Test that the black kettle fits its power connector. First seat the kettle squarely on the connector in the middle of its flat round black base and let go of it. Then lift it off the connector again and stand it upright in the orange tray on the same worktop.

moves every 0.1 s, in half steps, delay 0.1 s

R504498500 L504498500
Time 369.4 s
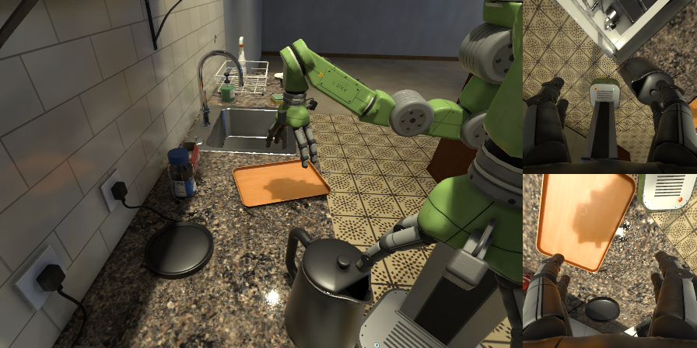C535 R521601423500600500566500425126t518426647i518574647m482574647r482426647e593566412 L546569289500600500434500575126t518574647i518426647m482426647r482574647e618526311

R499498494500496500500t500506500i500494500m500494500r500506500
R493498481498490501500t500512500i500489500m500489500r500511500
R482496464496482502500t500511500i500489500m500489500r500511500
R473494449495476504500t500509499i500490499m500490499r500510499
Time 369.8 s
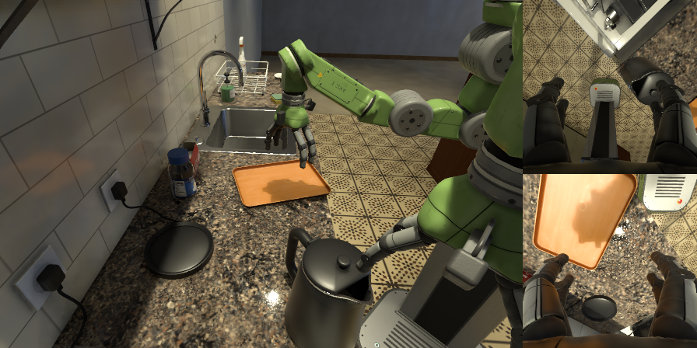C535 R519601419500600499572499430111t518437647i518563647m482563647r482437647e591566411 L546569289500600500434500575126t518574647i518426647m482426647r482574647e618525311

R468494440494470505500t500506500i500489500m500489500r500511500
R471492436494466505500t500505500i500489500m500489500r500511500
R475492436494466505500t500505500i500488500m500488500r500512500e474494484
R480492436492466506500t500507500i500489500m500489500r500511500e479494484
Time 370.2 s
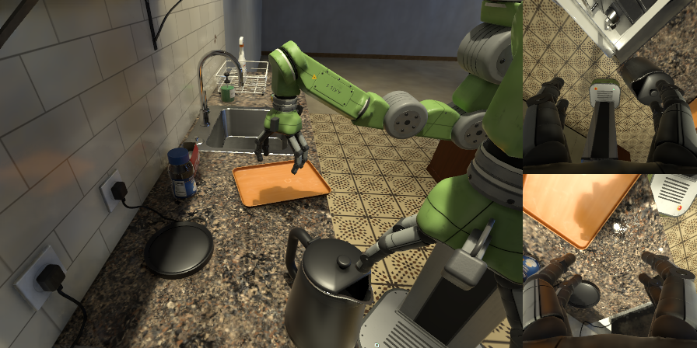C535 R512600405498600494586499450090t518445647i518550647m482550647r482450647e586565408 L546569289500600500434500575126t518574647i518426647m482426647r482574647e618525311

R484494436492466506500t500508500i500489500m500489500r500511500e480496483 L507498501
R490494438492466506500t500508500i500488500m500488500r500512500
R493492441494466505500t500509500i500488500m500488500r500512500
R495492440494466505500t500509500i500489500m500489500r500511500
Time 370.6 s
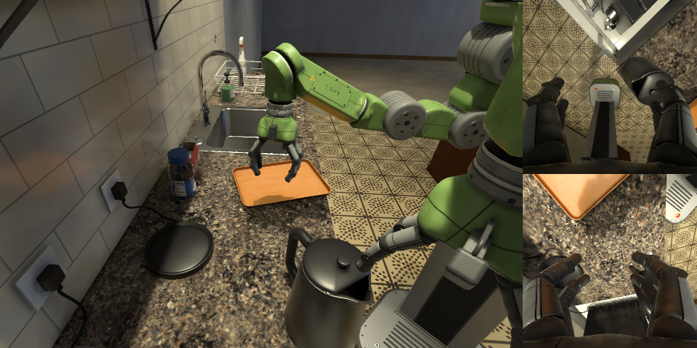C535 R508599391497599488597500474066t518455647i518536647m482536647r482464647e583564404 L546569289500600500434500575126t518574647i518426647m482426647r482574647e618525311

R500494440493466504500t500509500i500495500m500495500r500505500
R505494442491466504500t500511500i500496500m500496500r500504500
R509494442492468506500t500501500
R514494442494468505500t500509498i500482496m500482496r500518496
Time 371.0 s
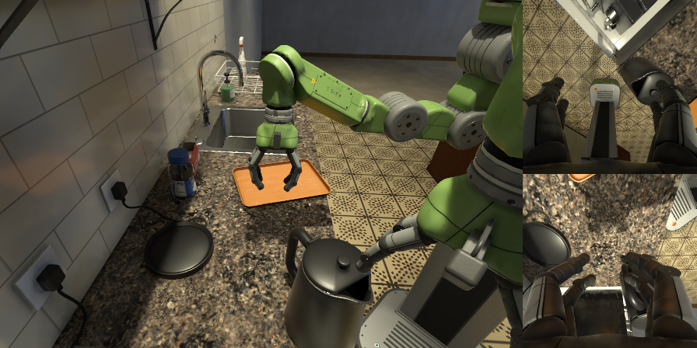C535 R508598378498598482600502499048t518466647i518530647m482530647r482470647e582564400 L546569289500600500434500575126t518574647i518426647m482426647r482574647e618525311

R517494445493466504500t500503500i500499500m500499500r500501500
R519492444493466504500t500505500
R522494445493466504500
R525494446493466504500t500502500
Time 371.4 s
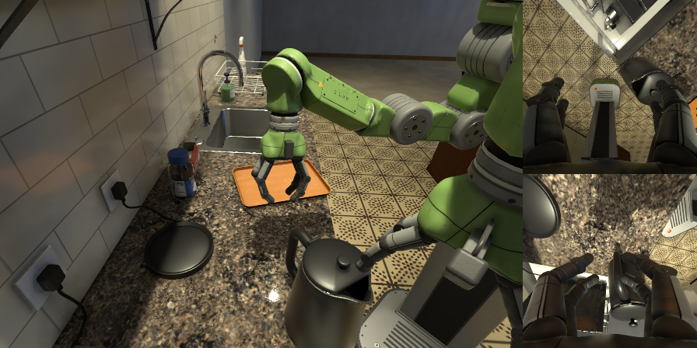C535 R512597365500597478597505525041t518470646i518527647m482527647r482473647e582563396 L546569289500600500434500575126t518574647i518426647m482426647r482574647e618525311

R528494448494468505500i500501500m500501500r500499500
R531494449494470505500
R527494460493474504500
R522496472494482501500
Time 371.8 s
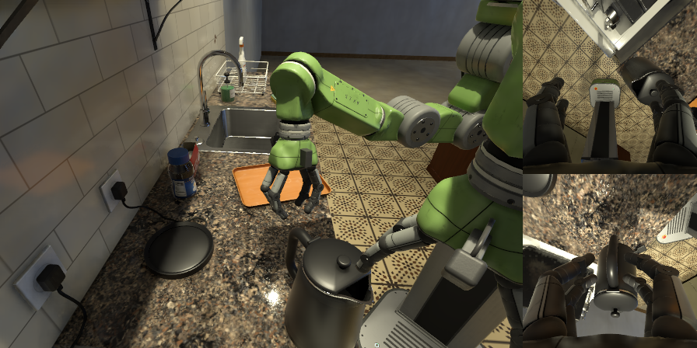C535 R517597355503596473588510545041t518471646i518528647m482528647r482472647e585564393 L546569289500600500434500575126t518574647i518426647m482426647r482574647e618525311

R513498485498490501500
R506498495
hold
hold
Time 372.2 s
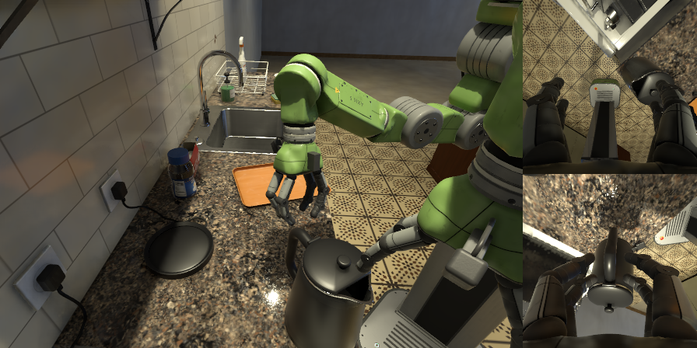C535 R519597353504596473586511549041t518471646i518528647m482528647r482472647e585564393 L546569289500600500434500575126t518574647i518426647m482426647r482574647e618525311

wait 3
R507496501
hold
R506496499
hold
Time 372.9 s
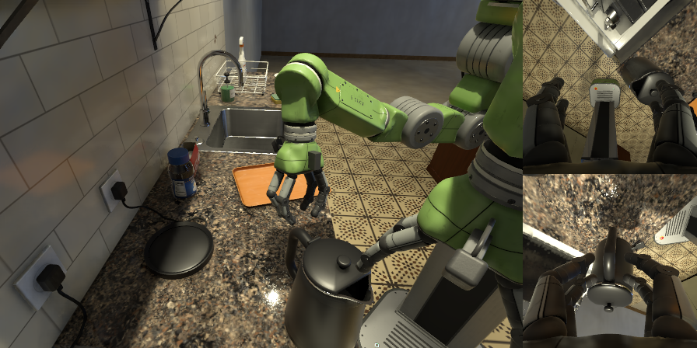C535 R519596353504596473586511549041t518471646i518528647m482528647r482472647e586563393 L546569289500600500434500575126t518574647i518426647m482426647r482574647e618525311

hold
R504510498e496502497
R503522496499500498500e500510500
R504534494e500516500
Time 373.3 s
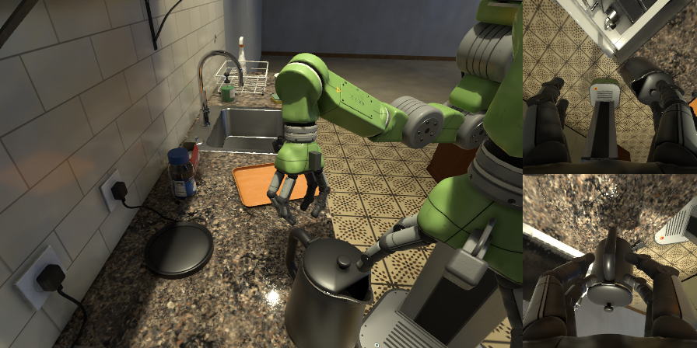C535 R519598352504596473586510549041t518471646i518528647m482528647r482472647e586564393 L546569289500600500434500575126t518574647i518426647m482426647r482574647e618525311

R504540494
R505540491
R505536488t500502500i500497500m500497500r500503500
R505528491t500505500i500495500m500495500r500505500
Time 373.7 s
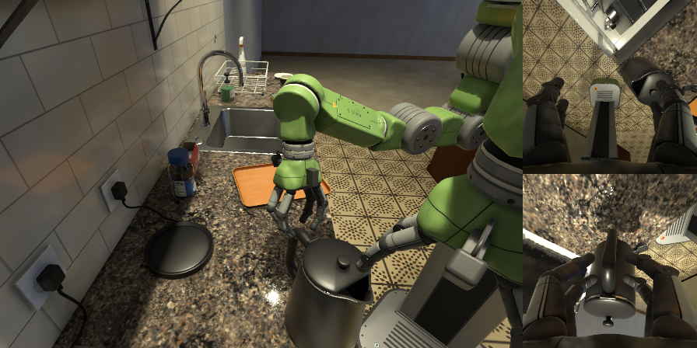C535 R519607351505596473587510549041t518472646i518528647m482528647r482472647e587569392 L546569289500600500434500575126t518574647i518426647m482426647r482574647e618525311

R505522493i500495500m500495500r500505500
R505512496t500504500i500495500m500495500r500505500
Rt500504499i500493498m500493498r500507498
Rt500515495i500478492m500478492r500522492
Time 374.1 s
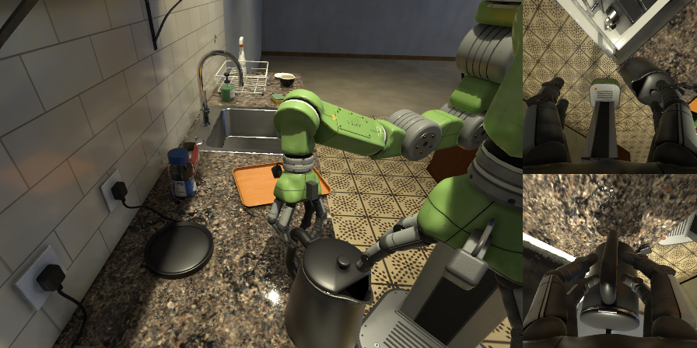C535 R519611349505596473586510549030t518477646i518522647m482522647r482478647e587571392 L546569289500600500434500575126t518574647i518426647m482426647r482574647e618525311

Rt500503500i500497500m500497500r500503500
Rt500501502i500503502m500500502r500500502
Rt500495502i500506502m500503503r500493502
Rt500496501m500498501
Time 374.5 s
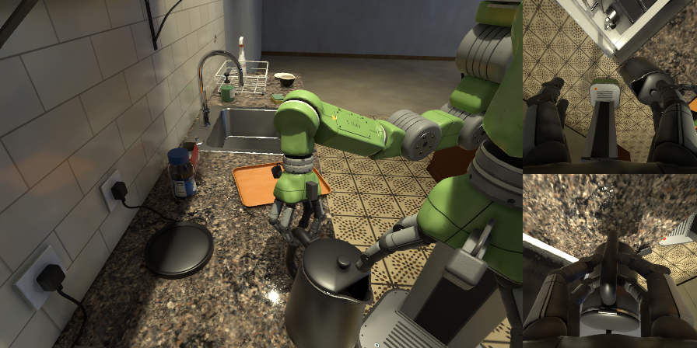C535 R519611349505596472587510549019t518482646i518517646m482515646r482484646e587571392 L546569289500600500434500575126t518574647i518426647m482426647r482574647e618525311

hold
Rm500496500
Rm500496501r500499501
Rm500496501
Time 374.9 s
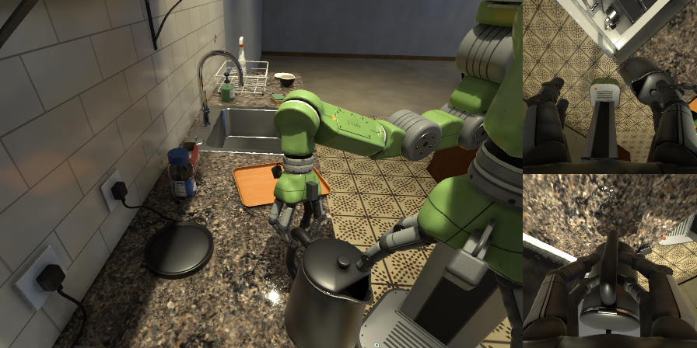C535 R519611349505596472586510549026t518479647i518520646m482511646r482480646e587571392 L546569289500600500434500575126t518574647i518426647m482426647r482574647e618525311

Rm500495500
Rm500494500
Rt500514495i500481493m500481490r500520492
Rt500503500i500498500m500498500r500503500
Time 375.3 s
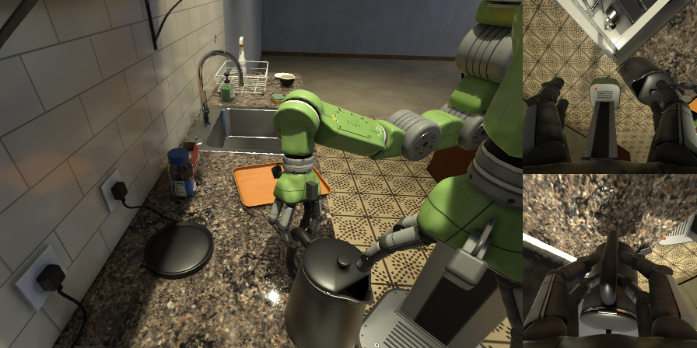C535 R519611349505596472587510549025t518479647i518520646m482505647r482480647e587571392 L546569289500600500434500575126t518574647i518426647m482426647r482574647e618525311

Rt500503501i500498502r500503501
Rt500508498i500490497m500487494r500510497
Rt500521489i500470484m500468478r500530483
Rt500531480i500458469m500457461r500541469
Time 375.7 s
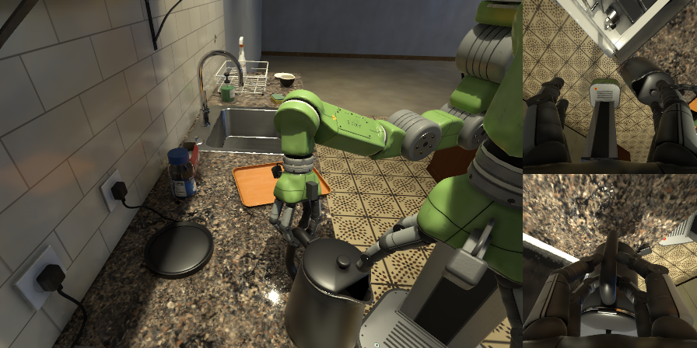C535 R519611350504596473586510549013t519484646i518513646m482502646r482489645e587571392 L546569289500600500434500575126t518574647i518426647m482426647r482574647e618525311

R504494500498500501500i500460471m500459464r500538472
Rt499529482m500462466r500536474
Rm500462467r500536475
Rr500537473
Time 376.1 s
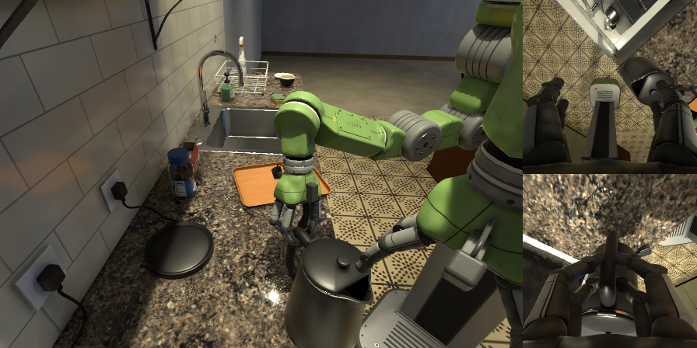C535 R519611350504596473586510549011t519486644i518512645m482500644r482491644e587571392 L546569289500600500434500575126t518574647i518426647m482426647r482574647e618525311

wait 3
R503492501495500498500
R503488501491500495500
R504478503488500495500
R502466504486500494500
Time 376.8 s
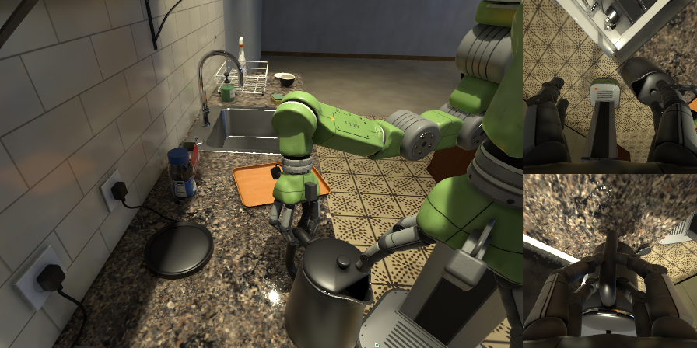C535 R519611350507595471587508549010t519486644i518512644m482501645r482491644e586571393 L546569289500600500434500575126t518574647i518426647m482426647r482574647e618525311

R502452504i500461473m500460465
R505444502t499527484m500459463r500538471
R507442501
R507454501489500496500t499525487m500458461
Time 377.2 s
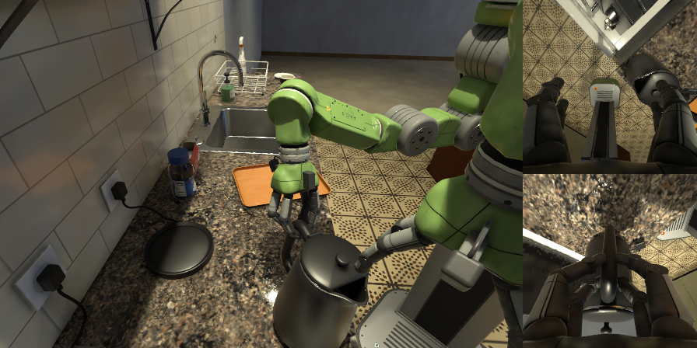C535 R519604350508595469587509549010t519488643i518513644m482502646r482491645e585566393 L546569289501600500434500575126t518574647i518426647m482426647r482574647e618525311

R505472502
hold
hold
R505490502489500496500
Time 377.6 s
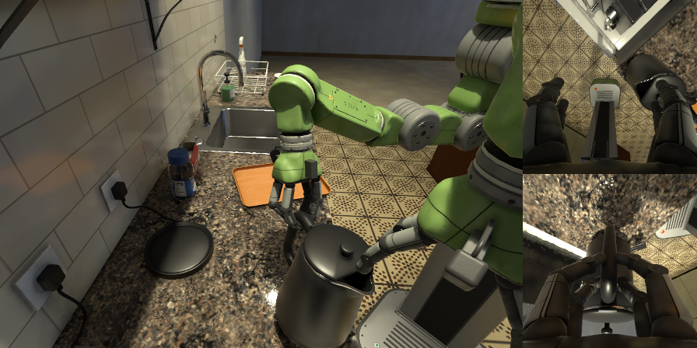C535 R519600350508595468587509549010t519488643i518513644m482502646r482491645e584565393 L546569289500600500434500575126t518574647i518426647m482426647r482574647e618525311

R505488502488500495500
R505486502487500495500i501460474m500458460r500538470
hold
hold
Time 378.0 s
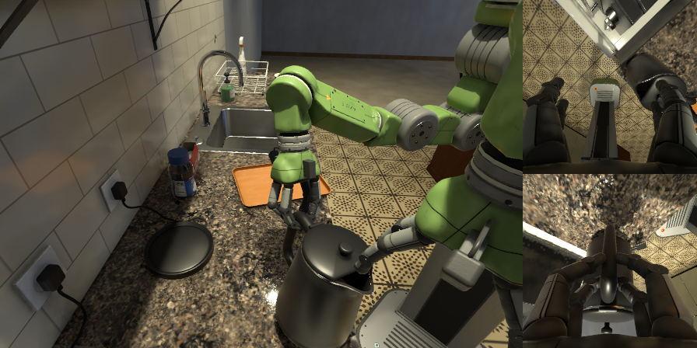C535 R519600350509594466587509549010t519487643i518513644m482502646r482491645e584565393 L546569289501600500434500575126t518574647i518426647m482426647r482574647e619525311

hold
Rt499525487i501461474m500457458
R501488506489502496500
R493488512491506495500
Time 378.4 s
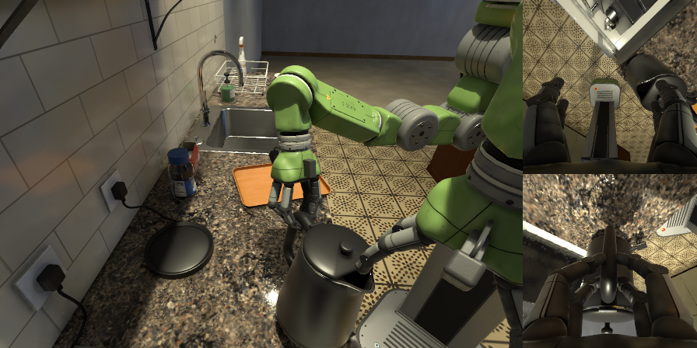C535 R519600350509594466587509549010t519487643i518513644m482502646r482491645e584565394 L546569289501600500434500575126t518574647i518426647m482426647r482574647e618525311

R482486522491512495500
R469486533491518495500
R456486542491524495500t499525488i501461475r501538469
R447486551491530495500
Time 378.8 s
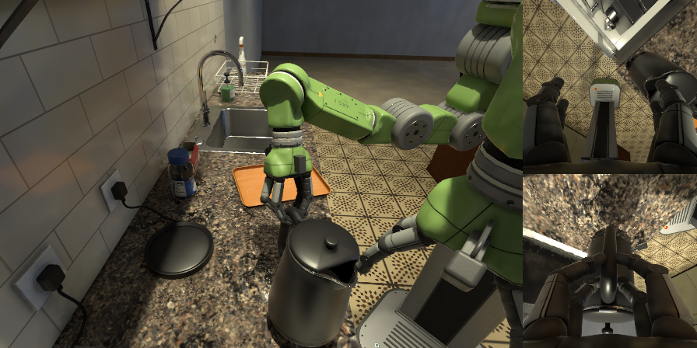C535 R512600355507594465592508539010t519487643i518513644m482502646r482491645e579565395 L546569289500600500434500575126t518574647i518426647m482426647r482574647e618525311

R441486556491532495500
R439486557491534495500
R440486554492534497500i501461475m501457457
R441486556492534497500
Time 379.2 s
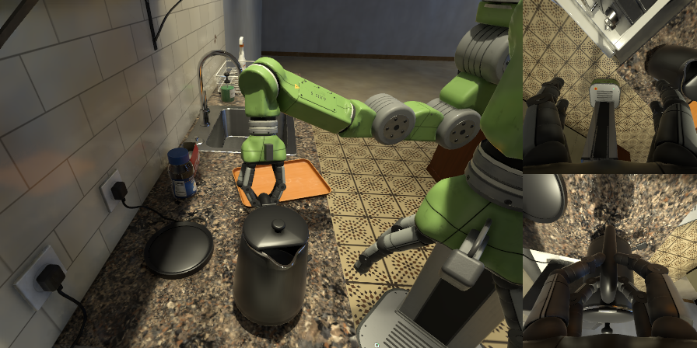C535 R498600366501594465599505516010t519487643i518513644m482502646r482491645e570563400 L546569289500600500434500575126t518574647i518426647m482426647r482574647e619526311

R441486556492534497500
R441486556492534497500t498524488i501461475m501457456r501539468
R440488554493534499500
R441488556494534501500i501461475m501457456r501538468
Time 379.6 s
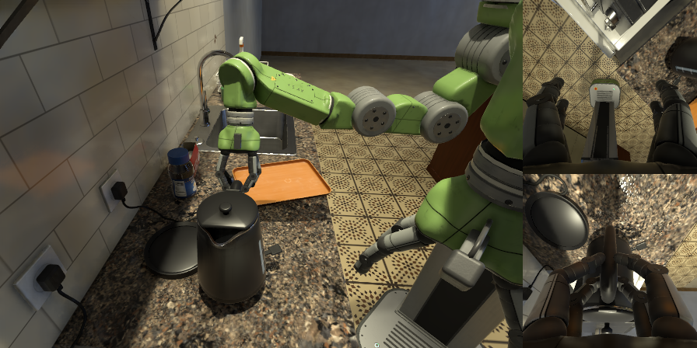C535 R483600378495594466600501490010t519487643i518513644m482502646r482491645e561559404 L546569289500600500434500575126t518574647i518426647m482426647r482574647e619526311

R441490556492532502500i501461476r501539468
R440488554492532502500i501461476r501539468
R446486549492530502500t500527484i500460472m500459463r500537471
R456486542493526504500
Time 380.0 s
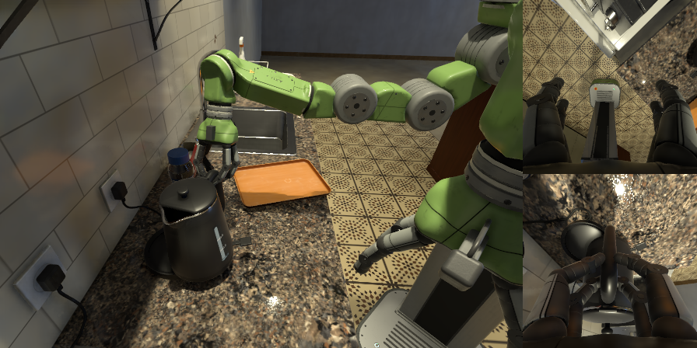C535 R468601390490595469594499467010t519487643i518513644m482502646r482491645e551551409 L546569289500600500434500575126t518574647i518426647m482426647r482574647e619526311

R469488533493520504500
R481486520494514505500
R492484511492508506500
Rt498525486
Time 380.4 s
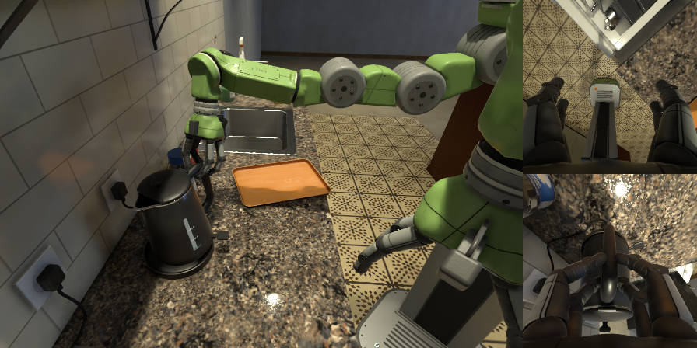C535 R460602396488595471589498454009t520489642i518514644m482502646r482491645e547545411 L546569289501600500434500575126t518574647i518426647m482426647r482574647e619526311

hold
R507484501
hold
hold
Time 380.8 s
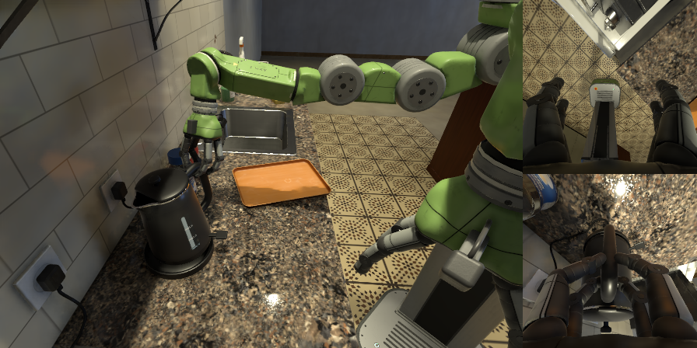C535 R460601396487595471589498454010t519488642i518514644m482502646r482491645e547545411 L546569289501600500434500575126t518574647i518426647m482426647r482574647e619526311

hold
hold
R509482500
hold
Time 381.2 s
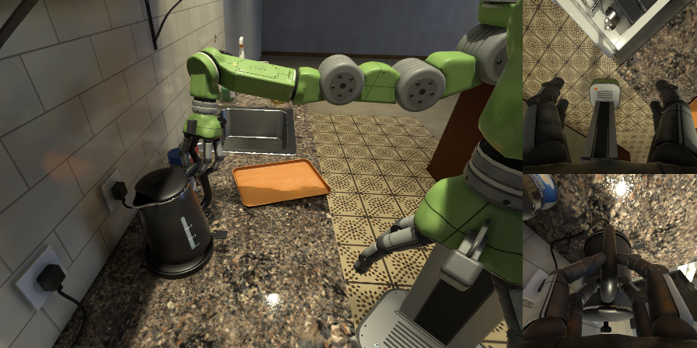C535 R460601396487595471589498454010t519488642i518514644m482502646r482491645e547545411 L546569289501600500434500575126t518574647i518426647m482426647r482574647e619526311

hold
R507486501493500508500
hold
R507486501494500510500
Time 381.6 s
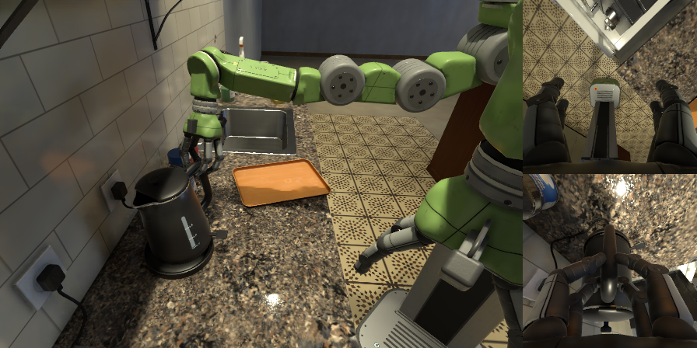C535 R460601396486595471589499454010t519488642i518514644m482502646r482491645e547546411 L546569289501600500434500575126t518574647i518426647m482426647r482574647e619526311

R509494500492498511500
R510502497493496512500
R508502498493496512500
R506502499
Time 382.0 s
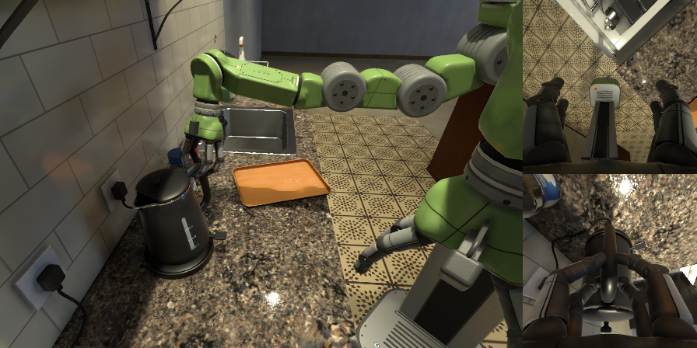C535 R460603396483594471590503456010t519488642i518514644m482502646r482491645e549551410 L546569289501600500434500575126t518574647i518426647m482426647r482574647e619526311

R507500501
R509498500495500507500
R509494500499504507500
R508494498503506505500
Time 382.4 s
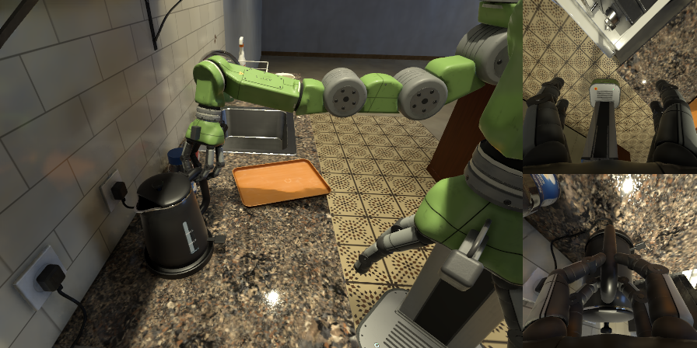C535 R460605396481594472590505456010t519488642i518513644m482502646r482491644e550554410 L546569289501600500434500575126t518574647i518426647m482426647r482574647e619526311

R506494499502506504500
R506494499502504504500
R506494499t499527485m500460464r500536473
hold
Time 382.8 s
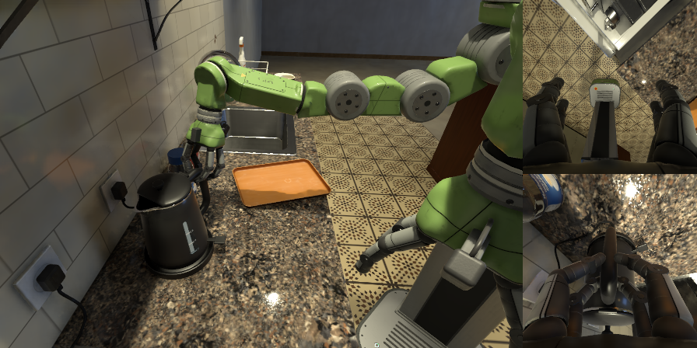C535 R460606396480595477588507453010t519487643i518513644m482502646r482491644e551554409 L546569289500600500434500575126t518574647i518426647m482426647r482574647e619526311

hold
R506500499506502499500t500514494i500477489m500477485r500521489
Rt500500499i500499500m500499500r500501500
R507496496500500500500t500499500i500501500m500501500r500499500
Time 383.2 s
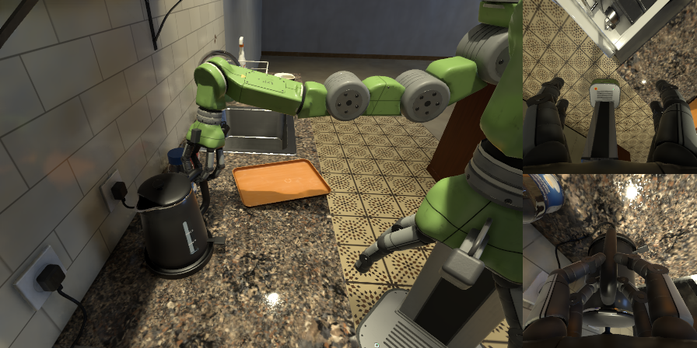C535 R460607396481596480588507452011t520487643i518513644m482502646r482491644e550553408 L546569289500600500434500575126t518574647i518426647m482426647r482574647e619526311

Rt500499500i500502500m500501500r500499500
Rt500499499i500502499m500501499r500499499
Rt500498500i500502500m500501499r500499499
Rt499488502i500509501m500512499r500488500
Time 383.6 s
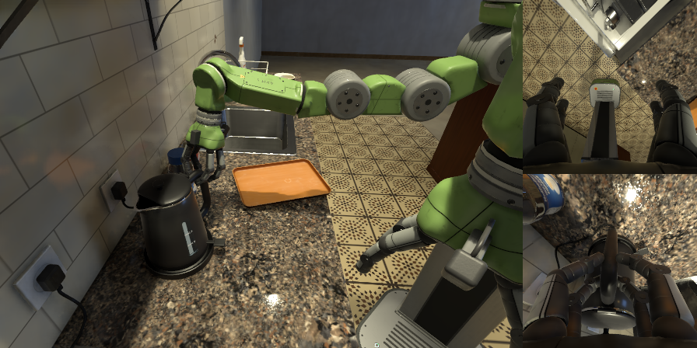C535 R460607396481596479588507452017t520484643i518517645m482506647r482487645e550553408 L546569289500600500434500575126t518574647i518426647m482426647r482574647e619526311

Rt499483503i500515502m500523499r500483501
R506496499t499487502i500512501m500528498r500482500
Rt500496501i500505501m500517500r500492501
Rt500502500m500505500r500499500
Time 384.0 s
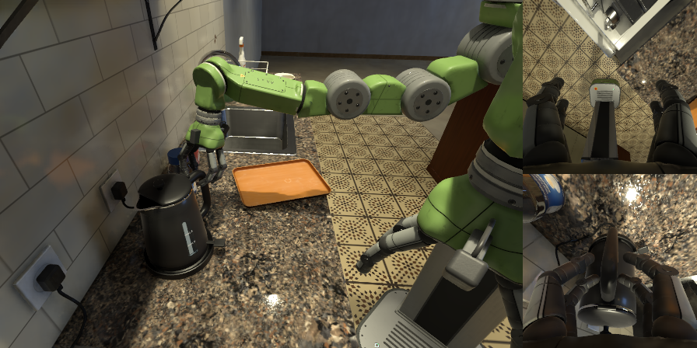C535 R460606395481596479588507452045t519469646i518530646m482529645r482470646e550553408 L546569289500600500434500575126t518574647i518426647m482426647r482574647e618526311

Ri500499500m500498501
Ri500499500m500497501
Rt500501501
R508488503r500501501
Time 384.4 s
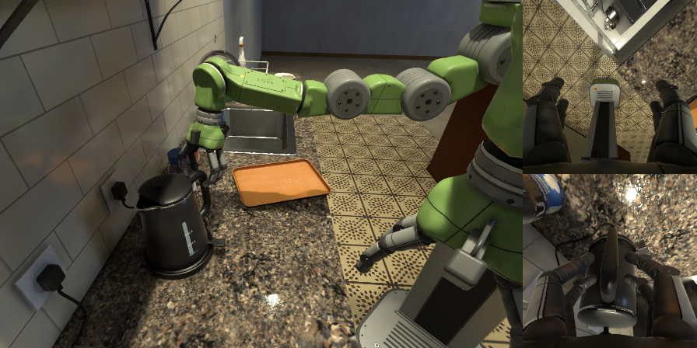C535 R460606395481596479588507452042t519471646i518529647m482530646r482471646e550553408 L546569289500600500434500575126t518574647i518426647m482426647r482574647e618526311

R512474505m500499500
R514456511503500501500
R517440512504502500500
R516438510506504499500
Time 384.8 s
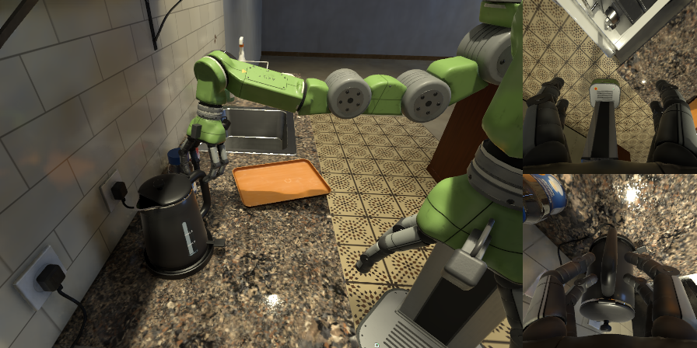C535 R461600397480596480588508452041t519472647i518529647m482529647r482472647e551551408 L546569289500600500434500575126t518574647i518426647m482426647r482574647e618525311

R514450506506504499500e500470496 Le496502500
R512468501504504500500
hold
R506498499
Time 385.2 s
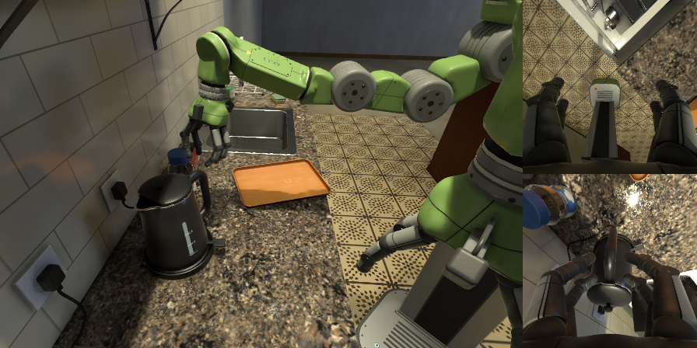C535 R463591398480597485586510450041t519472647i518529647m482529647r482472647e552548408 L546569289500600500434500575126t518574647i518426647m482426647r482574647e618526311

hold
hold
hold
hold
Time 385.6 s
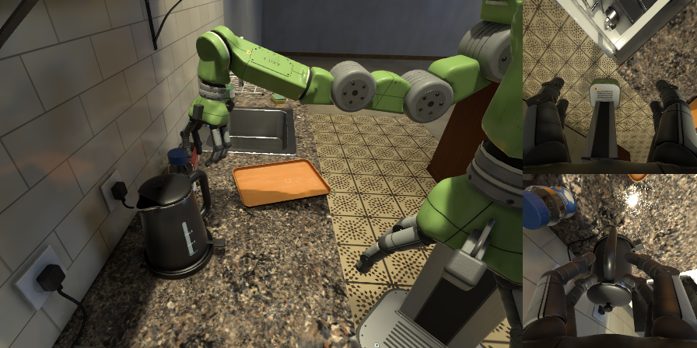C535 R463591398480597485586510450041t519472647i518529647m482529647r482472647e552548408 L546569289500600500434500575126t518574647i518426647m482426647r482574647e618526311

R504498500
R504500500
hold
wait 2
R504508498
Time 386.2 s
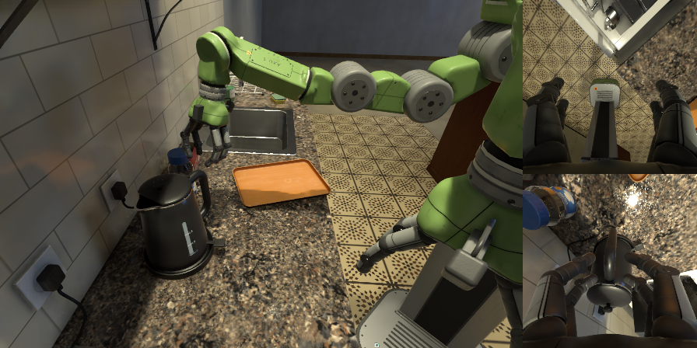C535 R463591398480597485586510450041t519472647i518529647m482529647r482472647e552548408 L546569289500600500434500575126t518574647i518426647m482426647r482574647e618526311

R501522497498502501500
R500534496
R497540495498502501500
R496540493499502503500
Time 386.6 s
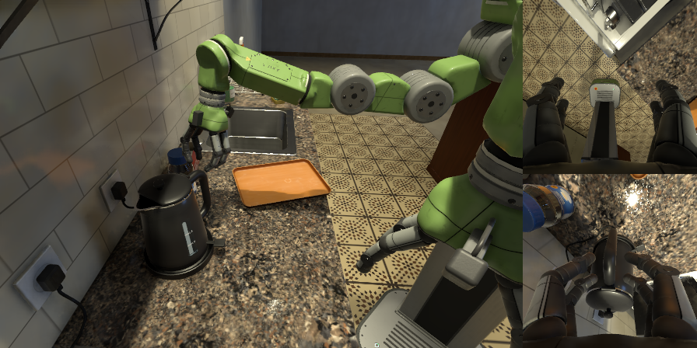C535 R462597398480597484586509449041t519472647i518529647m482529647r482472647e552551407 L546569289500600500434500575126t518574647i518426647m482426647r482574647e618526311

R495536494t500504500i500497500m500497500r500504500
R497530495t500506500i500495500m500495500r500506500
R500520496t500506500i500495500m500495500r500506500
R504510498i500495500m500495500
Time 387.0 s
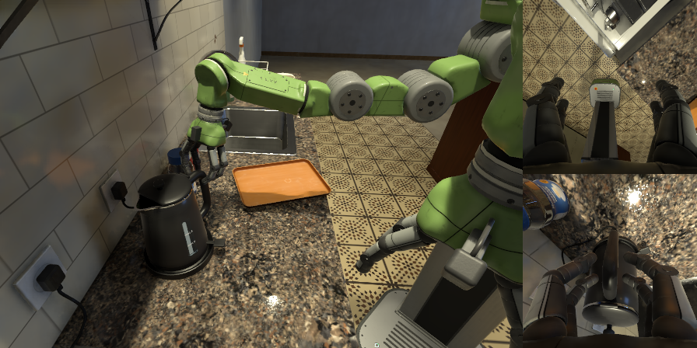C535 R461606396479596484585510448033t519476647i518525647m482525647r482476647e551554407 L546569289500600500434500575126t518574647i518426647m482426647r482574647e618526311

Rt500508497i500489497m500489497r500512496
Rt500501500i500498500m500498500r500501500
Rt500502500i500499500m500499500r500502500
Rt500502501i500498501m500498501r500502501
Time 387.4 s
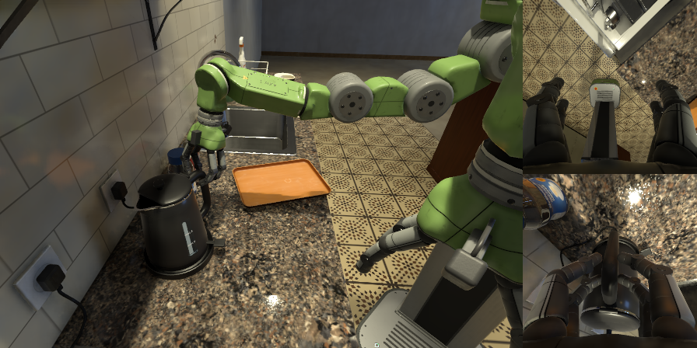C535 R460606396479596484585510448022t519481646i518519646m482519646r482482646e551554407 L546569289500600500434500575126t518574647i518426647m482426647r482574647e618526311

Rt500504501
Rt500504500i500496500m500496500r500504500
Rt500505500i500496500m500496500r500504500
Rt500506499i500496500m500496500r500504500
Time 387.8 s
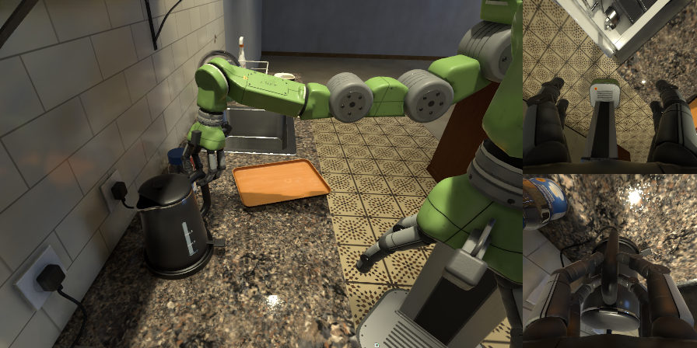C535 R460606396479596484585510448015t519485647i518516646m482516646r482486646e551554407 L546569289500600500434500575126t518574647i518426647m482426647r482574647e618526311

Rt500501500i500501500m500496500r500504500
Rt500499500m500496500r500502500
Rm500496501r500499500
Rm500496501
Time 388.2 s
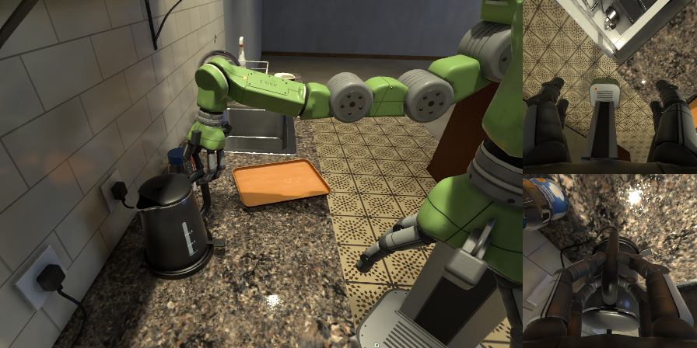C535 R460606396479596484585510448015t519486647i518517647m482511646r482488647e551554407 L546569289500600500434500575126t518574647i518426647m482426647r482574647e618526311

Rm500495500
Rt500502500i500499500m500498499r500501500
Rt500514494i500482493m500482490r500519492
Rt500521489i500471486m500472483r500530484
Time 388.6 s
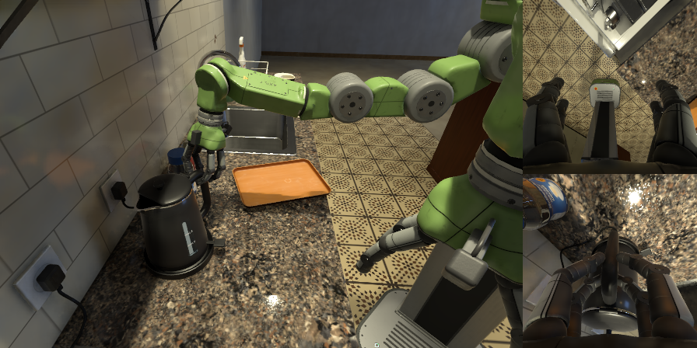C535 R460607396479596484585510448011t519488647i518515646m482508646r482489646e551554407 L546569289500600500434500575126t518574647i518426647m482426647r482574647e618526311

Rt500521489i500471485m500471482r500529484
Rt499522488i500468482m500469480r500530481
hold
hold
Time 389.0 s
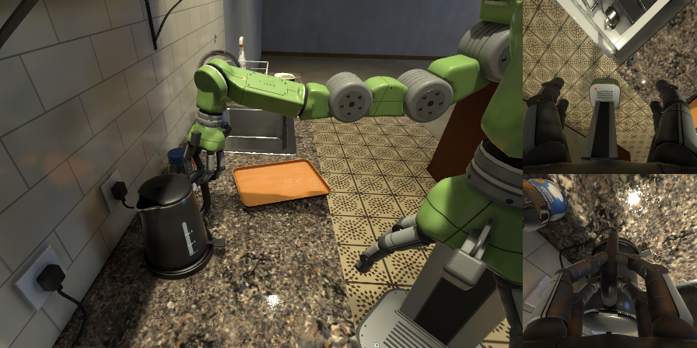C535 R460607396480597484585509448007t520491645i518514645m482505645r482492645e551554407 L546569289500600500434500575126t518574647i518426647m482426647r482574647e618526311

Ri500468482m500471481
hold
R502488499
hold
R504488500t499523487i500465479m500468478r500532479
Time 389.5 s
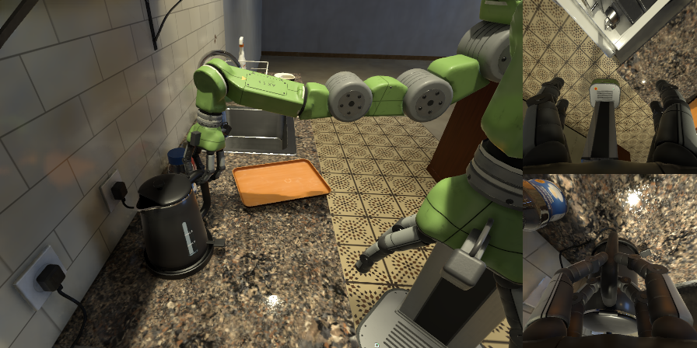C535 R460607396480597485585509448007t520491645i518514645m482505645r482492645e551553407 L546569289500600500434500575126t518574647i518426647m482426647r482574647e618526311

Rt499526483i500461474m500464473r500536474
Rt499529481i500458470m500461469r500539470
R506488499497500504500t498529481i500457469r500539469
R506486499495498504500i500459471m500461468r500540469
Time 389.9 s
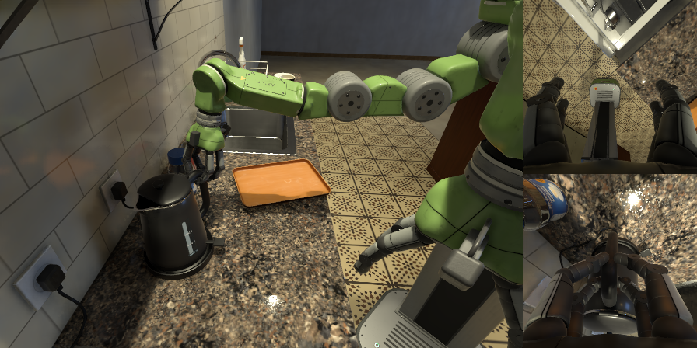C535 R460607396480597485585509448003t521494643i518512645m482503644r482493645e551553406 L546569289501600500434500575126t518574647i518426647m482426647r482574647e619526311

R504484500491498504500
R505484502485496505500
R505480502480494505500
R507468501480494505500t497525484i500458470m500460466r500539468
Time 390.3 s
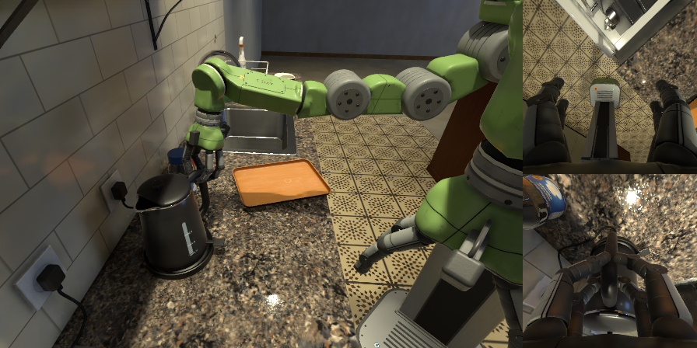C535 R460607396481596480586506450003t521494643i518513645m482504645r482493645e550552408 L546569289501600500434500575126t518574647i518426647m482426647r482574647e619526311

R507452501483496506500
R507448501
R510448502
R510462502
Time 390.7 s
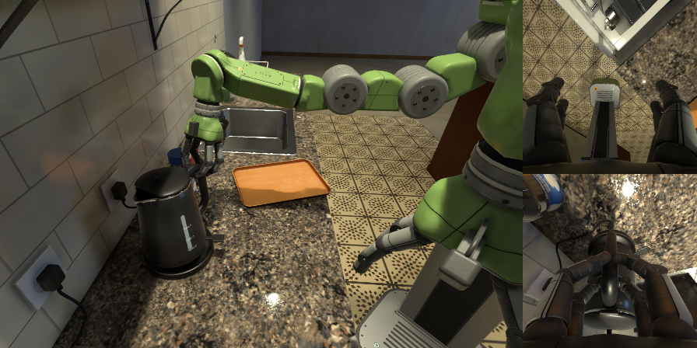C535 R460600396482595475588504452003t521494643i518513645m482504646r482493645e550549410 L546569289501600500434500575126t518574647i518426647m482426647r482574647e619526311

hold
hold
hold
R505486502488500508500
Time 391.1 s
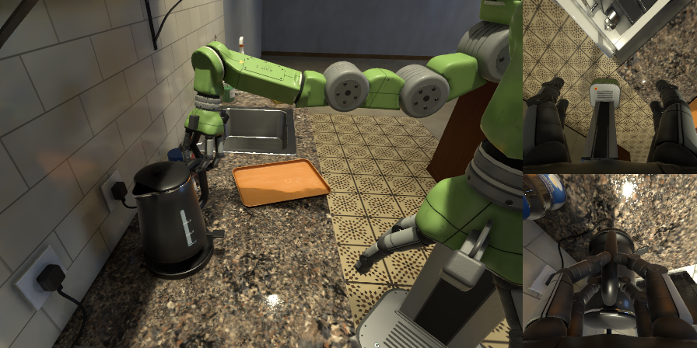C535 R460598396482595475588504452003t521494643i518513645m482504646r482493645e549548410 L546569289501600500434500575126t518574647i518426647m482426647r482574647e619526311

R507484501487500509500t497524485m500459464r500540467
R511484504487498509500
R517484512488496508500
R523486524489494505500
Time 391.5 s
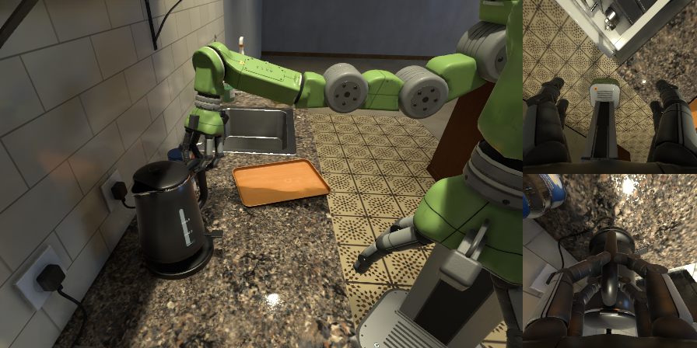C535 R460598397481594472588504453003t521494643i518513645m482504646r482493645e551550411 L546569289501600500434500575126t518574647i518426647m482426647r482574647e619526311

R531488540491490504500
R540488554492486506500
R550488569492480506500
R557488579491478504500
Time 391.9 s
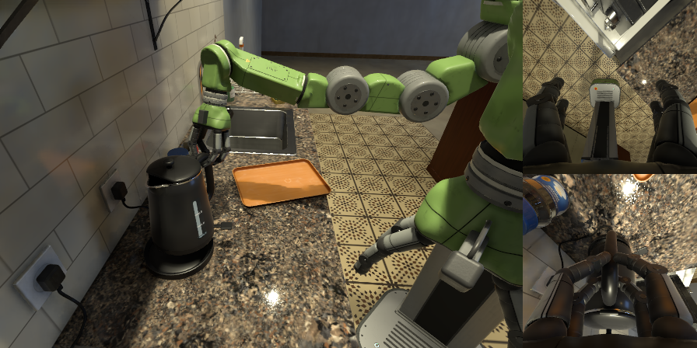C535 R466598406483594471592504460003t521494643i518513645m482504646r482493645e554554417 L546569289501600500434500575126t518574647i518426647m482426647r482574647e619526311

R562488585493476504500
R565490586493474504500
R566492588493474504500t497523486i501459471m500459463
R566492588492474502500
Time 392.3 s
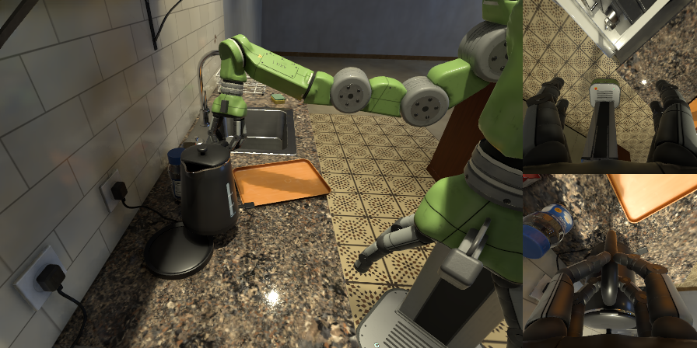C535 R477598425488595470597505477003t521494643i518513645m482504646r482493645e560555426 L546569289501600500434500575126t518574647i518426647m482426647r482574647e619526311

R564494589492474502500
R563496587492476502500
R565496586492476502500
R565496586491476500500e507484546
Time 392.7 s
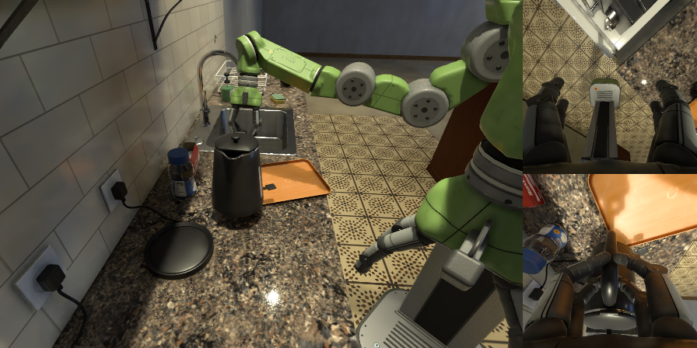C535 R489599444493595470600506496003t521494643i518513645m482504646r482493645e566553434 L546569289501600500434500575126t518574647i518426647m482426647r482574647e619526311

R565496586491474500500
R565496586491474500500e505482547
R562498581491478500500e503488543
R556498573491480500500e501484542
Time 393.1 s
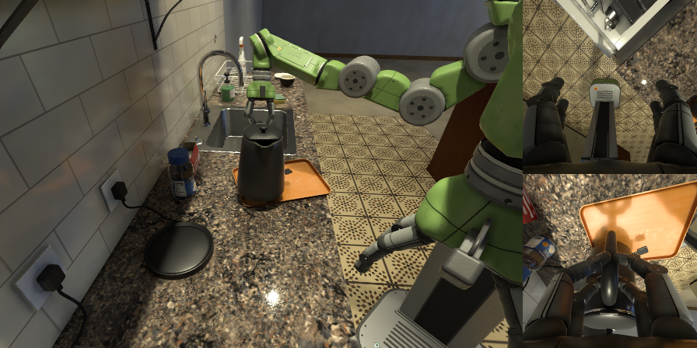C535 R502600464498596471599506515003t521494643i518513645m482504646r482493645e570552443 L546569289500600500434500575126t518574647i518426647m482426647r482574647e618526310

R547496559493482499500t496523487i501459471m501459462r501540466
R538494546492486497500
R530494530490492498500e491480522
R521492516490494498500e490486516
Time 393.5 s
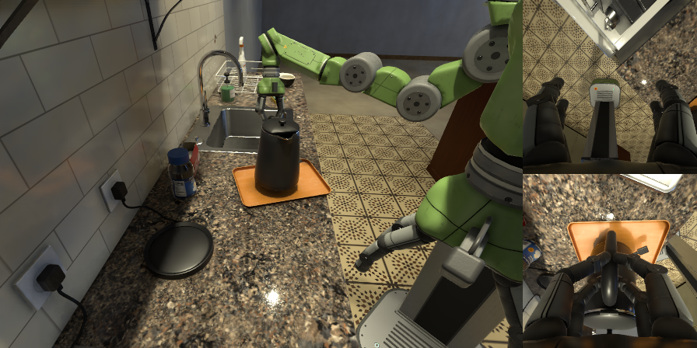C535 R509602476502596472596506526003t521494643i518513645m482504646r482493645e572550449 L546569289500600500434500575126t518574647i518426647m482426647r482574647e618526310

R514492506
R509488500490500498500
hold
R507490496489500496500
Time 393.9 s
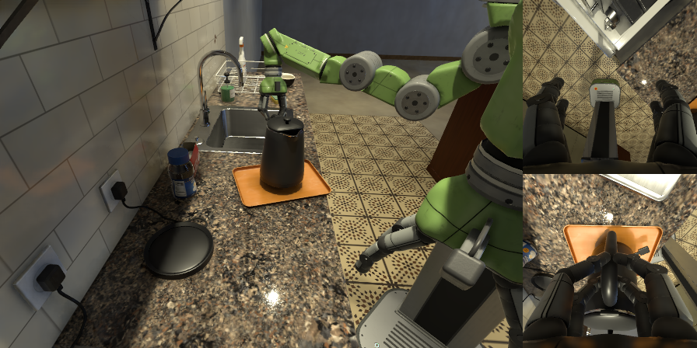C535 R511602478502596472596506528003t521494643i518512645m482504645r482493645e572550449 L546569289501600500434500575126t518574647i518426647m482426647r482574647e618526310

R508490498488500495500
hold
Ri501459471m501459461r501540466
R508488498491500495500
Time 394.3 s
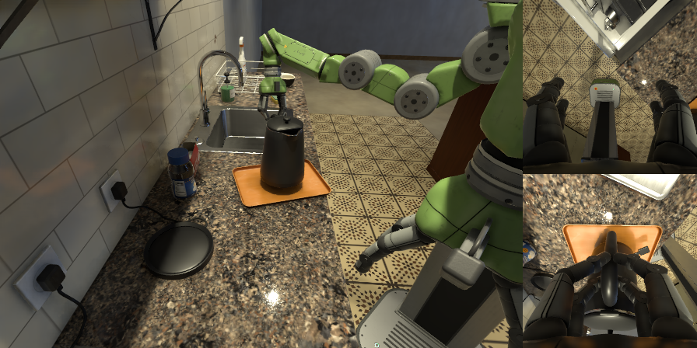C535 R511602478504596471596505528003t521494643i518512645m482504645r482493645e571549450 L546569289500600500434500575126t518574647i518426647m482426647r482574647e618526310

R507488496
R509496496489502496500
R510506497490504498500
R511512499490504498500
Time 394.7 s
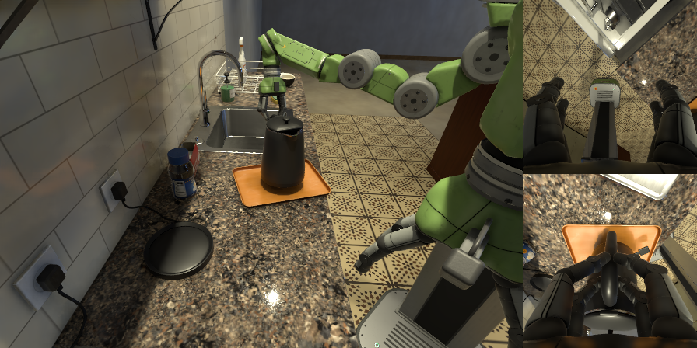C535 R511603478505596471596504527003t521494643i518512645m482504645r482493645e571550450 L546569289500600500434500575126t518574647i518426647m482426647r482574647e618526310

R511516499490504498500
R508514498
R507508496
R507502496
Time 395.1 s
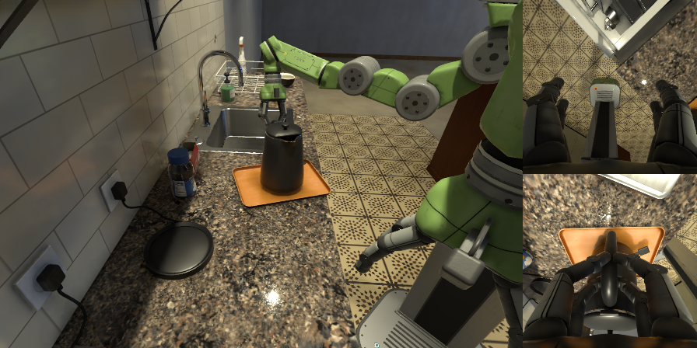C535 R511608478504596471597504525003t521494643i518512645m482504645r482493645e571554450 L546569289501600500434500575126t518574647i518426647m482426647r482574647e618526310

R509502496491500500500
R510498497492500502500
R510494497491500504500t497522488i501459472m501458461r501540466
R508494498t497522487i501459471m501459461r501540466
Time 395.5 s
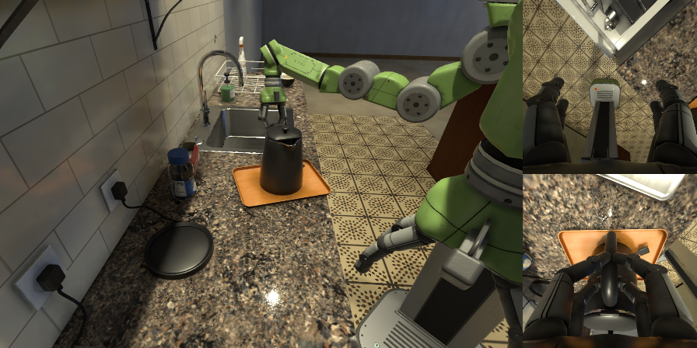C535 R511610478502596472597506525003t521494643i518512645m482504645r482493645e573557449 L546569289500600500434500575126t518574647i518426647m482426647r482574647e618526310

R508494498491500500500i501459471m501459461r501540466
Ri501460472m501459461r501540466
Ri501460472m501459461r501540466
R506502495501500502500t498521488i501463475m501462466r501537470
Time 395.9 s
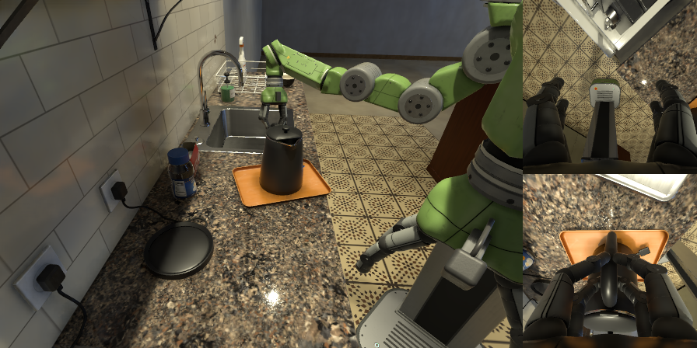C535 R511610478500596472597507525003t521494643i518512645m482503645r482493645e573557449 L546569289501600500434500575126t518574647i518426647m482426647r482574647e618526310

R508508494t499510495i501481491m501480487r501519489
R510510493t500497501i500503502m500502502r500499501
R510500497t499488503i500511503m500514503r500492501
R509488500t499482504i500517503m500520503r500487501
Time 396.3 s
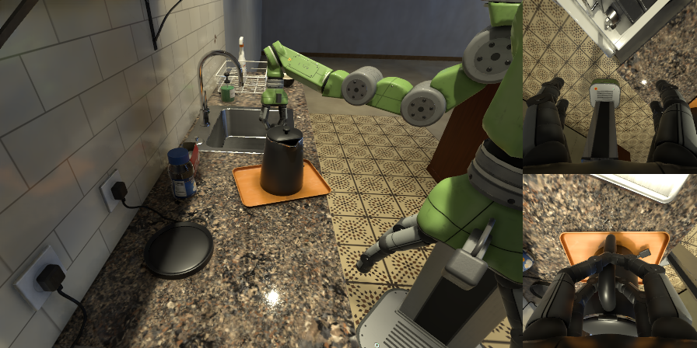C535 R512612478499597474596508525000t521496642i518509644m482503645r482491646e574560448 L546569289500600500434500575126t518574647i518426647m482426647r482574647e618526310

R504468505t499474504i500520502m500523501r500482500
R504452507498500501500t498470502i500521502m500522501r500477500
R505438511i500520500m500521500r500474498
R509434513499500503500t499489500i500515500m500516500r500483499
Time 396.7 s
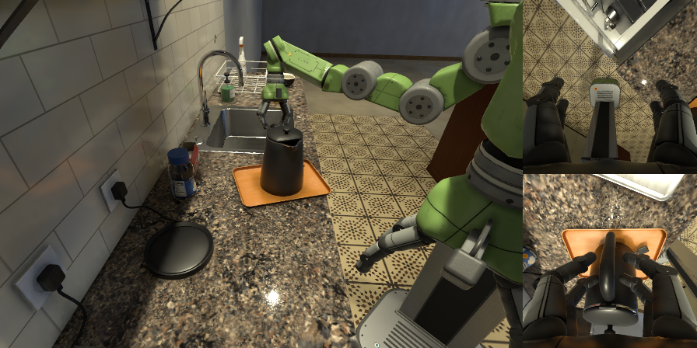C535 R512604479499596472596508525053t519464647i518532647m482528647r482468647e574553449 L546569289500600500434500575126t518574647i518426647m482426647r482574647e618526310

R509432518t500498500i500507500r500494500
R509436518501500502500t500501500i500501500r500501501
R506450513501500502500
R504466509
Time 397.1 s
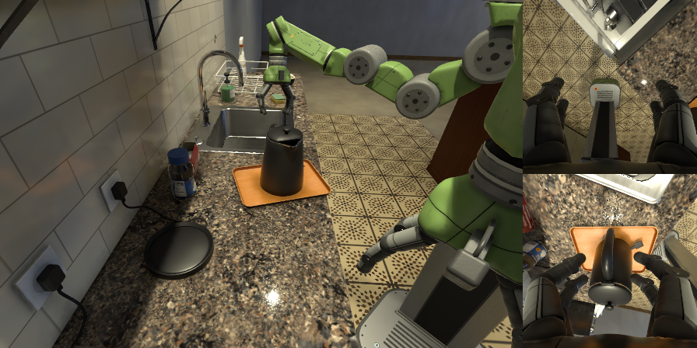C535 R513591483497596473596510525068t519459647i518542647m482541646r482458646e574543452 L546569289500600500434500575126t518574647i518426647m482426647r482574647e618526310

R504480505r500501500
hold
R504496498501500502500
hold
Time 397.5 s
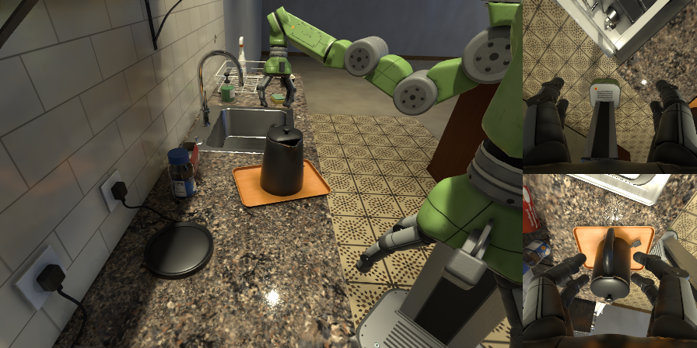C535 R512587484497596473596510525067t518459646i518542647m482541646r482459647e574541452 L546569289500600500434500575126t518574647i518426647m482426647r482574647e618526310

hold
hold
hold
R504500500
R504502498
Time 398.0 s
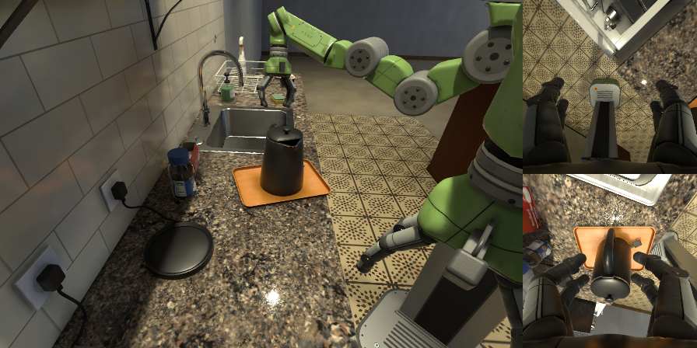C535 R512587484496596473596511525067t518459646i518542647m482541646r482459647e574542452 L546569289500600500434500575126t518574647i518426647m482426647r482574647e618526310

R504502498
hold
hold
hold
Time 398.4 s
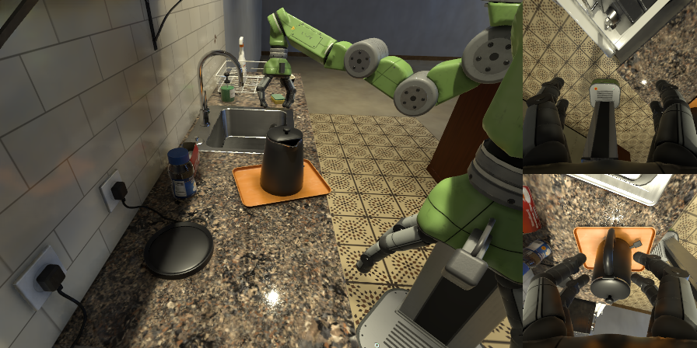C535 R512588483496596473596511525067t518459646i518542647m482541646r482459647e574542452 L546569289500600500434500575126t518574647i518426647m482426647r482574647e618526310

hold
hold
hold
hold
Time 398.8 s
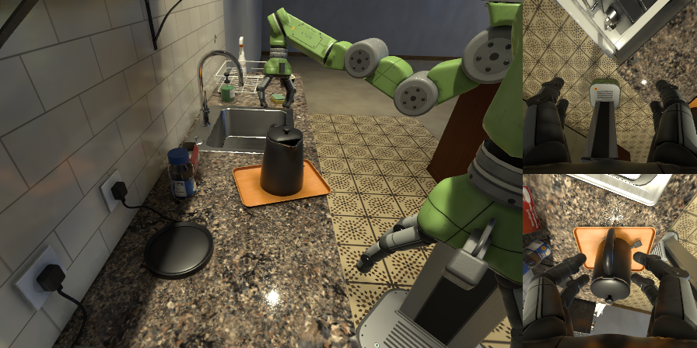C535 R512588483496596473596511525067t518459646i518542647m482541646r482459647e574542452 L546569289500600500434500575126t518574647i518426647m482426647r482574647e618526310

hold
hold
hold
hold
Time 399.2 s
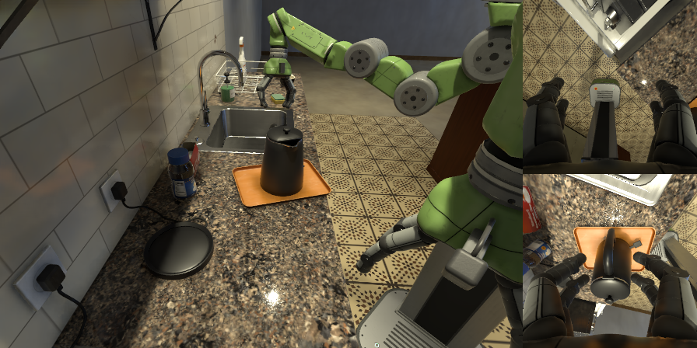C535 R512588483496596473596511525067t518459646i518542647m482541646r482459647e574542452 L546569289500600500434500575126t518574647i518426647m482426647r482574647e618526310

done
